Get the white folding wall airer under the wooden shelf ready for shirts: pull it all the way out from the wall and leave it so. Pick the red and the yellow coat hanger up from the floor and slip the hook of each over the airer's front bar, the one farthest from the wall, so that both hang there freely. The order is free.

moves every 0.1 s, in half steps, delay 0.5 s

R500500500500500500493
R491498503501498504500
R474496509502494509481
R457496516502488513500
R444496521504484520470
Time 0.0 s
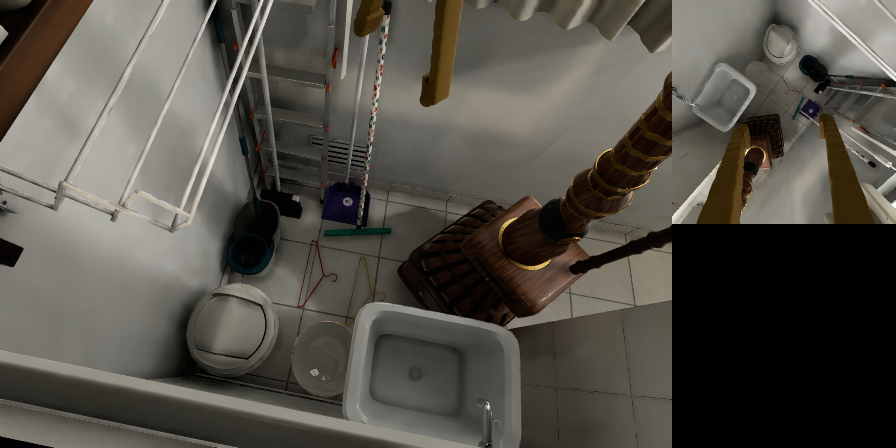C568 R530602355500600500443500582140

R439494521507480525500
R441494522508476528468
R443496523511476526500
R446494521511476526476
R446494519513474527500
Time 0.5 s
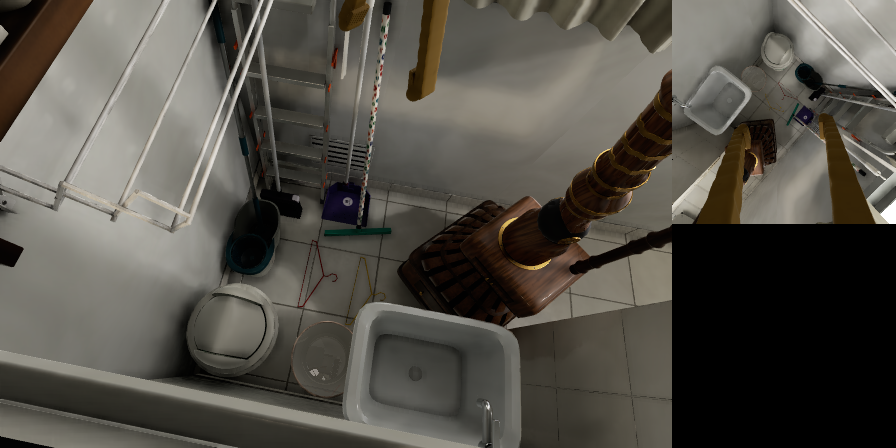C568 R523601358492600501438495578136

R448494520515474525484
R449496518516476524500
R449496518518476524483
R449502518518476524500
R449508518518476522480
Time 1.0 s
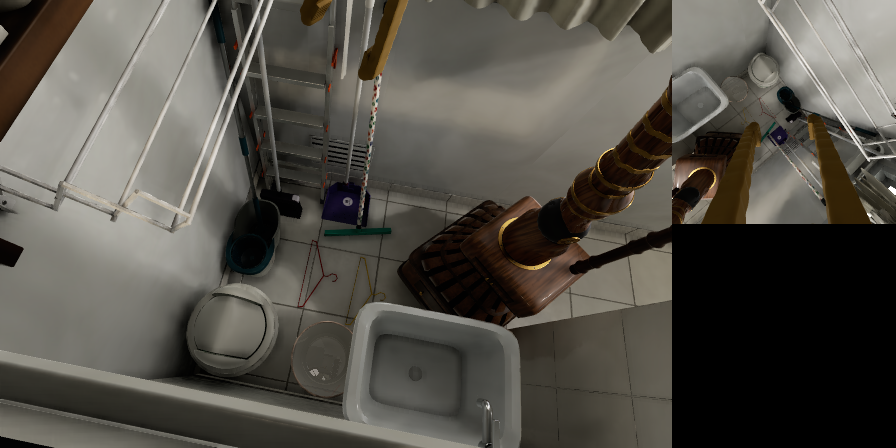C568 R507600363470595504426473561093

R447518516521476519500
R448528514522476517485
R457532512517480511500
R468530509512488508500
R482520505507494504500
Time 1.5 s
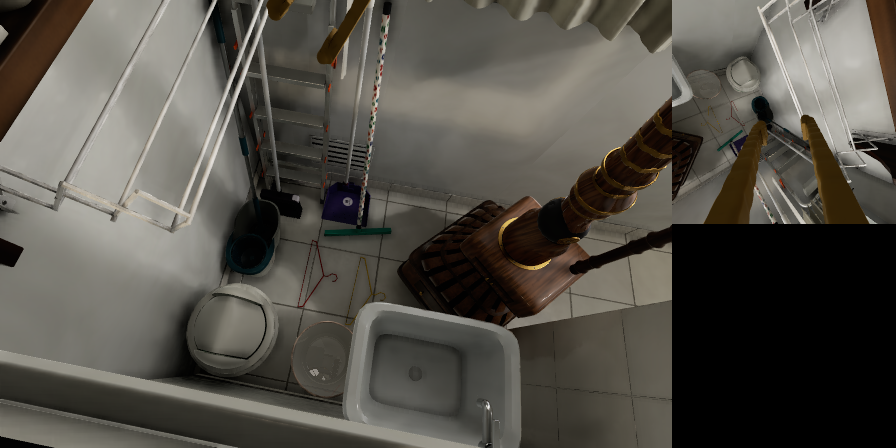C568 R491601369448585509421448534065

R494508500
hold
hold
R499502502499500502495
R489514503
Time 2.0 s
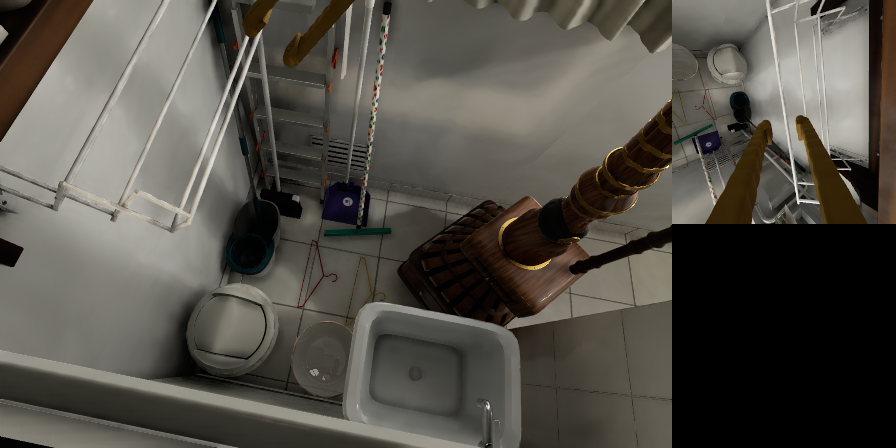C568 R480608372440579511423438514050

R476528503500498500484
R460544507
R452554508500500500482
R454554507
R465544506500500500494
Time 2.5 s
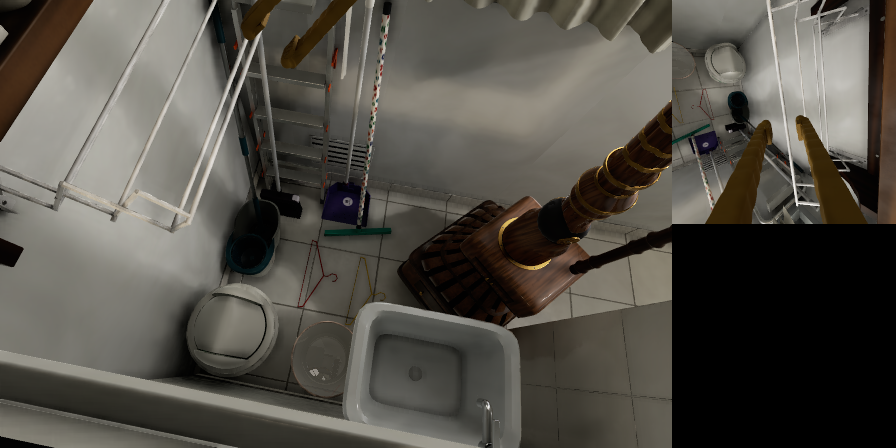C568 R480609372439578511423438514050

R473536507
R478530504
R489514503
R496502501
hold
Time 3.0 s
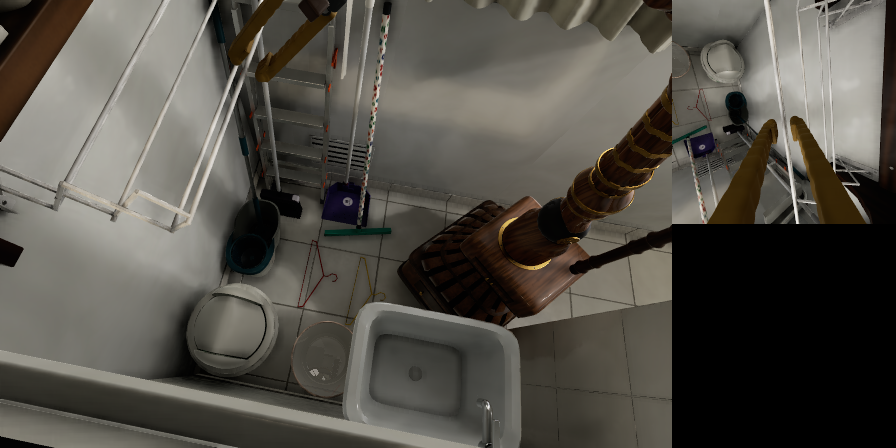C568 R468622373439579511423438514023

R500498500500500500478
hold
hold
hold
hold
hold
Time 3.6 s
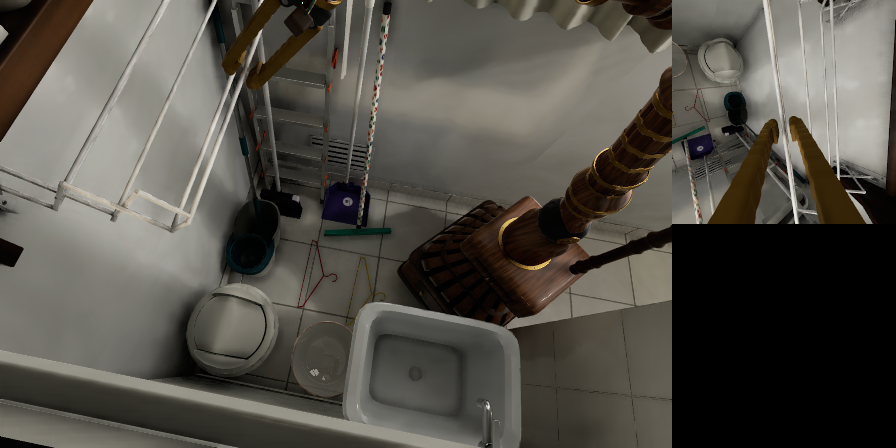C568 R465627374439579511423438514022

hold
hold
hold
hold
R502498499
R516496496
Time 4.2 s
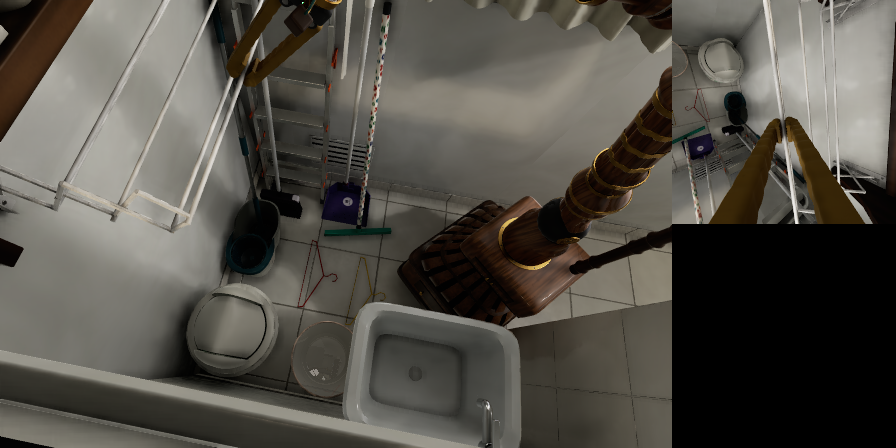C568 R465627374439579511423438514004

R536494492
R558490488
R574488484
R582486485
R582484483
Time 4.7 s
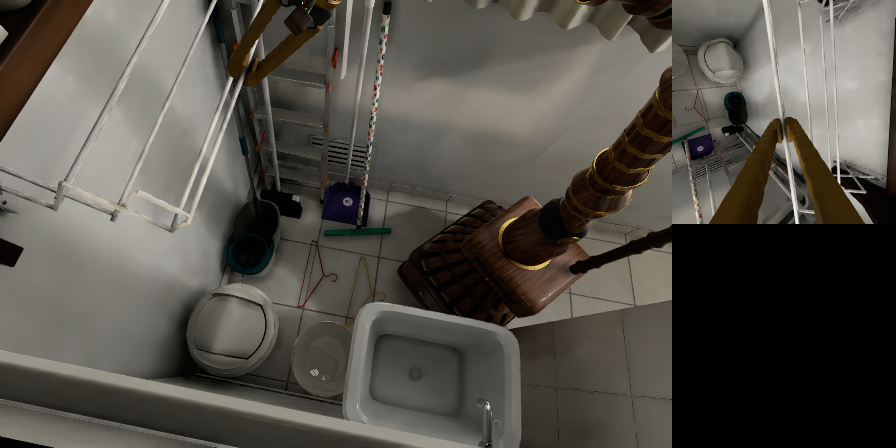C568 R465627374439579511423438514003

R580484484
R575482485
R562484487
R547488491
R533490493
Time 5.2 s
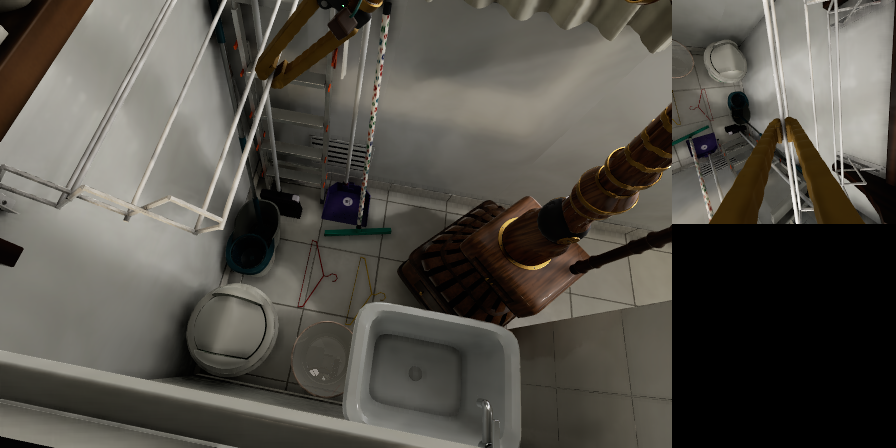C568 R480625371438578511423437514003

R526492495
R522492496
R520494496
R513494498
hold
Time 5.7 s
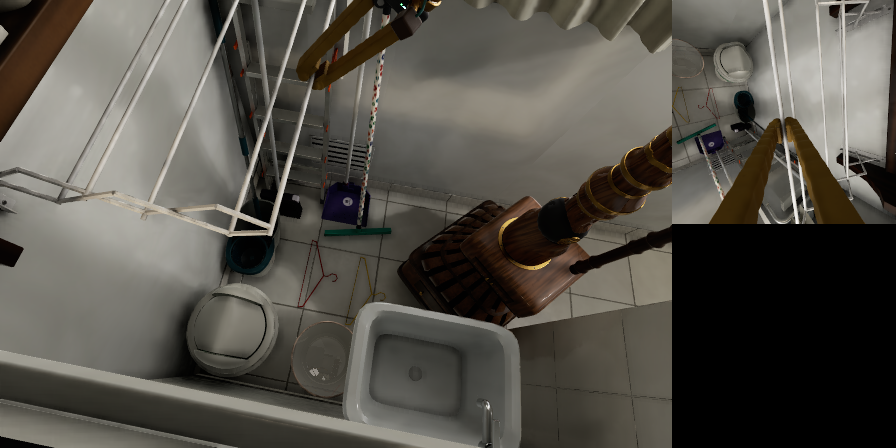C568 R497621368438578511423437514003

hold
R509496498
R513496498
hold
hold
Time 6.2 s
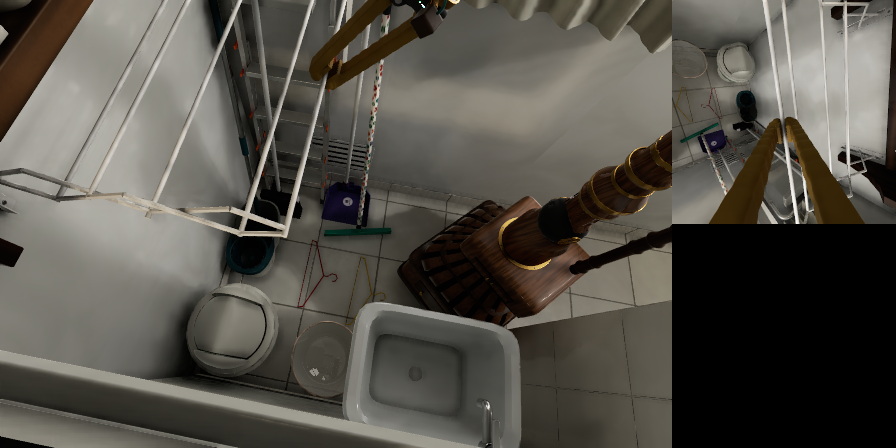C568 R502620367439578511423438514003

R500498500500500500500
hold
hold
hold
R500500500
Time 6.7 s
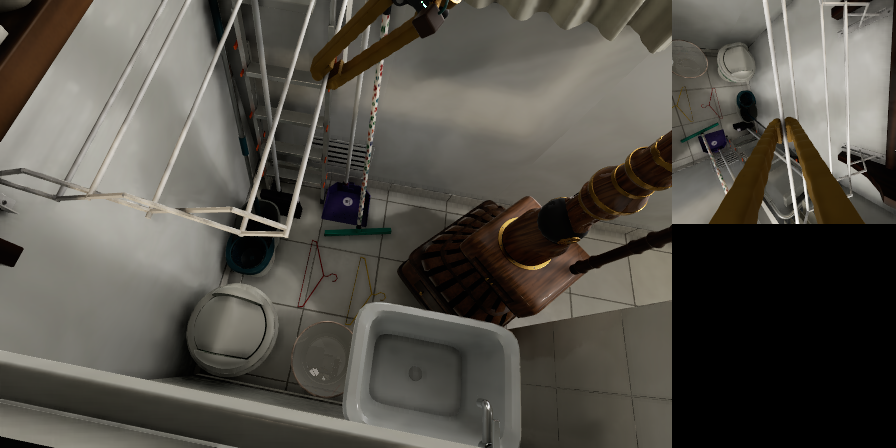C568 R502620367439578511423438514003

hold
hold
hold
R500500500500500500528
hold
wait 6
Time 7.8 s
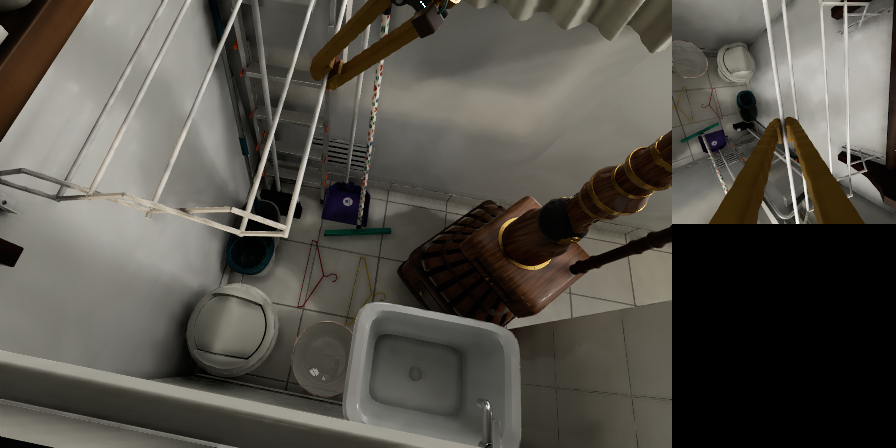C568 R502620367439578511423438514003

R504494499
R518480497
R535470494501500498500
R555484491499500489500
R568510489496500478500
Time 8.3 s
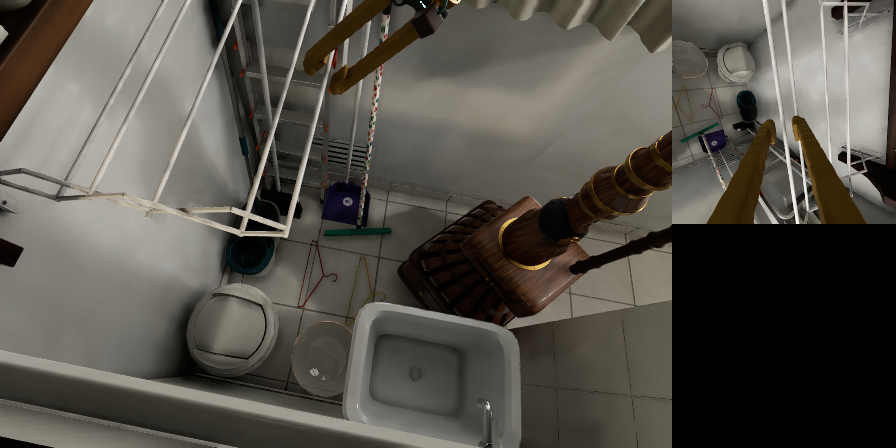C568 R502620367439578511423438514034

R572544488494500471500
R570570488493500467500
R560586489494500465500
R548594493493502467500
R534602498495502475500
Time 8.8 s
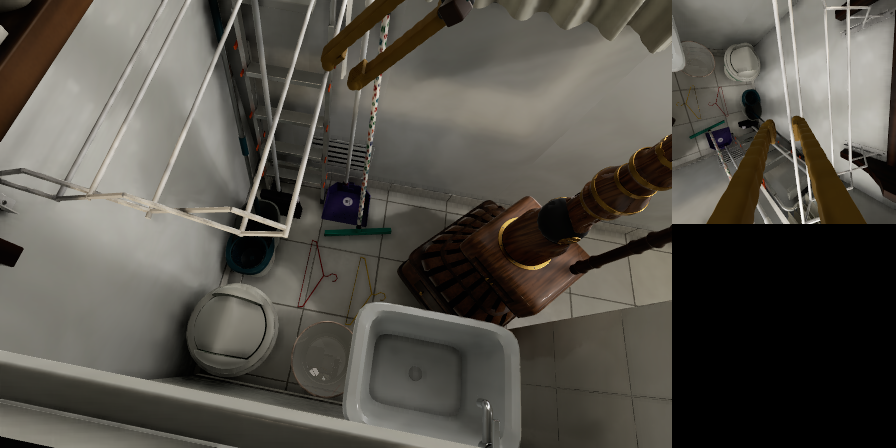C568 R512616366443581511420442514034

R523608501496500484500
R517608505497500489500
R513608506499500489500
R513606506499500489500
R513606504497500489500
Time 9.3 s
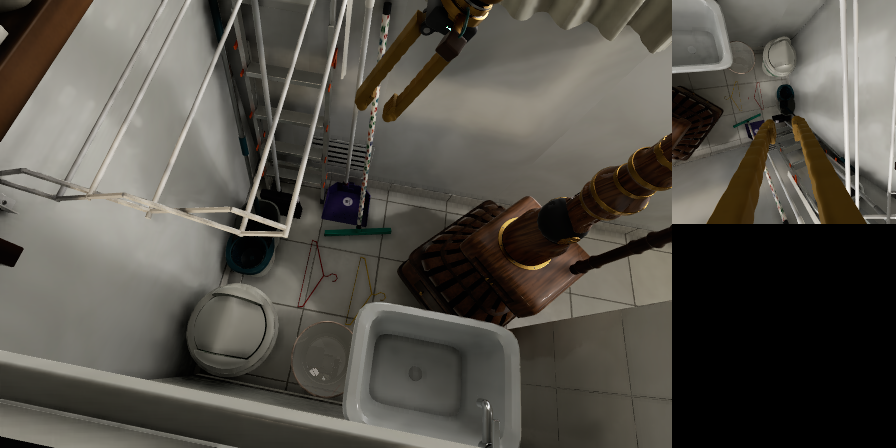C568 R528637363467594506407467517034

R513606504497500489500
R513608506498500487500
R513608506498500487500
R510608507499500489500
R510608507499500489500
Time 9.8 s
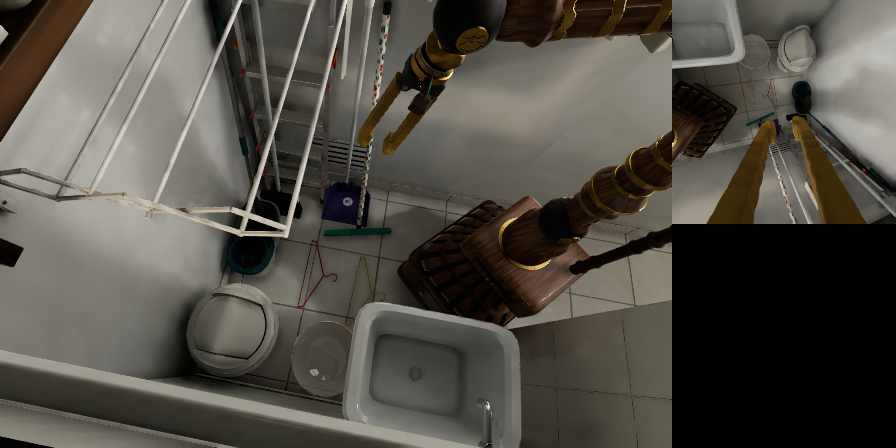C568 R532668365477597504404477518034

R508606509497500489500
R503606509497500489500
R503608511499500489500
R498608512498500491500
R496606513498500491500
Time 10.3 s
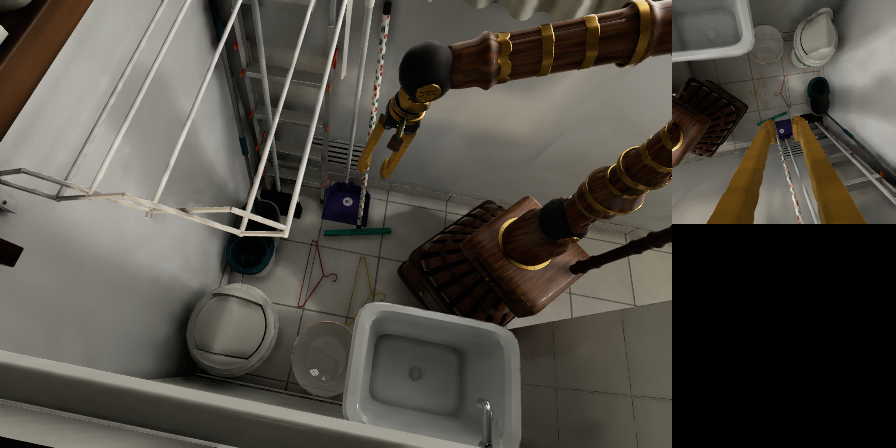C568 R535699366488599502402488518034

R495606515500500492500
R492606514500498492500
R489606516498498491500
R489604517499498489500
R484604520499496489500
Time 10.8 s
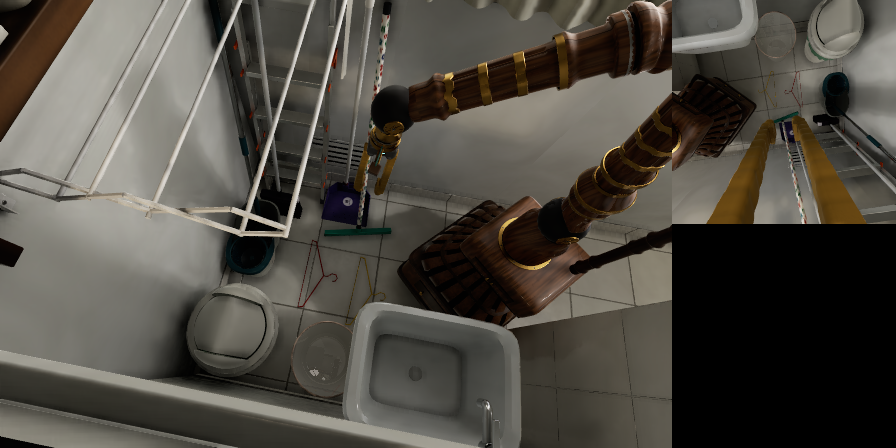C568 R536729369499600500402499518034

R481604521498496491500
R479604521500496494500
R477602520499496496500
R474602524499496498500
R474600525499494498500
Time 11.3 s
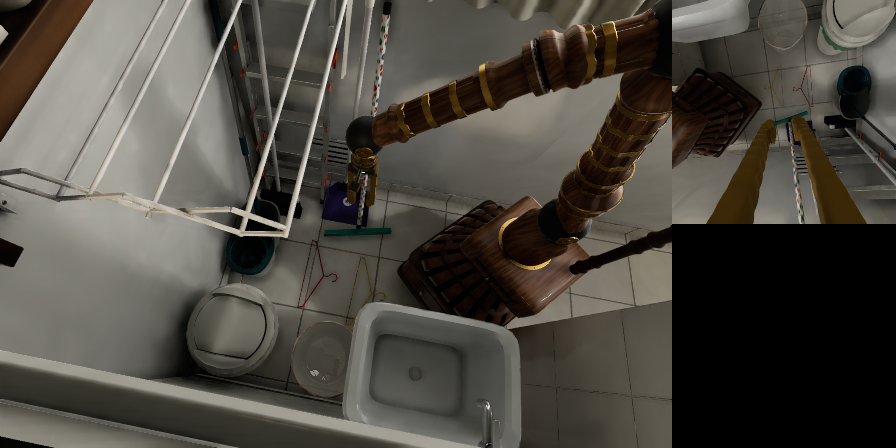C568 R533759374509600499402509517034

R472600525498494499500
R472602525499494502500
R472602525499494502500
R472600525499494502500
R472600525499494502500
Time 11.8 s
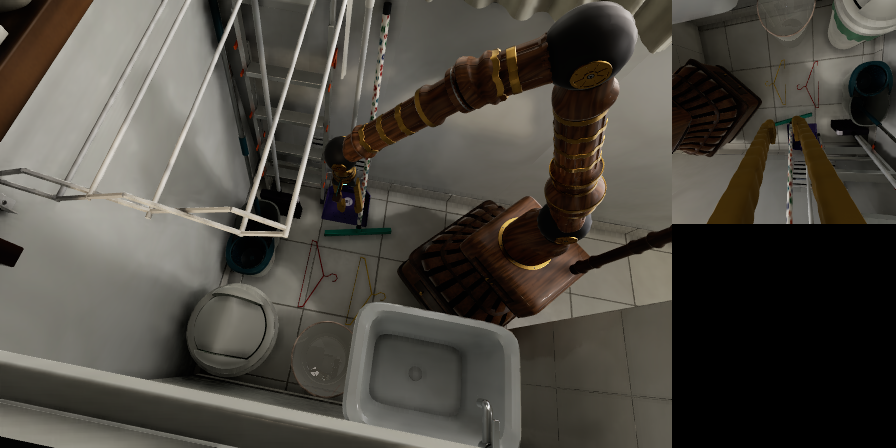C568 R526788380516599498402516512034

R470600524501494504500
R470600524500492506500
R472600525500492506500
R470602524500492506500
R470602524500492506500
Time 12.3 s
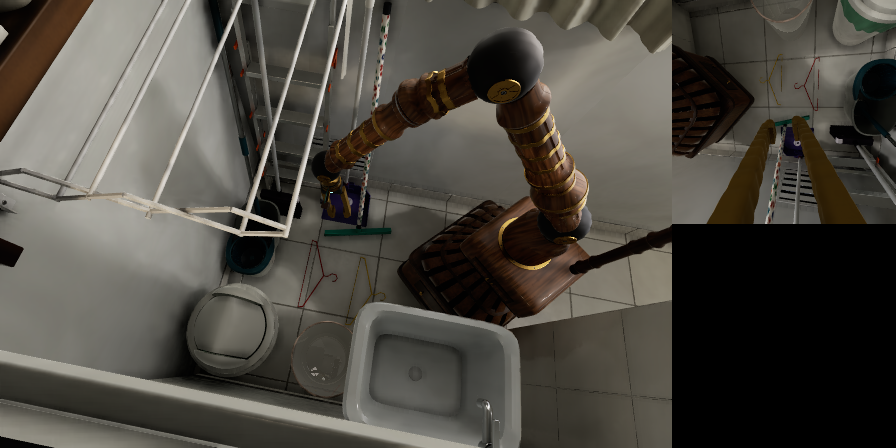C568 R519816387517598497402518506034

R472600525500494506500
R472600525500494506500
R472602525502492509500
R472602523502492509500
R475602520502492509500
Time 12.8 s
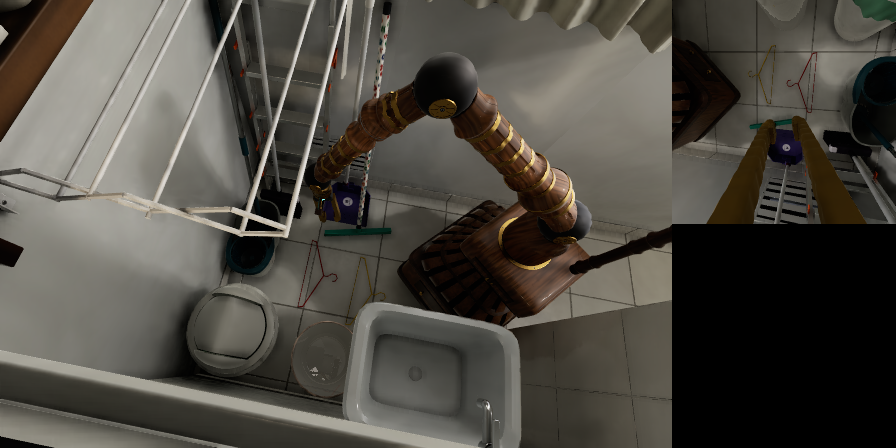C568 R510845394515599497401515499034

R475602520502492509500
R478604518500492506500
R480606517500492506500
R483606514502492509500
R484606512502492509500
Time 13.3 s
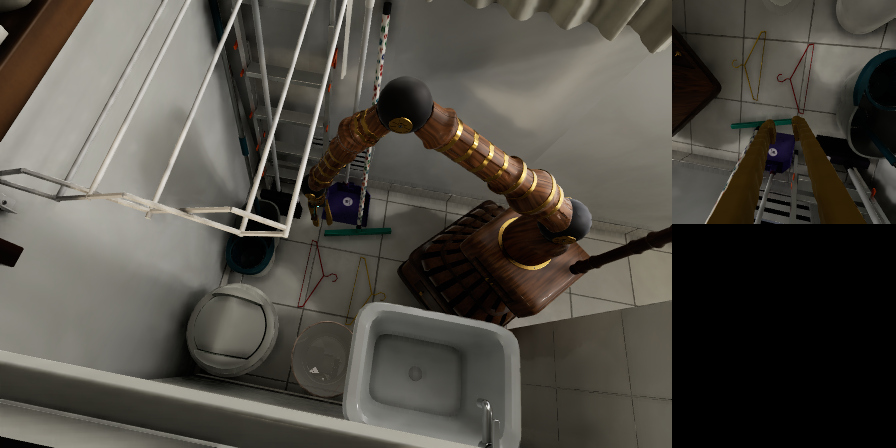C568 R502874401511599497401511492034

R486606511502492507500
R489606509502492507500
R492606506502492507500
R493608504502492507500
R495608503502494507500
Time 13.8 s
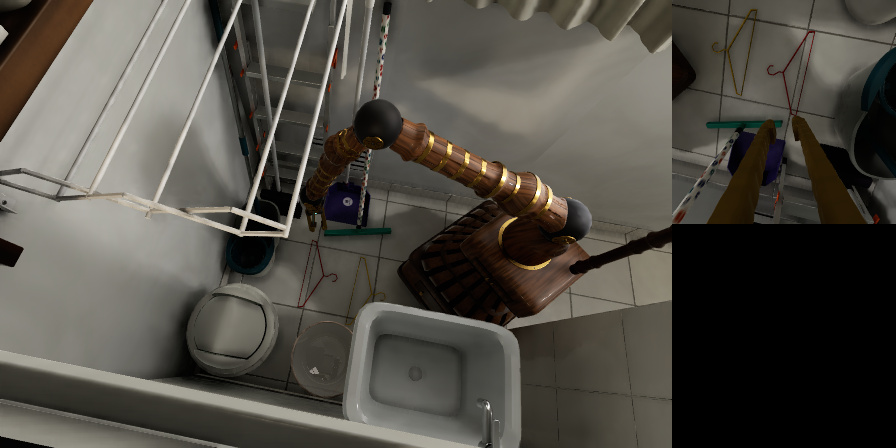C568 R497904405507600498401507484034

R497606503502494507500
R498602501500494506500
R500592500501496504500
R500568500
R499542498501498504500
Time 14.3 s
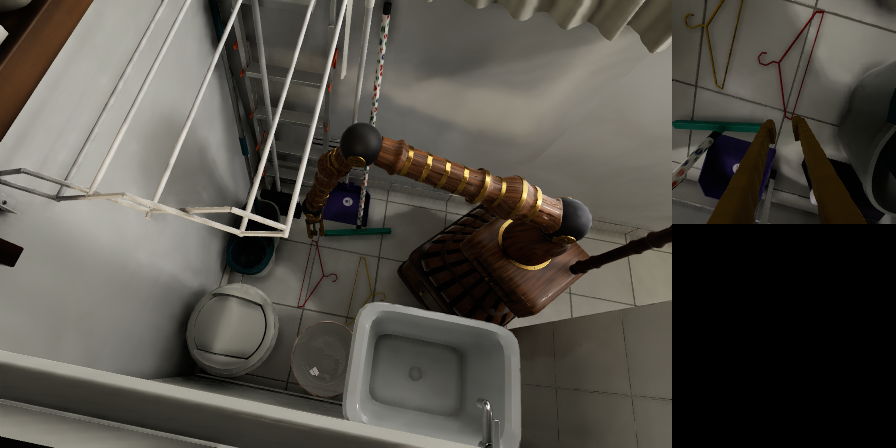C568 R494934407504600499403503477034

R501520498
hold
hold
hold
hold
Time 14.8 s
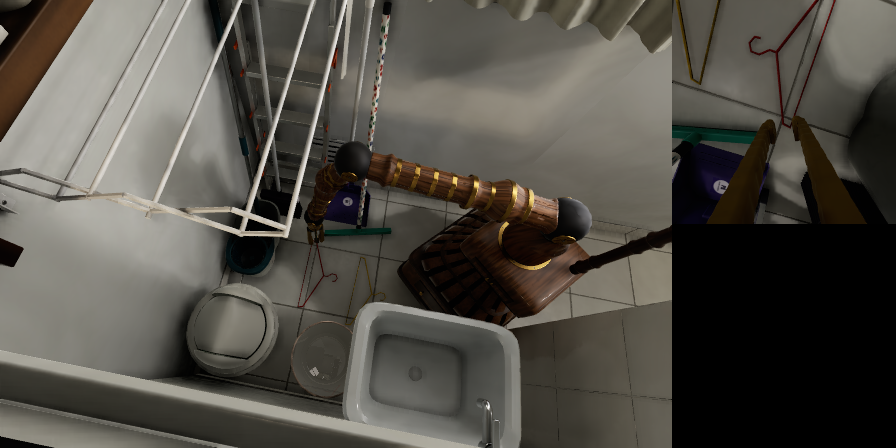C568 R494958408501600500404501473034

R500502500
R499514502
R497530503
R497552503
R498568506
R496566505
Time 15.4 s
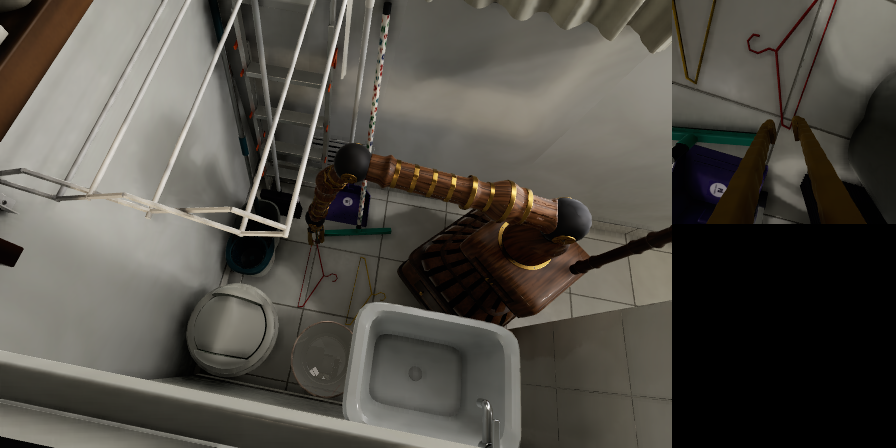C568 R494960407500600500404500473034

R497556503
R499544502
R499534502
R502526501
R500518500
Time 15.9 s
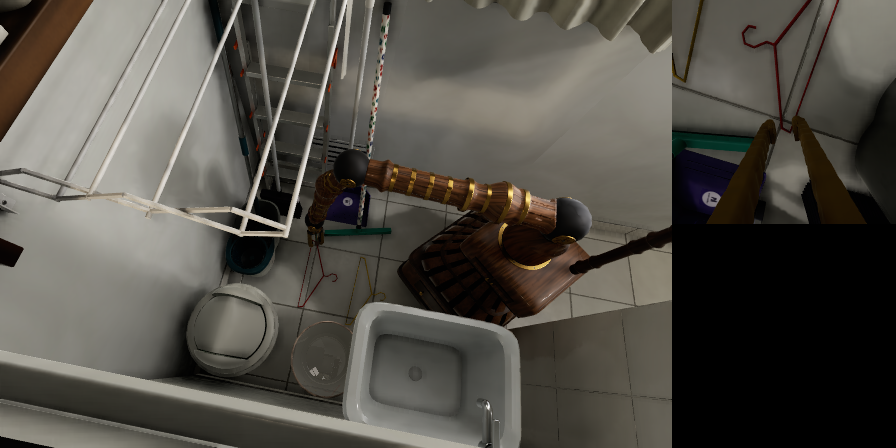C568 R494971408501600500404501473034

R500514500
R500516500
R498516499
R494516500
R491514502
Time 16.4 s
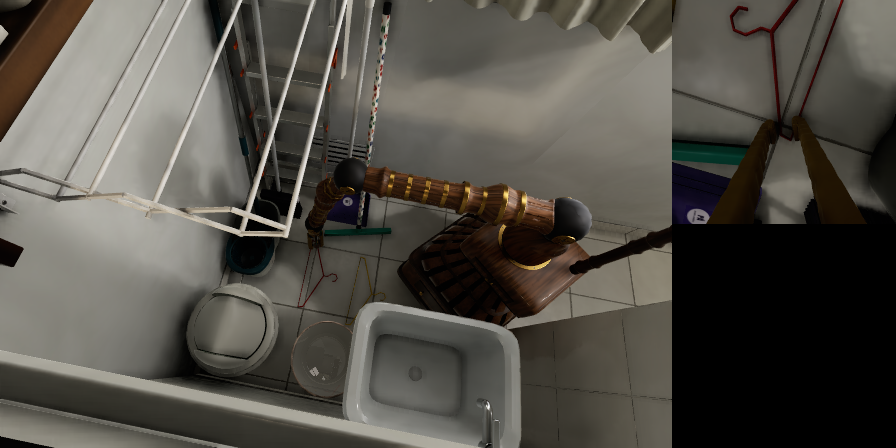C568 R493983409500600500404500473034

R494514500501500496466
R494512500
R491510502
R491508502
R494508500
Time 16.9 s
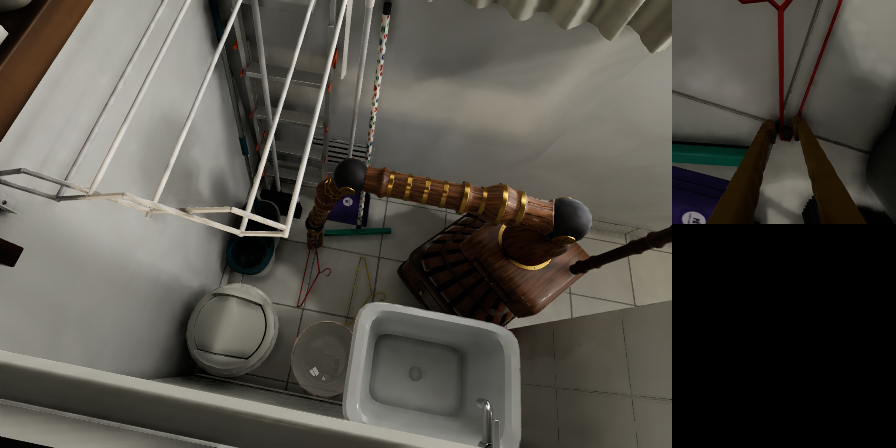C568 R491983409499600500404498473034

R496506501
R498506501
R498504501
R498502501
R500498500
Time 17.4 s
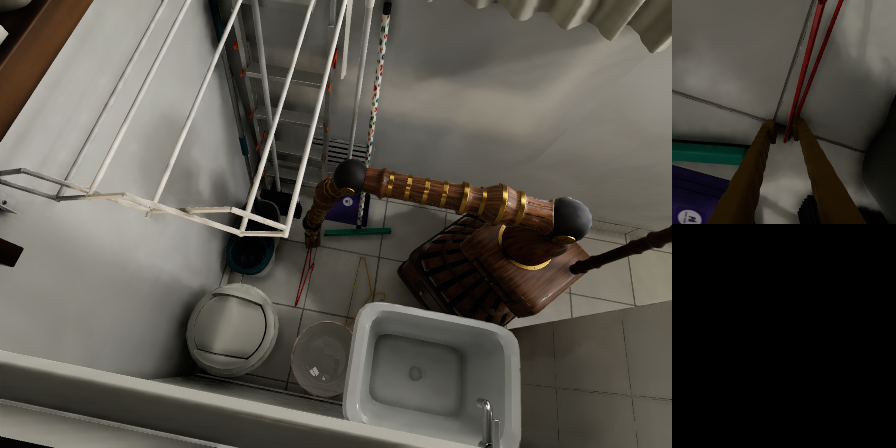C568 R489983409499600499404499472029

R500490500
R500480500
R500470500
R500458500
R500448500
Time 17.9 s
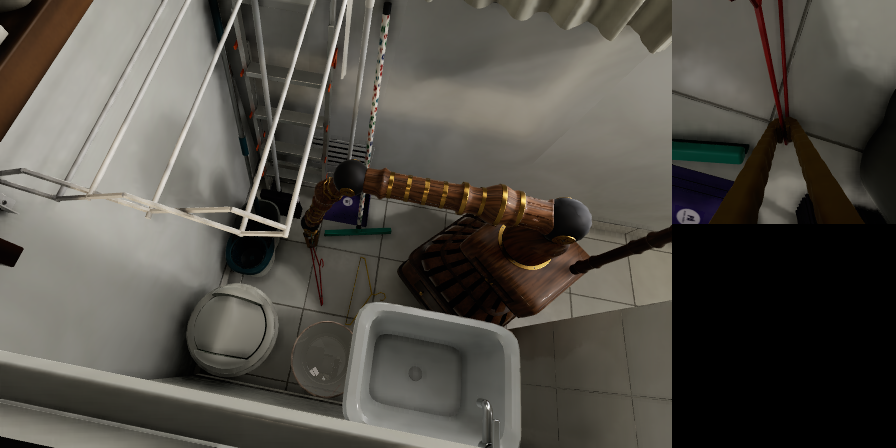C568 R487983410500600500404500473002

R500456500
R500468500
R501484498
hold
hold
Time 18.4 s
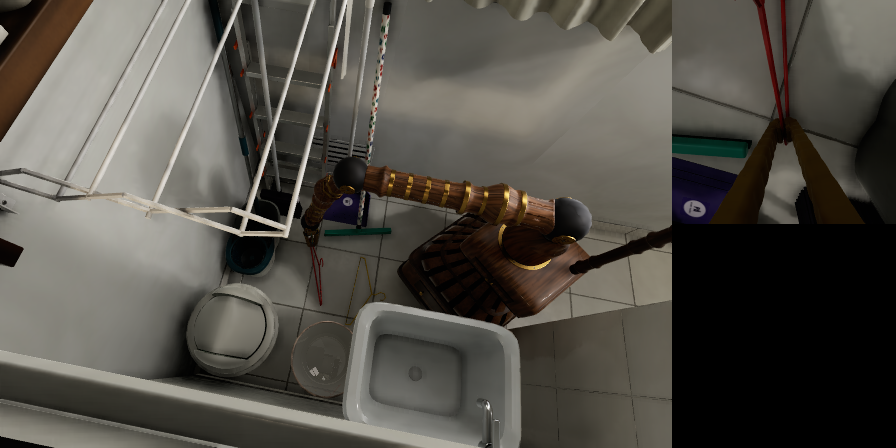C568 R487975410499600500404500473001

hold
R504480499498502499500
R509458497499506498500
R514430494499512496500
R521412492498516493500
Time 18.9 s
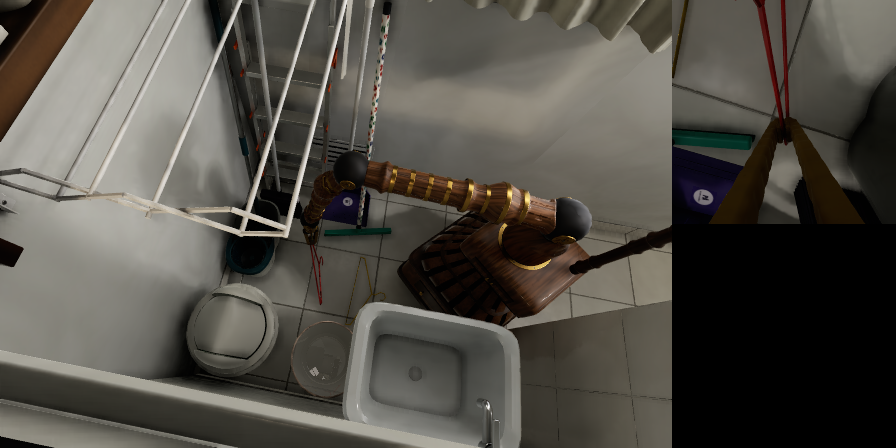C568 R488969410500600500404500473001

R521398492498518493500
R522394490498520491500
R522392488498522491500
R524392489498524491500
R524394489498528491500
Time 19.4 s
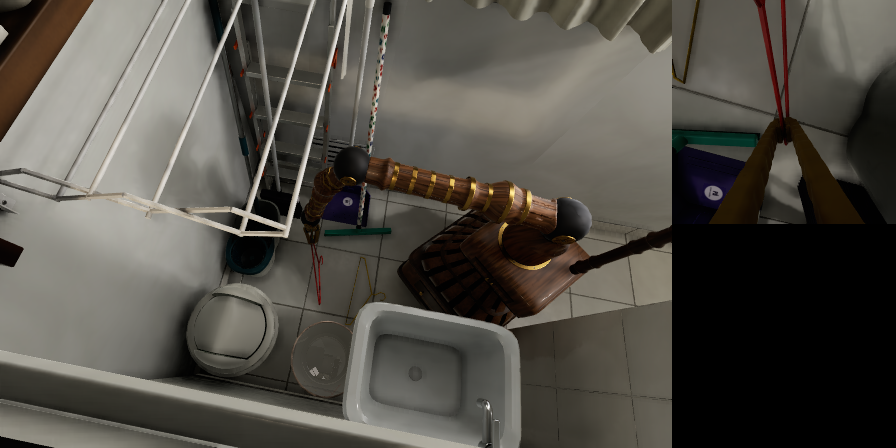C568 R490961409501600500403501477001

R524394489501528490500
R525392487501528490500
R525392487500530492500
R525394485500532492500
R527396481500532492500
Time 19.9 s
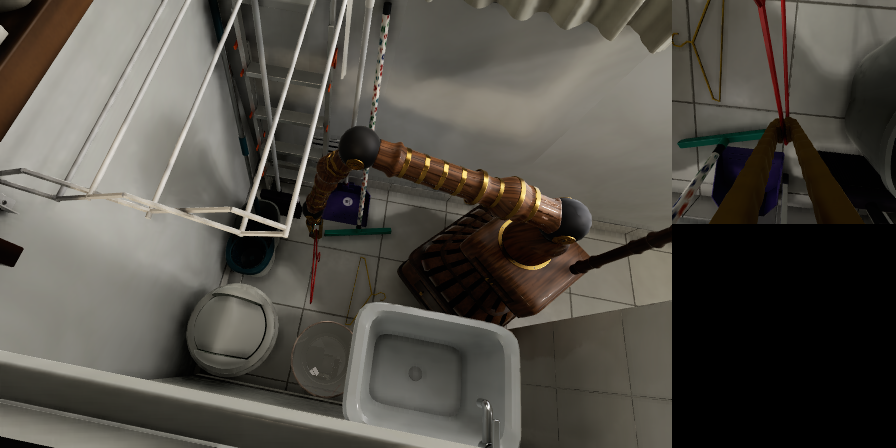C568 R496932406505600499400505497001

R527396479502532492500
R528396477502532492500
R526396475502532492500
R530396471503534490500
R530398469503534490500
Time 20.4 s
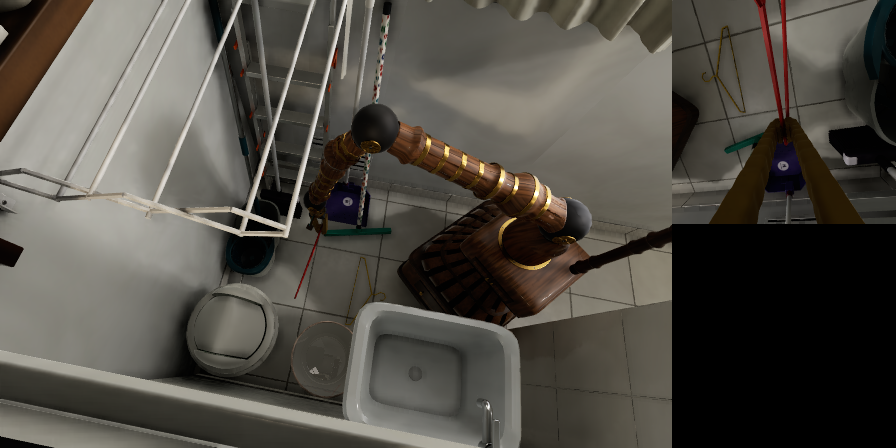C568 R503903402509600498404510526001

R530400469502534492500
R531400467504534493500
R532400464504532493500
R530400461504532495500
R531402459504532495500
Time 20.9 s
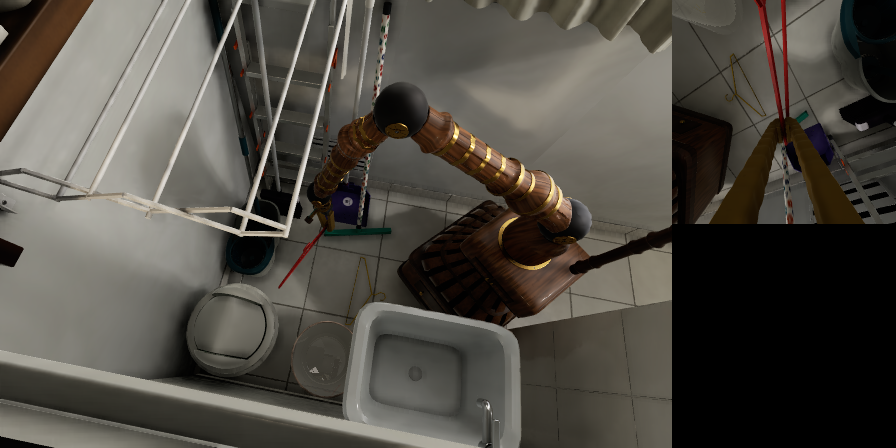C568 R510874396513599498417512555001

R532404457506532495500
R532406455506530495500
R535406454504528495500
R533406453504528495500
R535406454505528497500
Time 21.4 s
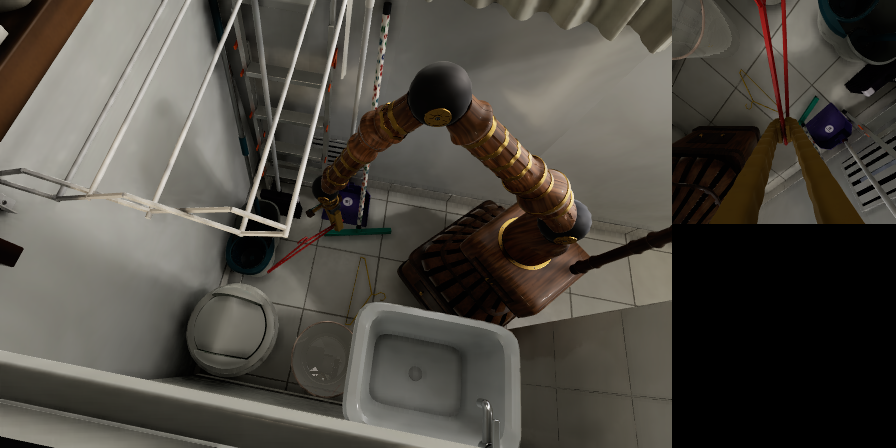C568 R519847386516599498439512578001

R535406454504526499500
R533408452504524499500
R533408453504524499500
R533406453504524501500
R533408453503522503500
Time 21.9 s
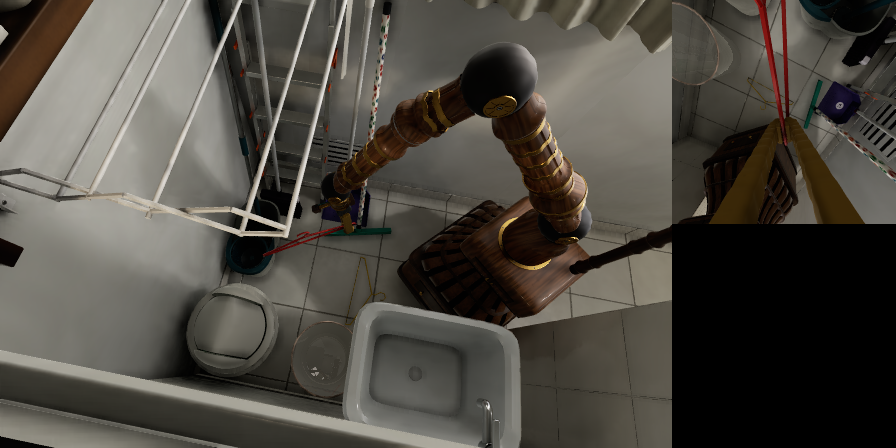C568 R530818372518598499467507594001

R533408452503520505500
R533408453503518505500
R529406452500516506500
R527406452500514508500
R523406451499512510500
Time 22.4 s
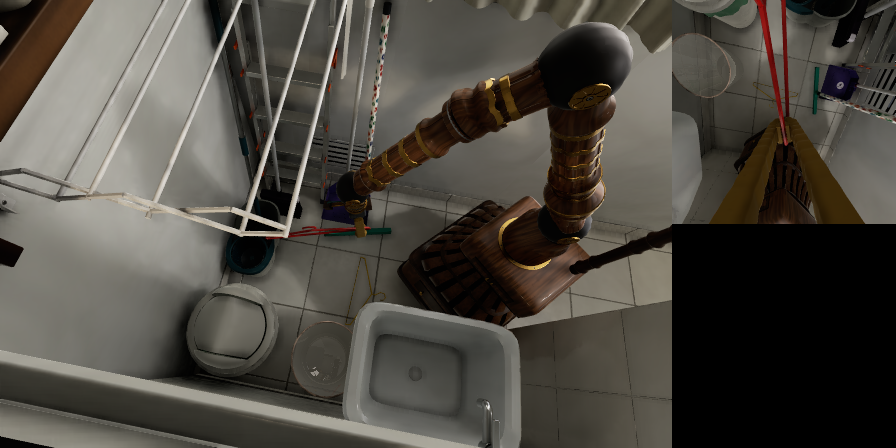C568 R538795361516599500488502599001

R521406452499512510500
R517406451497508510500
R513406450495504509500
R509404448494504505500
R507404448494502500500
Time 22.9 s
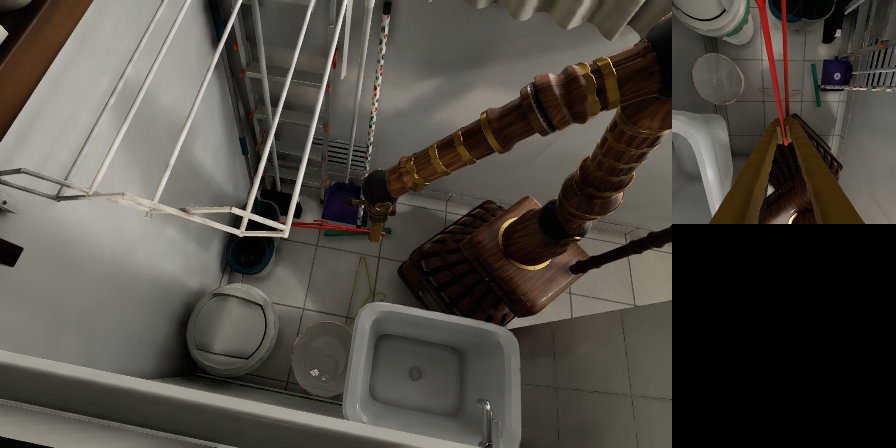C568 R547769347509600501504498600001

R503404449492500498500
R499404448492498498500
R497406447492500500500
R493406446490500499500
R491406447490500499500
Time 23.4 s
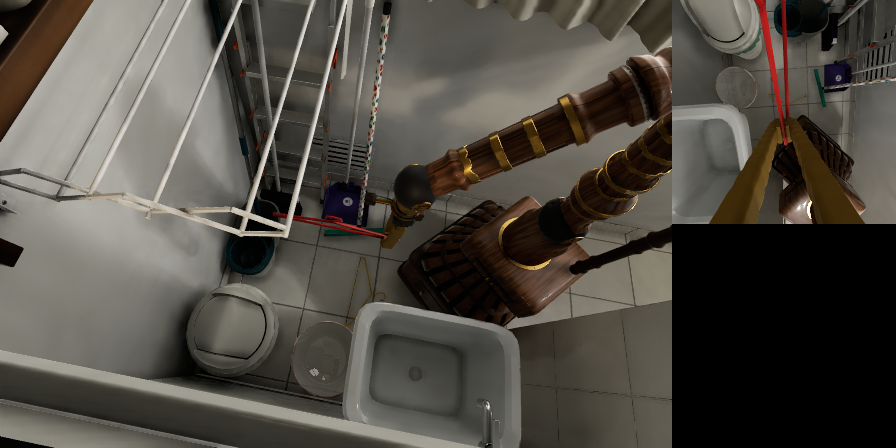C568 R551742333500600500512500599001

R491406447490500499500
R490406449490500499500
R490404451490498499500
R490402455490498499500
R491398462490500499500
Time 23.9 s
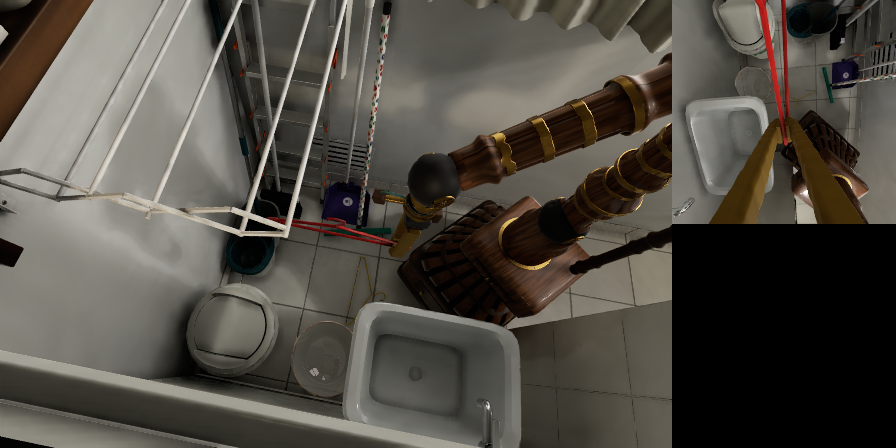C568 R551716319500600494512506599001

R493396469490500499500
R495396475490500499500
R495394482492500500500
R495392488492500498500
R497398495494500498500
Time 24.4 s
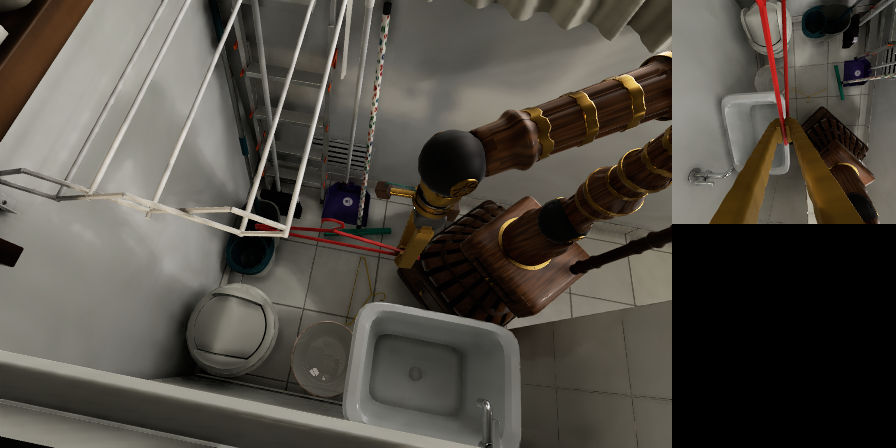C568 R549689305501599486511514598001

R498408499494500498500
R498428499
R498452499
R500478500
hold
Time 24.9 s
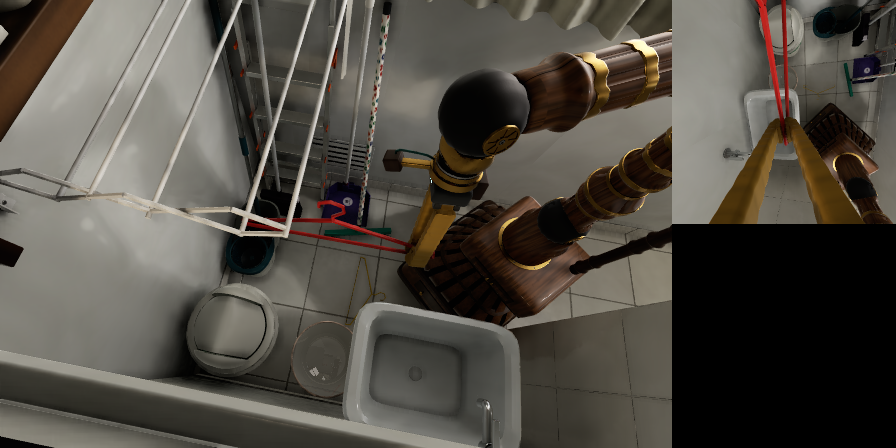C568 R548659298501598479512521597001

R499500502
R499500502499500502500
hold
R500498500
hold
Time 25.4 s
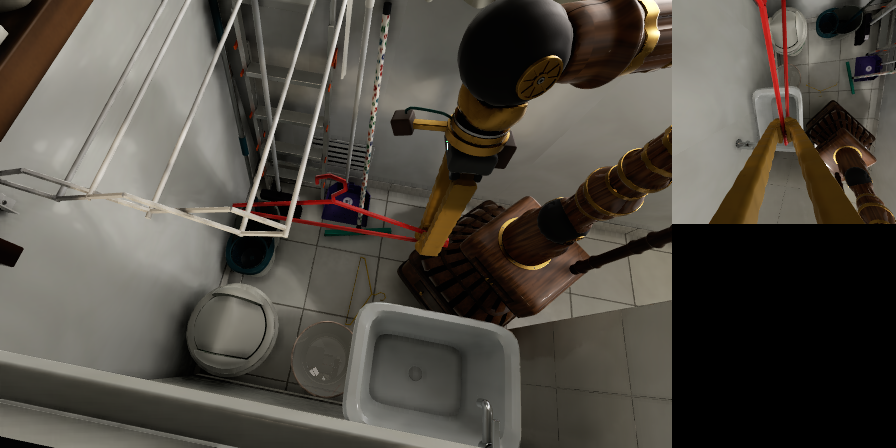C568 R548642298502597476512523597001

hold
R485502502499500502500
R467508505499498504500
R452514507498498506500
R448520507500500508500
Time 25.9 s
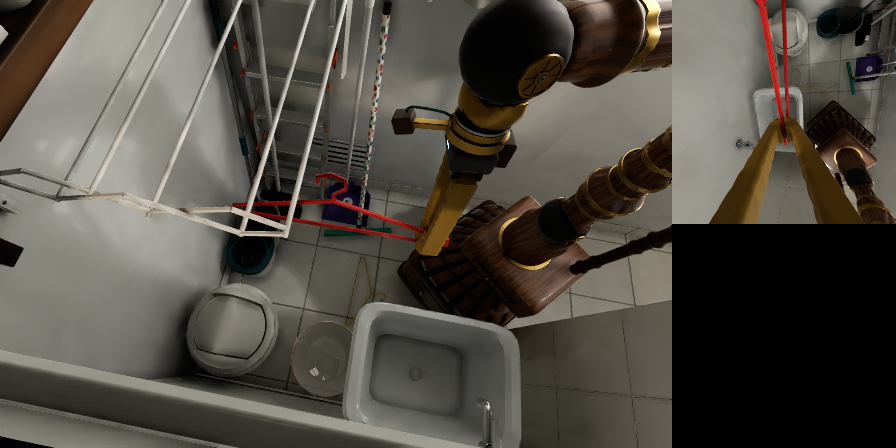C568 R548642298501597476512524596001

R456532508500500508500
R467538505502500509500
R478538504502500509500
R486536504502500507500
R493532502500500506500
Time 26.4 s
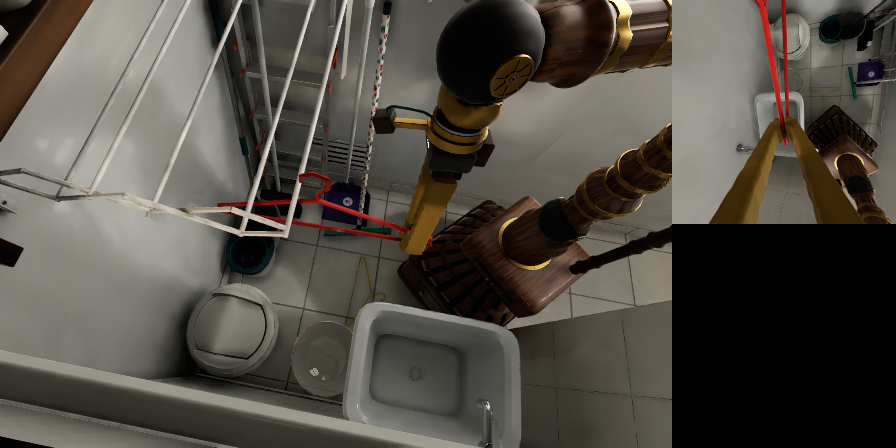C568 R538645300499597475510525596001

R496526501501500504500
R498514501
hold
hold
hold
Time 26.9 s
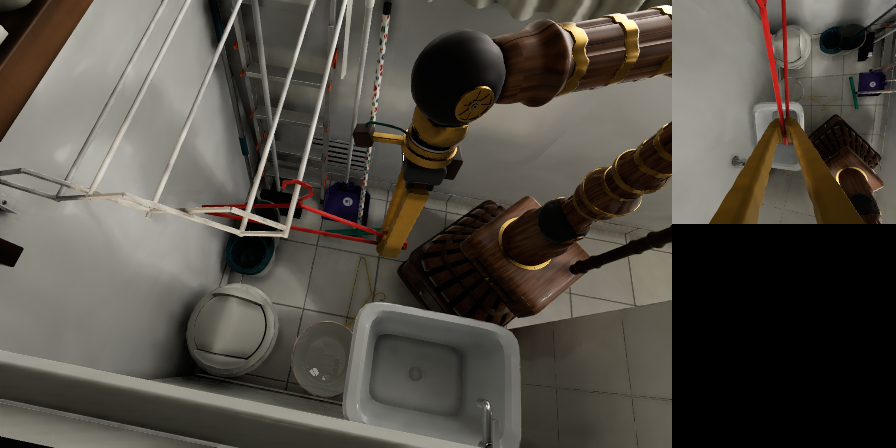C568 R533655301494597476508525596001

R500500500500500500528
hold
hold
hold
hold
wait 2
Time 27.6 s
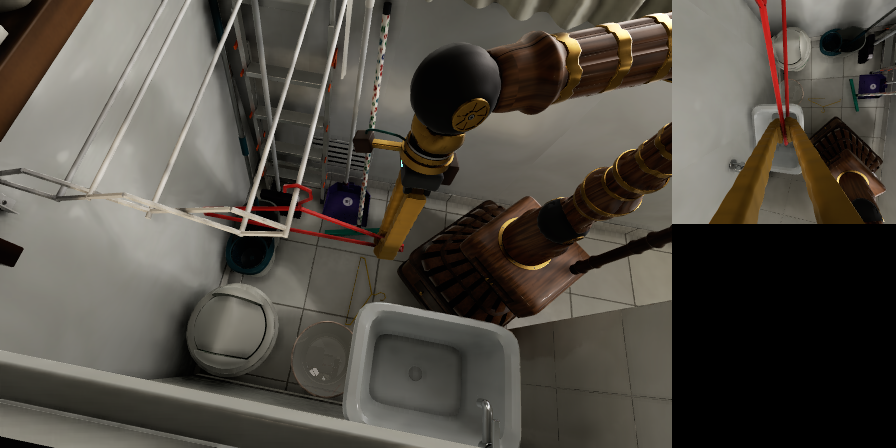C568 R532658301492597476508525597001

hold
R506492500
R520478502
R536466511
R550458528502500501500
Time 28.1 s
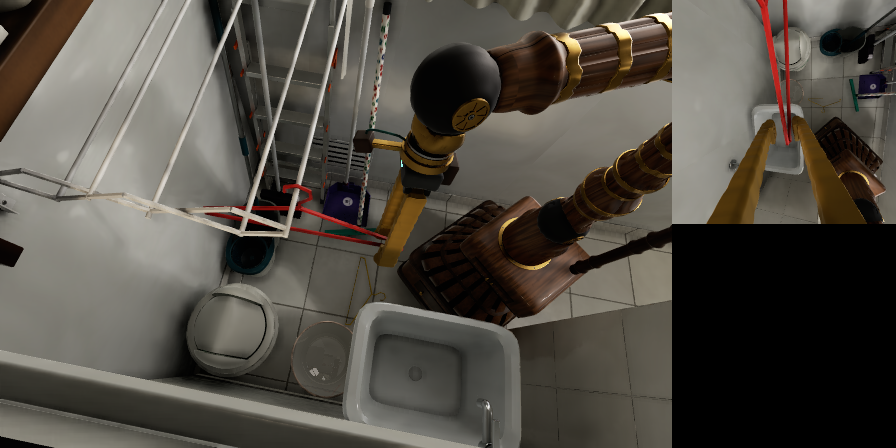C568 R532657301492597476508525597034

R548468554
R535492584502500499500
R522518601505500497500
R517534603507500496500
R511550595509500497500
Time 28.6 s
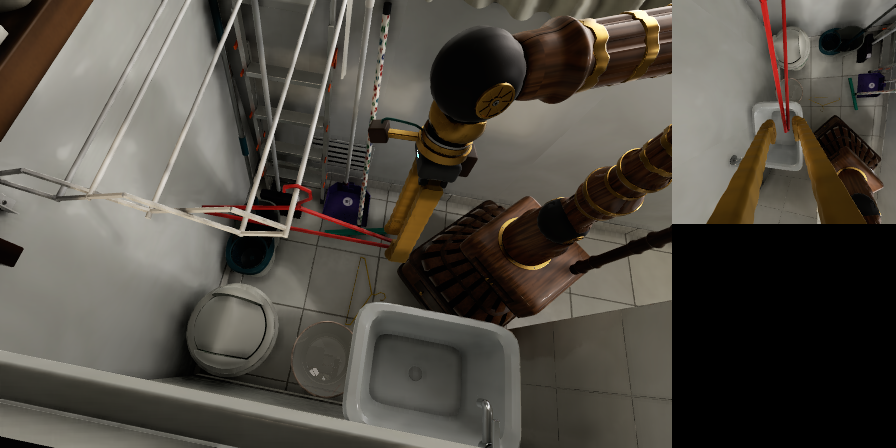C568 R538652303492597476508525597034

R504568583511500497500
R500582569511500497500
R495590559511500497500
R493596552511500497500
R493598550511500497500
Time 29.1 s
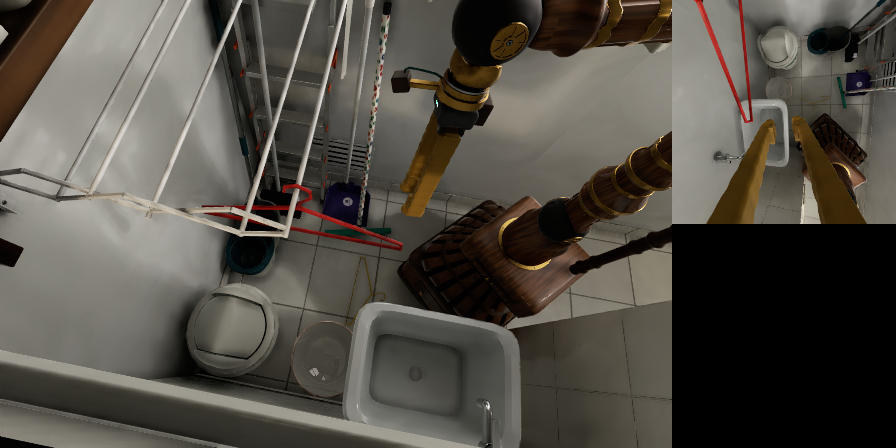C568 R546655327493597478508522597034

R492596548511500497500
R492594548511500499500
R494596548509500498500
R496598547509500498500
R495598544511500499500
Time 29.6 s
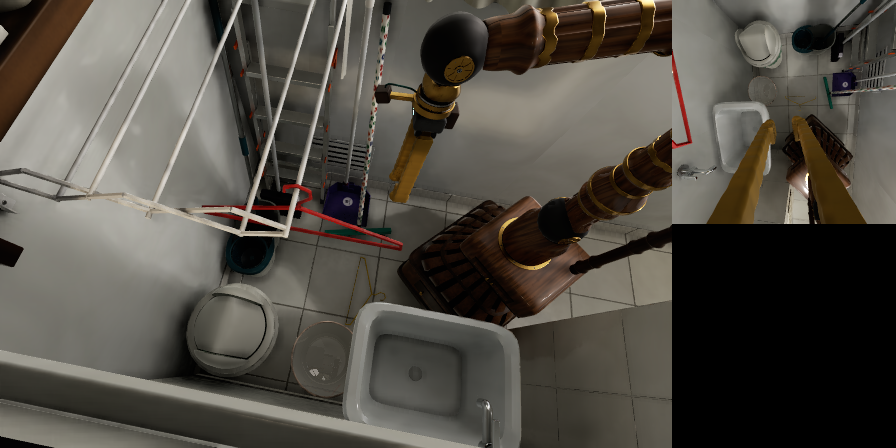C568 R545679344496599486508515599034

R496596543509500498500
R499598539509500498500
R502600536508500500500
R502600534506500500500
R503600532505500497500
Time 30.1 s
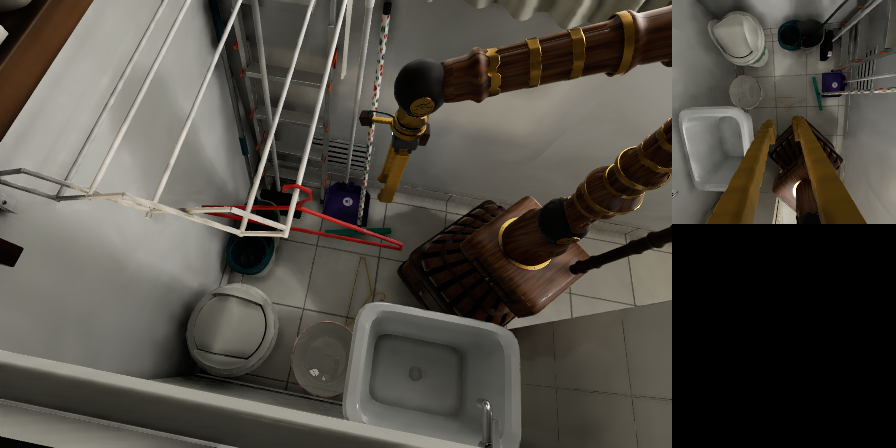C568 R543706357498600493508507599034

R504602528504496495500
R505604526502490494500
R508604523500486494500
R509602519500484492500
R511604518500482494500
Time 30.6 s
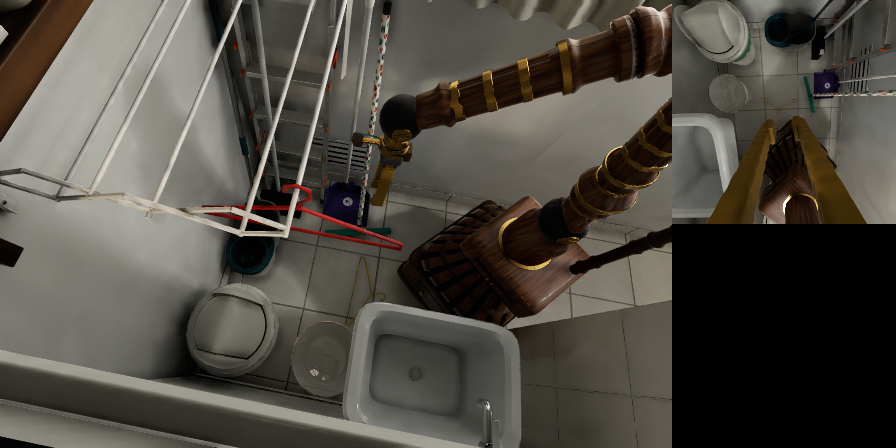C568 R543734368500600498508502600034

R512604516497480495500
R513604512497478495500
R514604508499476496500
R517606507497476497500
R515606507497474497500
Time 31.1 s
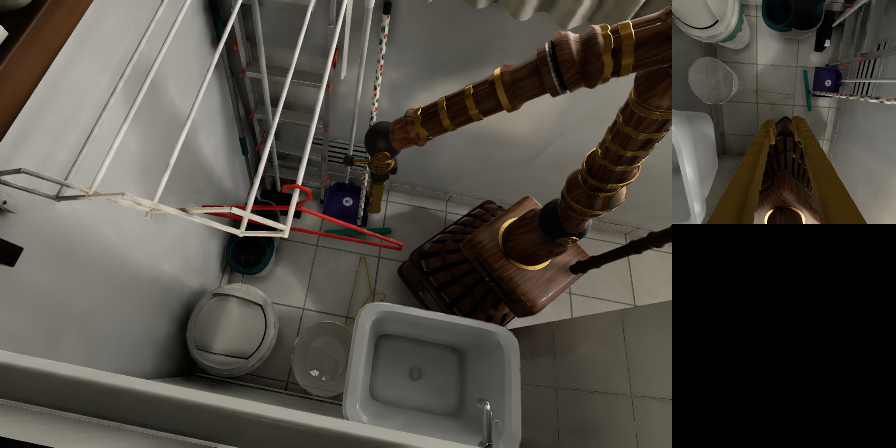C568 R545764374508600499497501600034

R515604507497472497500
R515604507496472499500
R515604507496470501500
R517606505496470501500
R517604505495470503500
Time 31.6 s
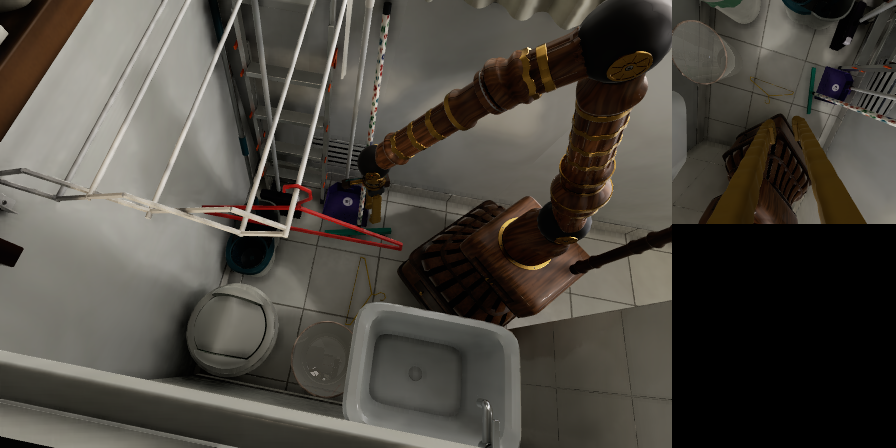C568 R549793377513599498475506597034

R515604507495468503500
R515604507495468503500
R517604507495468503500
R515604507497468503500
R515606507496468505500
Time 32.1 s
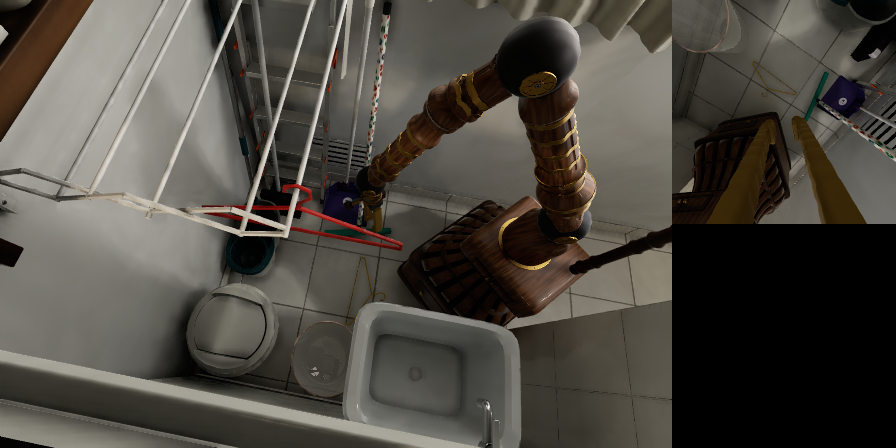C568 R553823379516599498449510585034

R515606507496468505500
R513604506496468505500
R513604504496468505500
R511606503496468505500
R510606503496470507500
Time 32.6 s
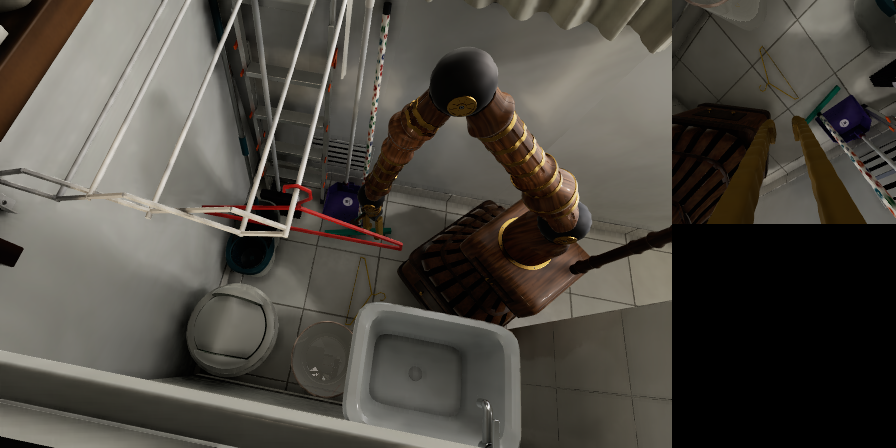C568 R557853381516599497425514564034

R509604505498470508500
R509604505498470508500
R507606504498470506500
R508606502500472506500
R506606502500474508500
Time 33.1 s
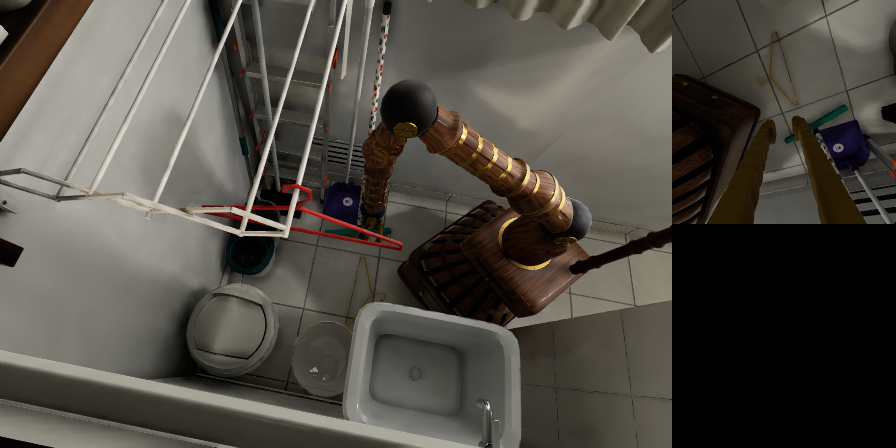C568 R561883382513599498408513538034

R504606501500474508500
R503606503500476508500
R504606501500478508500
R502606501502478509500
R502602501502480509500
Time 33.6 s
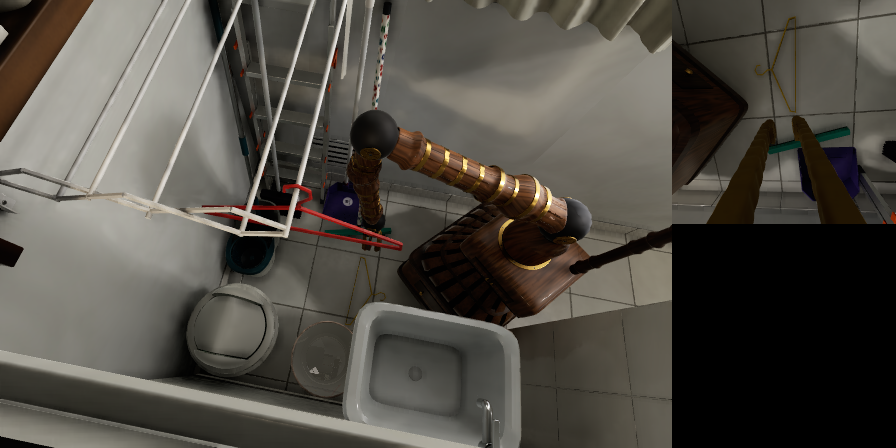C568 R563913383509600499401509510034

R500596500500482506500
R498582499500486506500
R500558500502492507500
R500532500501496504500
R500512500
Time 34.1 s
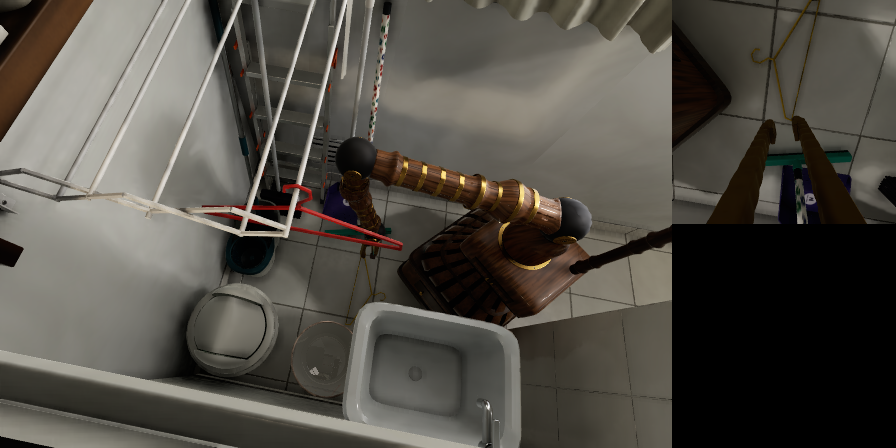C568 R564943384504600500401504487034

hold
hold
R499514502
R499534502
R499554502
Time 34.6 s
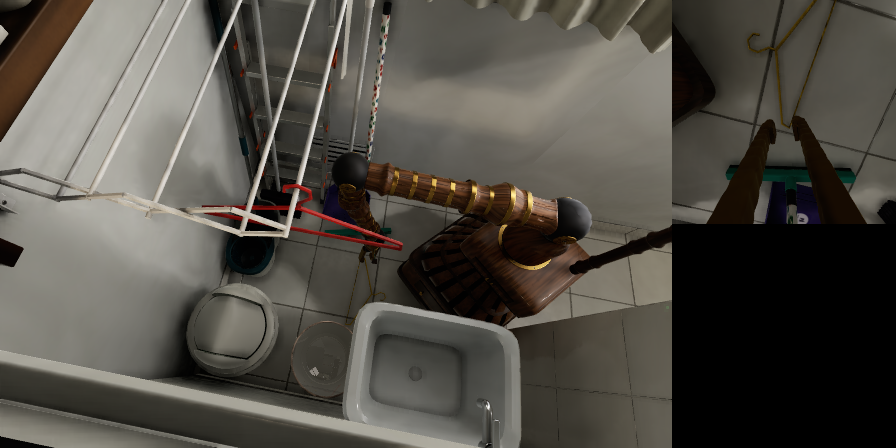C568 R564960384501600500402500478034

R499566504
R499566504
R497558503
R499544502
R500532500
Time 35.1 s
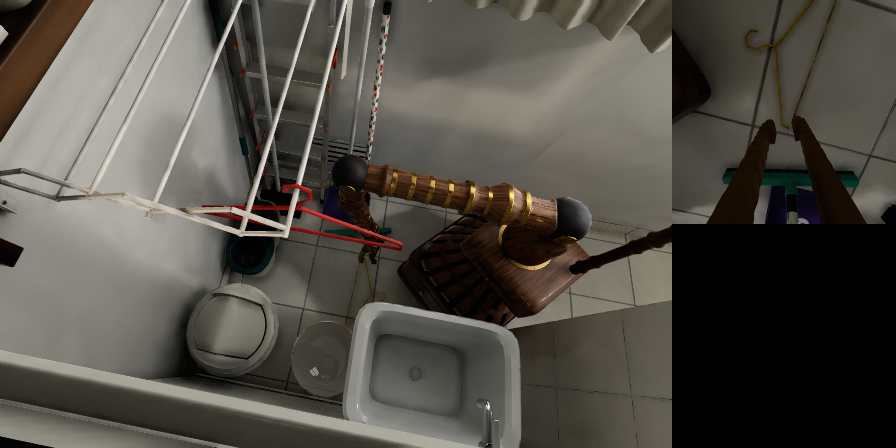C568 R564965384500600500402500478034

R500524500
R500520500
R500516500
R500518500
R498520501
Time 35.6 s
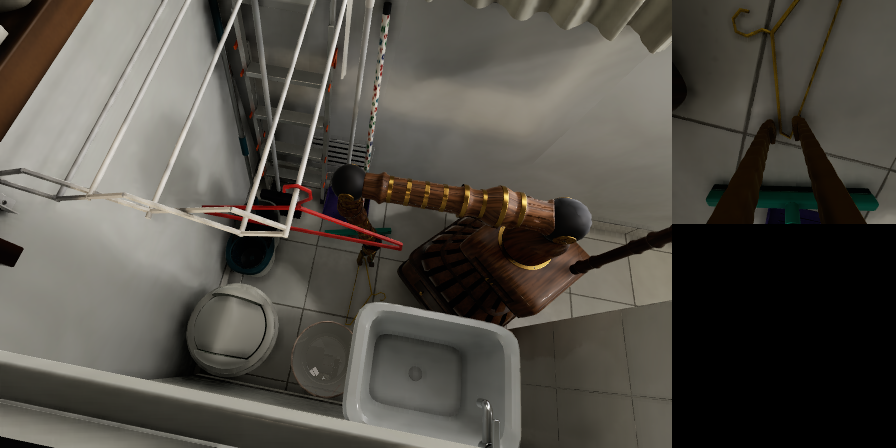C568 R563981385501600500402501478034

R493518502
R489518503
R489516503501500496466
R491514502
R489512503
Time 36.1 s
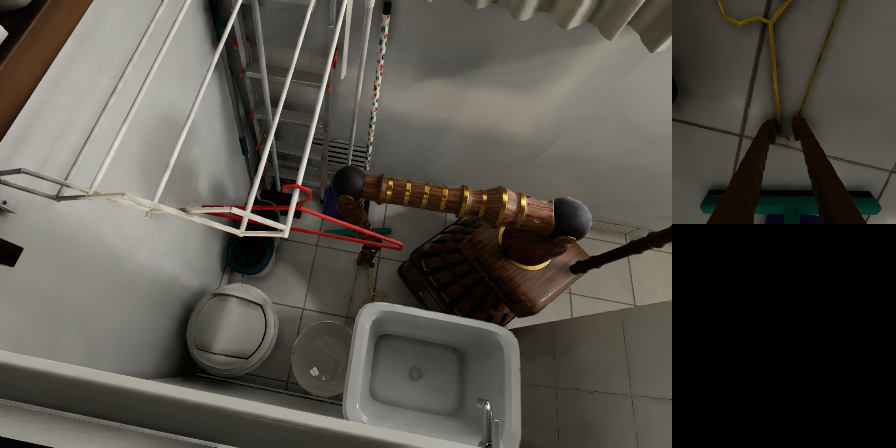C568 R563983385499600499402498478034

R491512503
R491510502503500497500
R495508503
R497508503
R498506501
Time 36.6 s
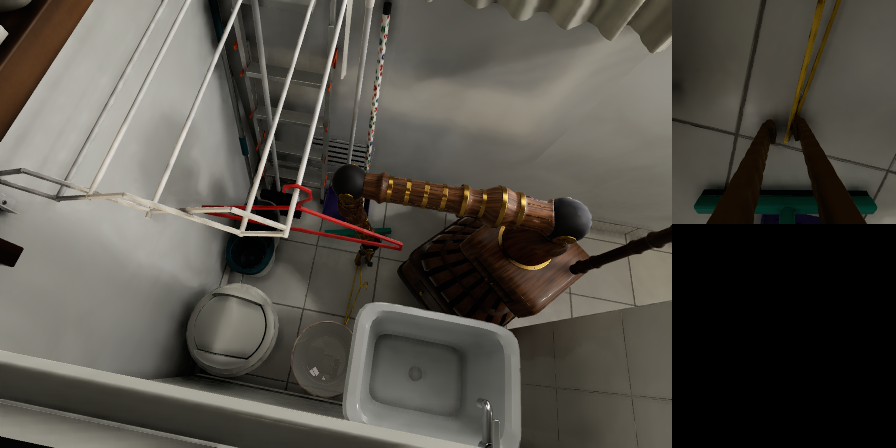C568 R560983385499600499402498478033

R496504501
R498500501
R500494500
R501482498
R500468500
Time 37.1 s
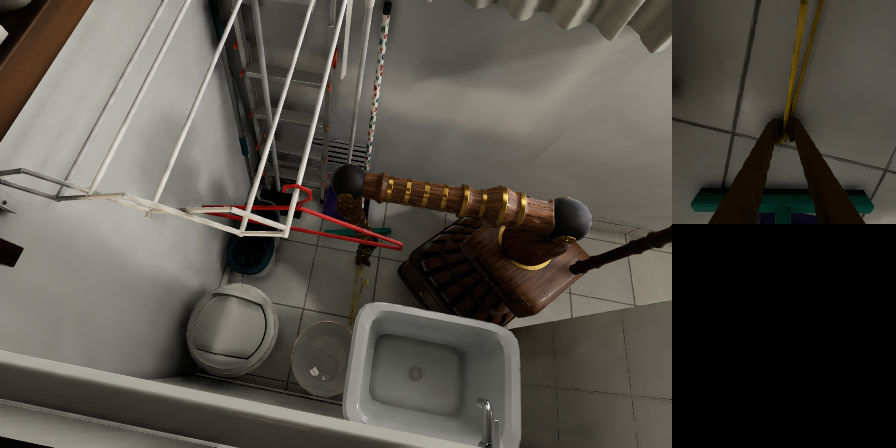C568 R558983386499600499402499479003

R498456501
R500450500
R501458498
R500470500
R502484501
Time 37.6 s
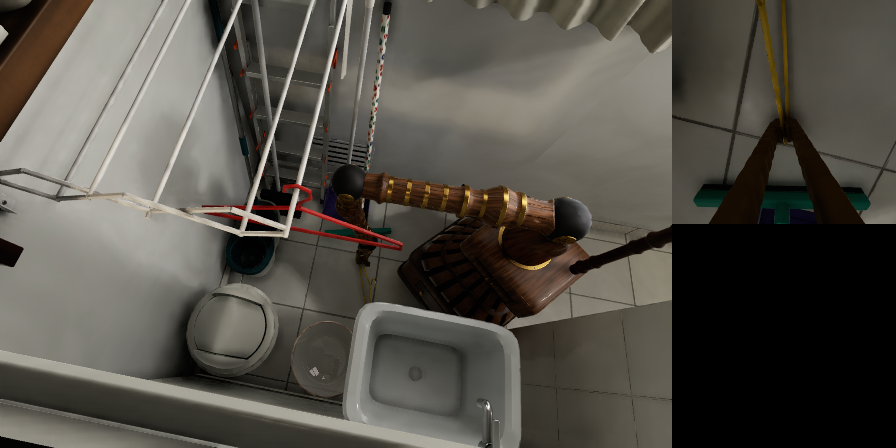C568 R558981386500600500402500478001

hold
hold
hold
R496480501500502500500
R492456500501506498500
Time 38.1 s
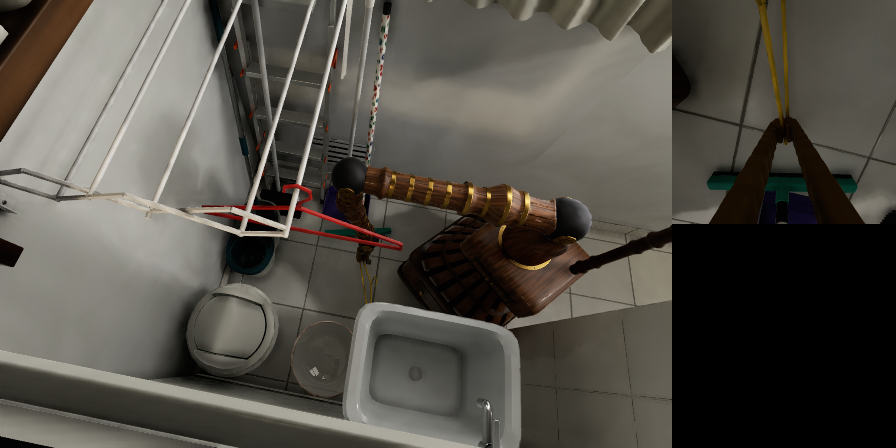C568 R558970386500600500402500478001

R490430499499510498500
R487410500499514496500
R485398500497518495500
R484394499497522495500
R485392500500524494500
R484392499500524494500
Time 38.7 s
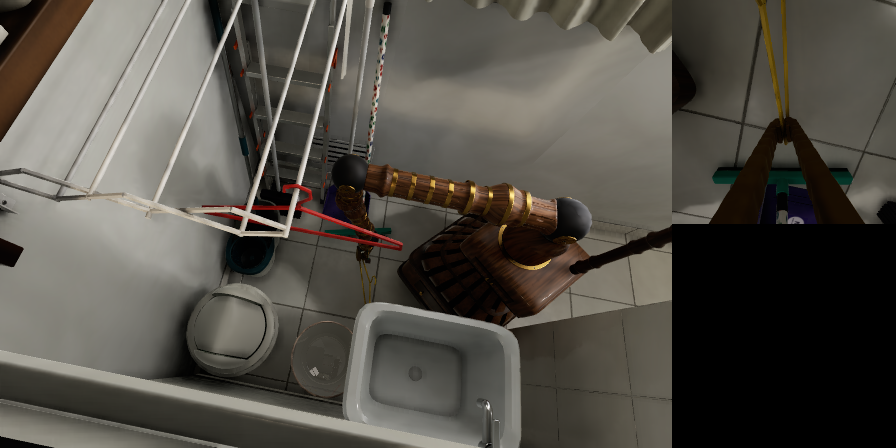C568 R557963386500600500402500481001

R484392499500526494500
R484392499500528494500
R484392497500530494500
R489392497500530494500
R489392497500530494500
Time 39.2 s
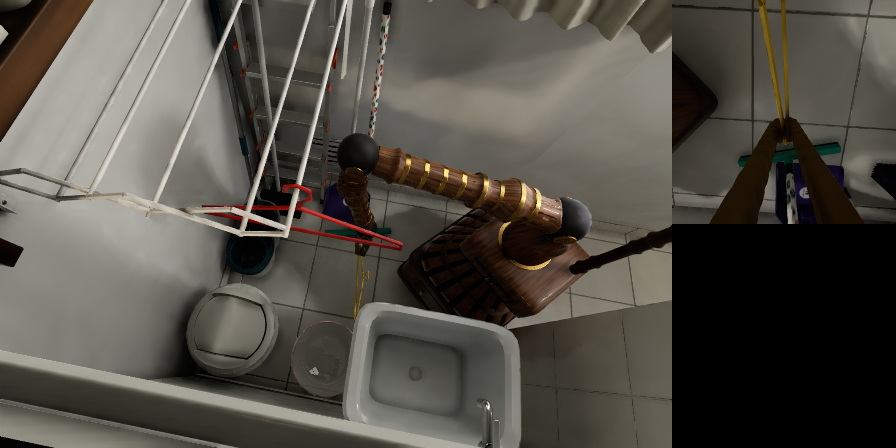C568 R552932386503600500400503503001

R489392495500532494500
R492392493500532494500
R494392492502534494500
R494392492502534492500
R497392491502534492500
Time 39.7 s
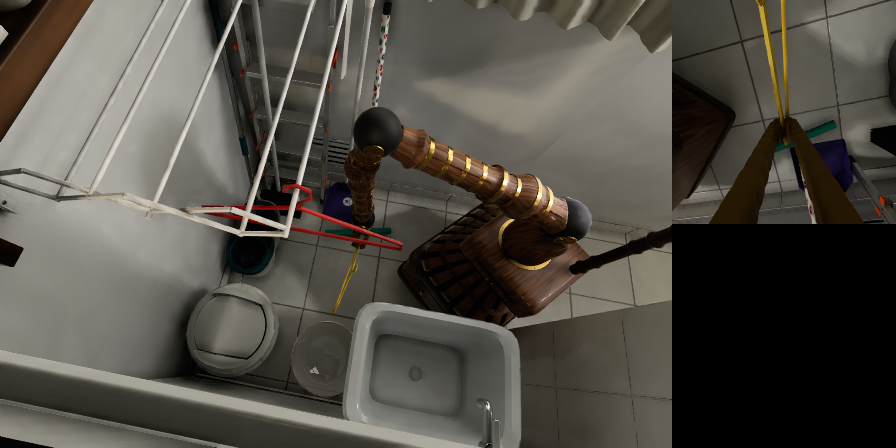C568 R548904385506600499404506529001

R498392487502534494500
R500392487504534495500
R502392486504534495500
R503392484502532494500
R503392482502532494500
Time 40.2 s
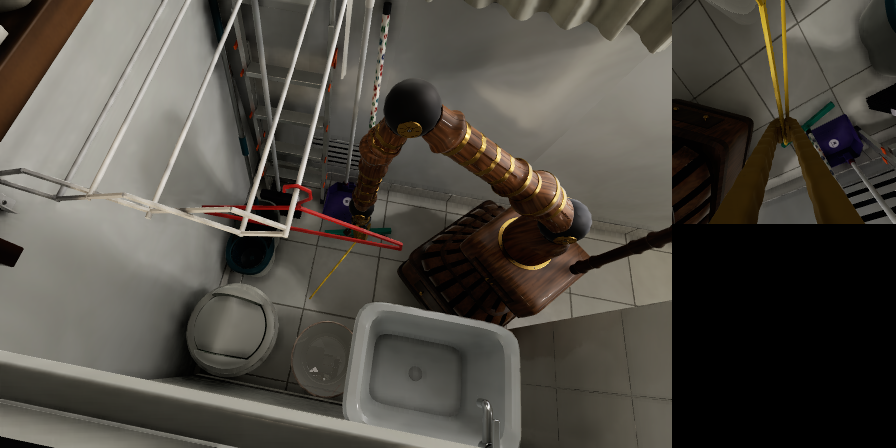C568 R546874383510599498419509558001

R505392483504532495500
R508392481504532495500
R510394480503530497500
R510394480505530497500
R510394480504530499500
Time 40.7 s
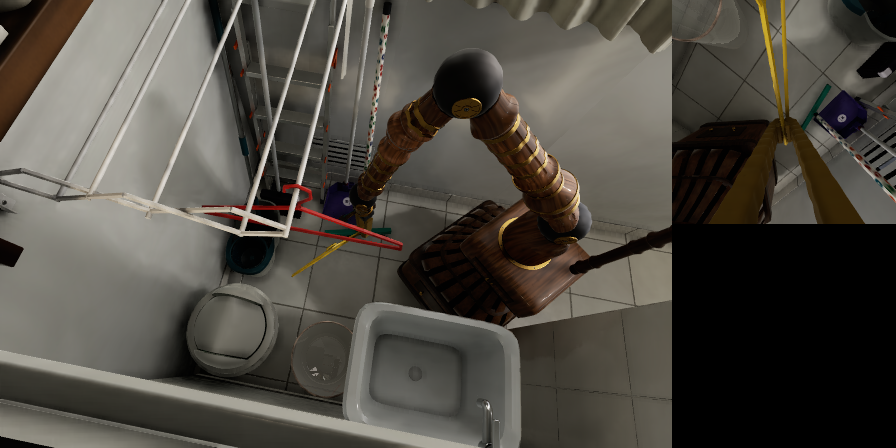C568 R547841378513599498445509583001

R509394478504528499500
R511394478502526499500
R510394480502524501500
R511394478503524503500
R509394476503522505500
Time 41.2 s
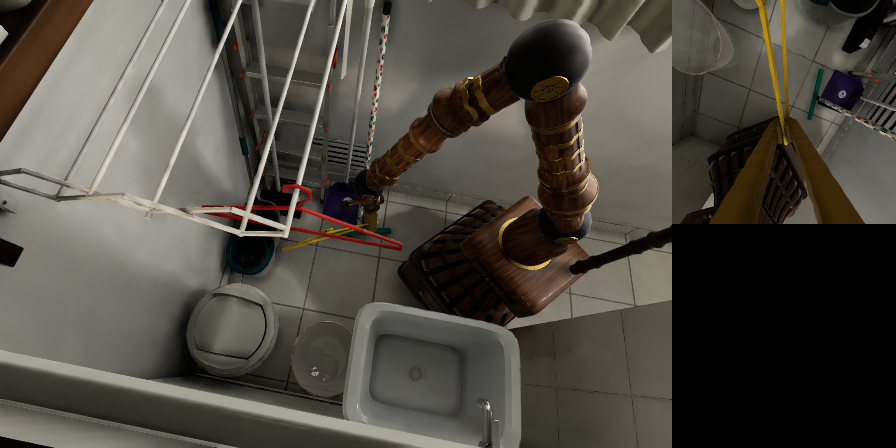C568 R549814374514599499470505595001

R509396476503520505500
R507396475502518507500
R506394475502516509500
R504394472499514510500
R505396470499512510500
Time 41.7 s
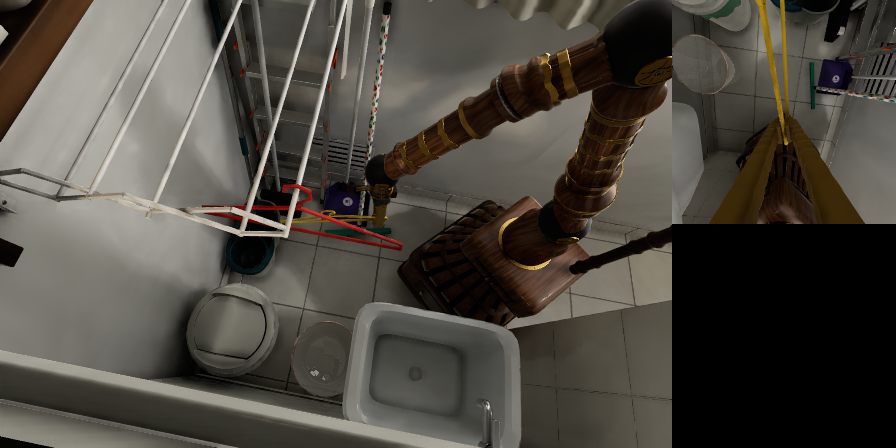C568 R552784367511599500494501600001

R503398468498506506500
R502398465496502501500
R501398463494500500500
R501398461492500500500
R499398460492500500500
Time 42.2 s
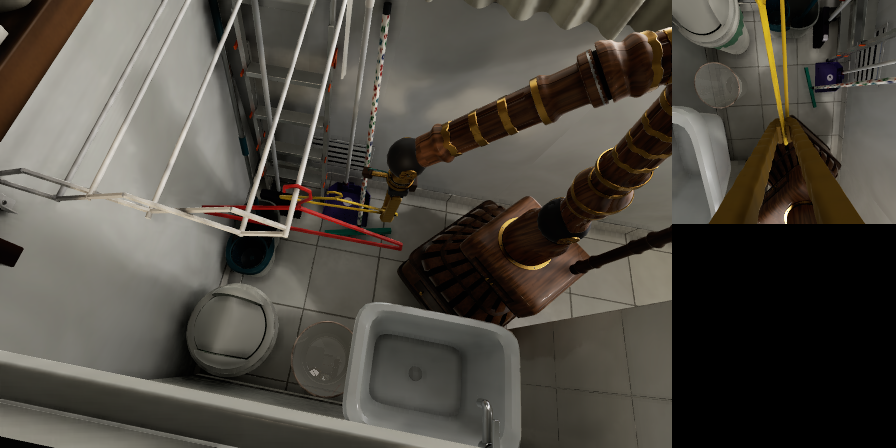C568 R554752359501600500511500599001

R498398458492500498500
R496400457490498497500
R494402457490498499500
R494402457490500499500
R496400457490500499500
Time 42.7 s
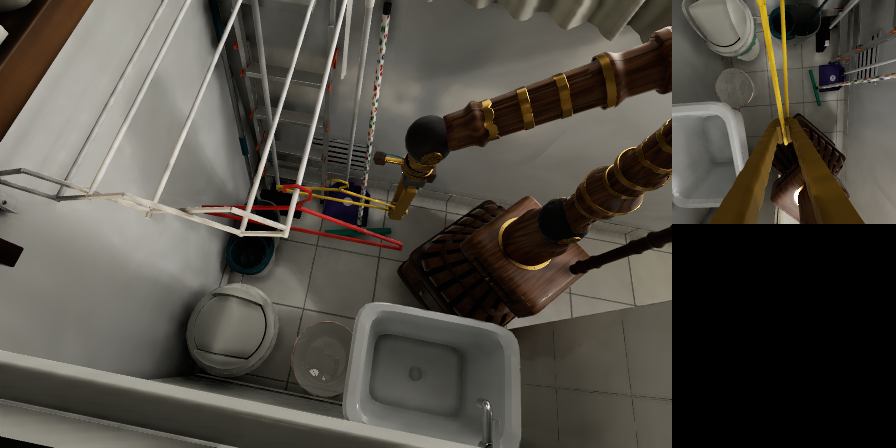C568 R555726350500600496512504599001

R497398461490500499500
R495396467490500499500
R495396474490500499500
R496394480490500499500
R498392485492500500500
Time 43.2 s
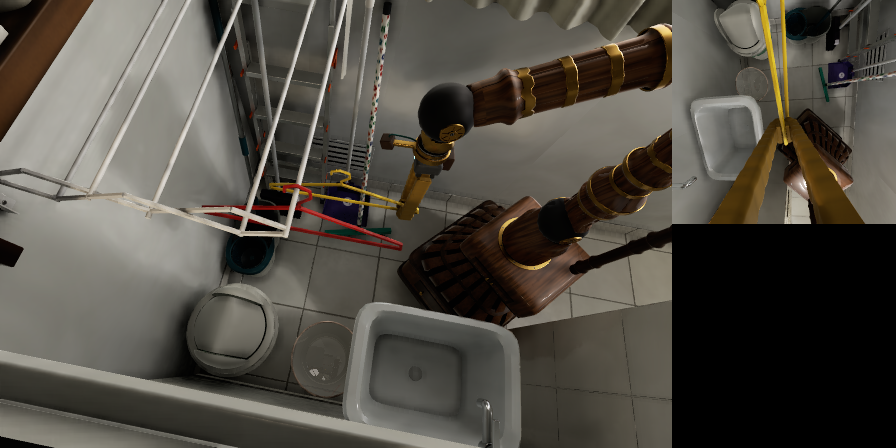C568 R554698338501599489511510599001

R498394491492500500500
R497398495492498500500
R498406499494498498500
R498428499
R498454499498500499500
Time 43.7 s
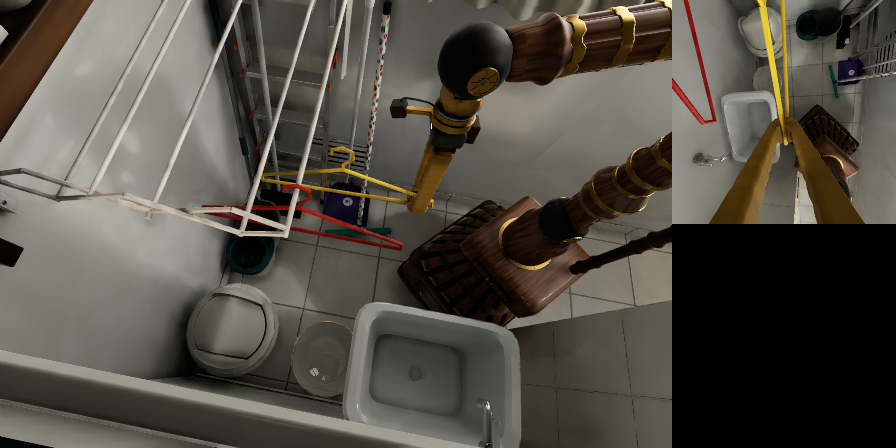C568 R554668330501598482512518598001

R498478501
hold
hold
hold
R485504502501500502500
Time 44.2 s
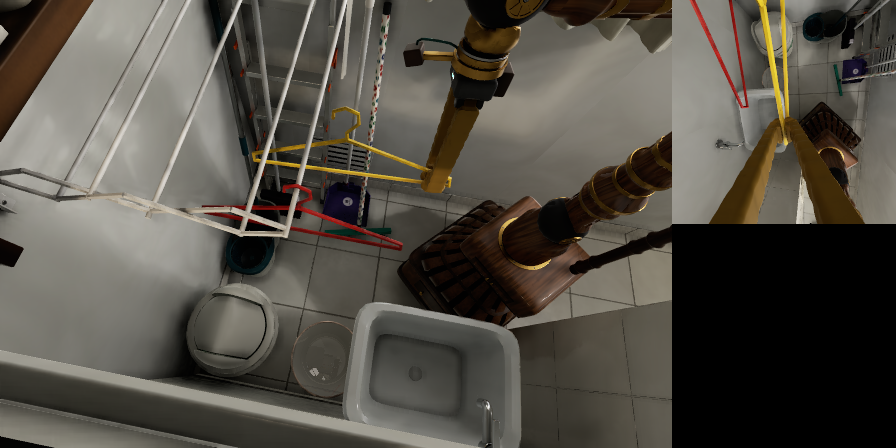C568 R554644329501597477511522597001

R467508505501500504500
R453514509502500507500
R447522509502500509500
R456532508502500509500
R469538505502500509500
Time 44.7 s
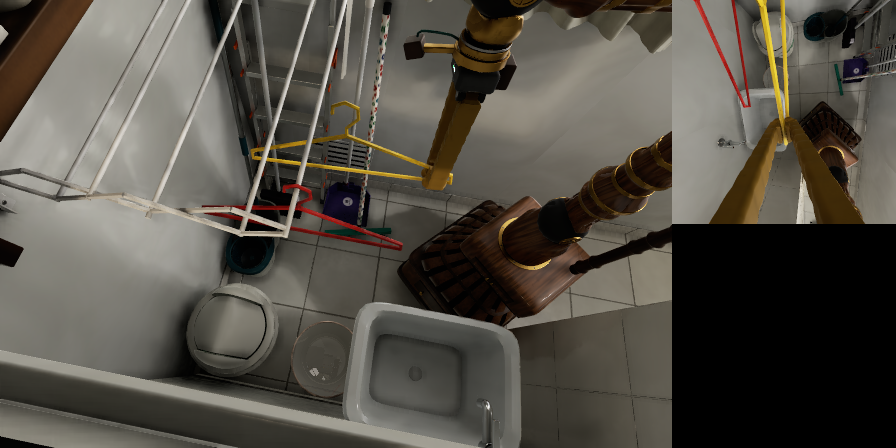C568 R553642329501597477511523597001

R480538504502500507500
R487536502502500507500
R491532502502500507500
R495526503
R498514501
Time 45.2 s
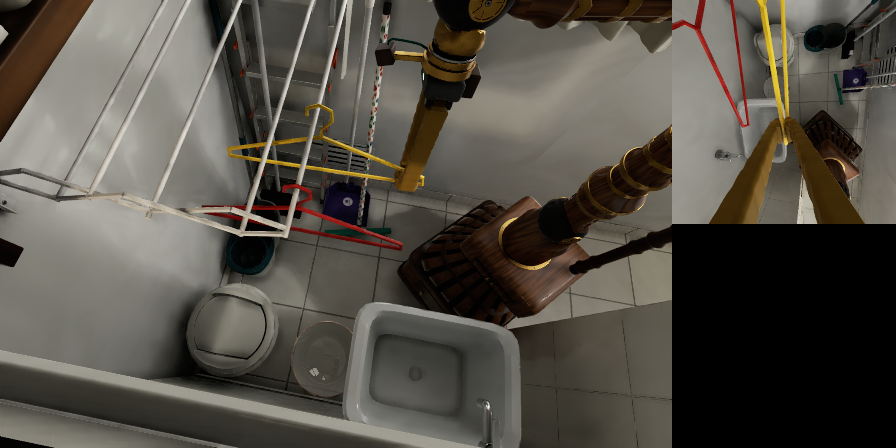C568 R540650331495597478509523597001

R500504500499500502500
hold
hold
R500498500500500500528
hold
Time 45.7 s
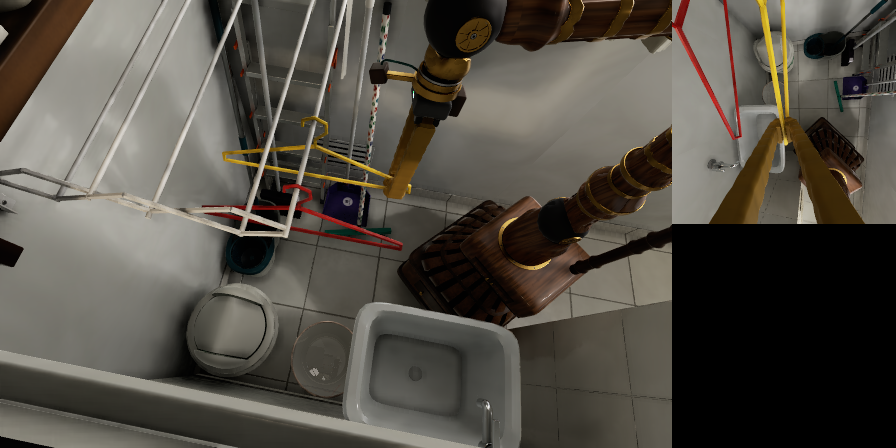C568 R538657332492597479508522597001

R500500500
hold
hold
hold
hold
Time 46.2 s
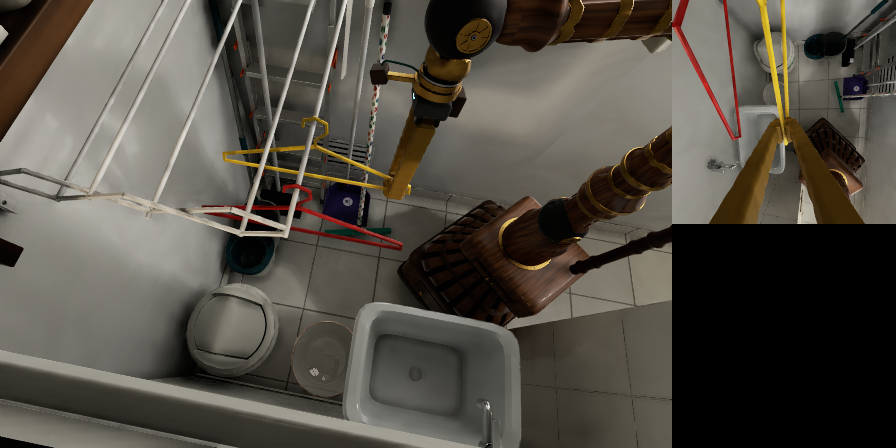C568 R538658332491597479508522597001

hold
R502498501
R510488501
R523476501
R539458501
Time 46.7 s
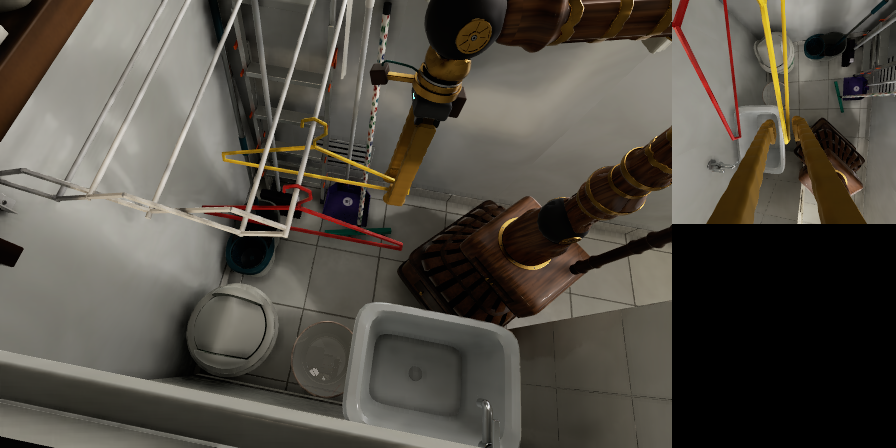C568 R538658332491597479508522597034

R552444499501500498503
R560434495500500494503
R563428492498500487540
R564426490496500480540
R562426487496500478540
R558432488496500478540
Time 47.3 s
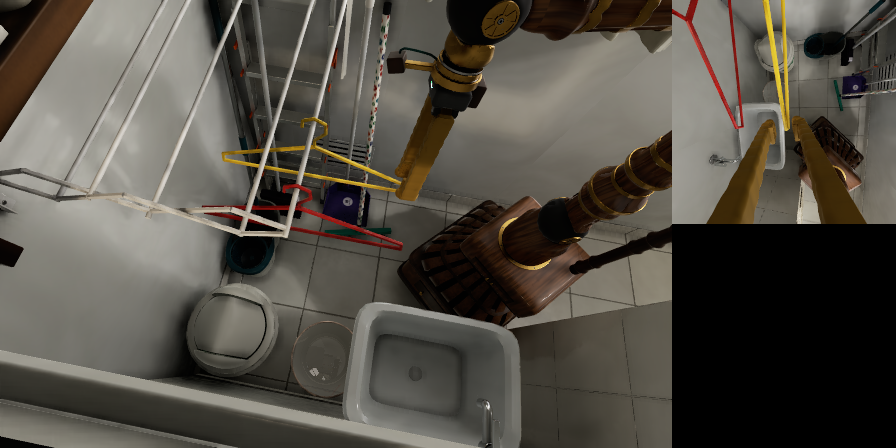C568 R546649332491597479508522597034

R553440491496500480540
R540454493496498486540
R525470495498498491540
R511486497500500494540
R502496499499500496540
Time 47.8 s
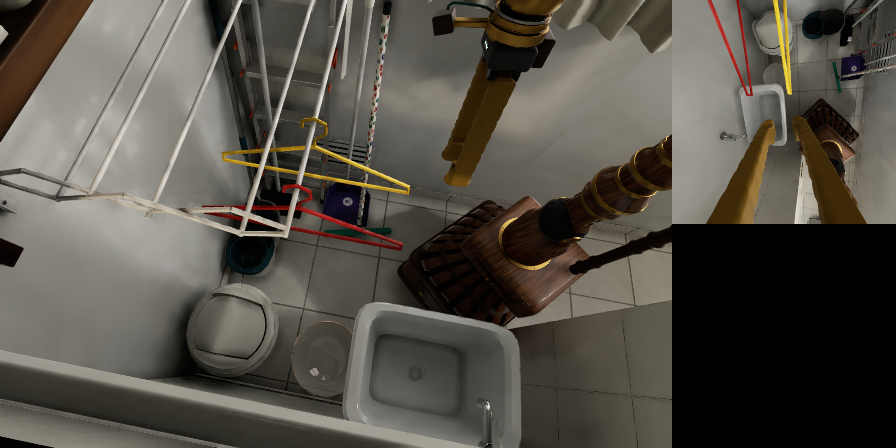C568 R562631329503597477512523597037

R500500500499500498540
R500500500500500500540
R500500500500500500540
R500500500500500500540
R500500500500500500532
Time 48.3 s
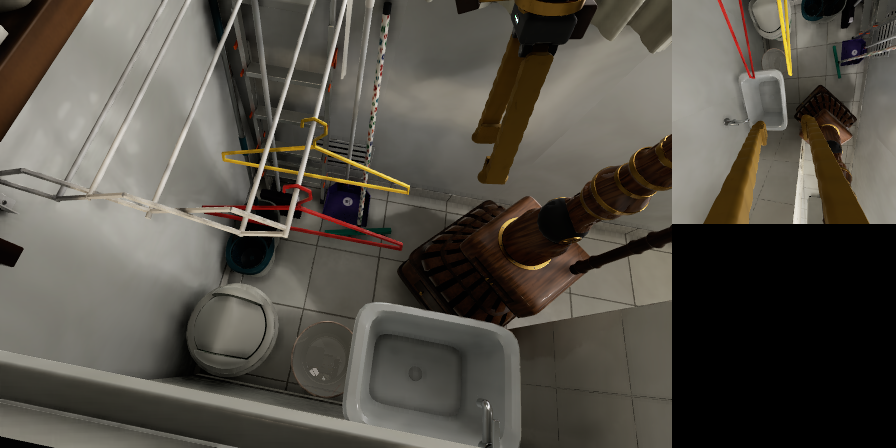C568 R570622328511596475514523596076

hold
hold
hold
hold
hold
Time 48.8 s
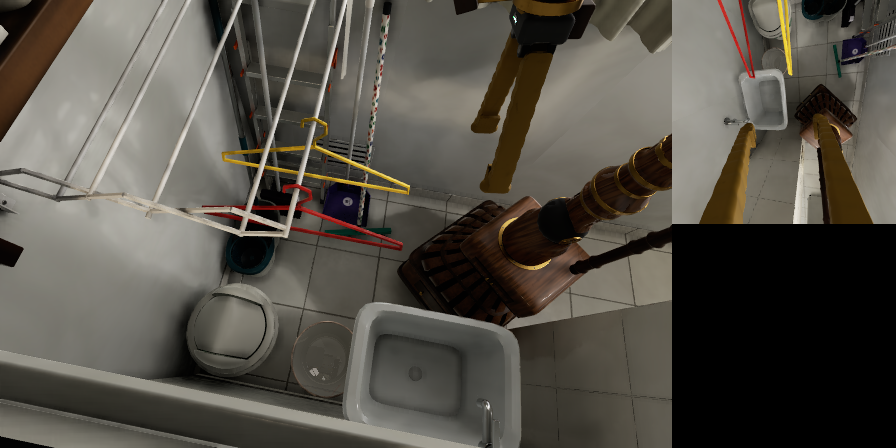C568 R570622328512596475514523596121

hold
hold
hold
hold
hold
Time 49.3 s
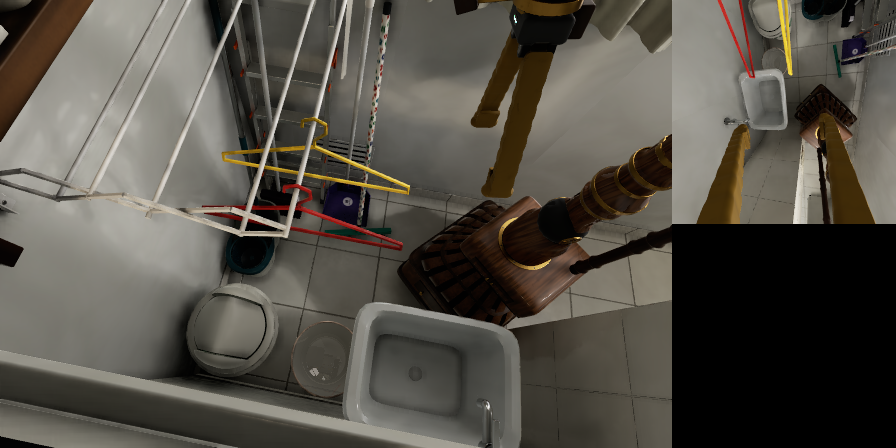C568 R570622328512596475514523596140

hold
hold
hold
hold
hold
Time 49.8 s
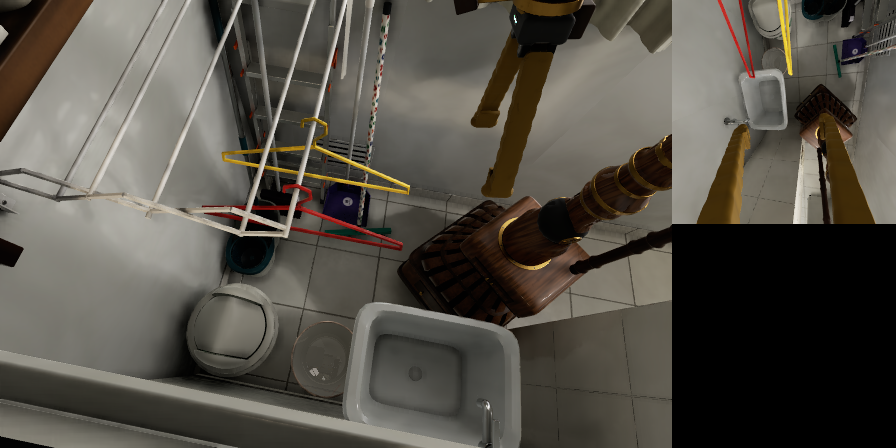C568 R570622328512596475514523596140

done
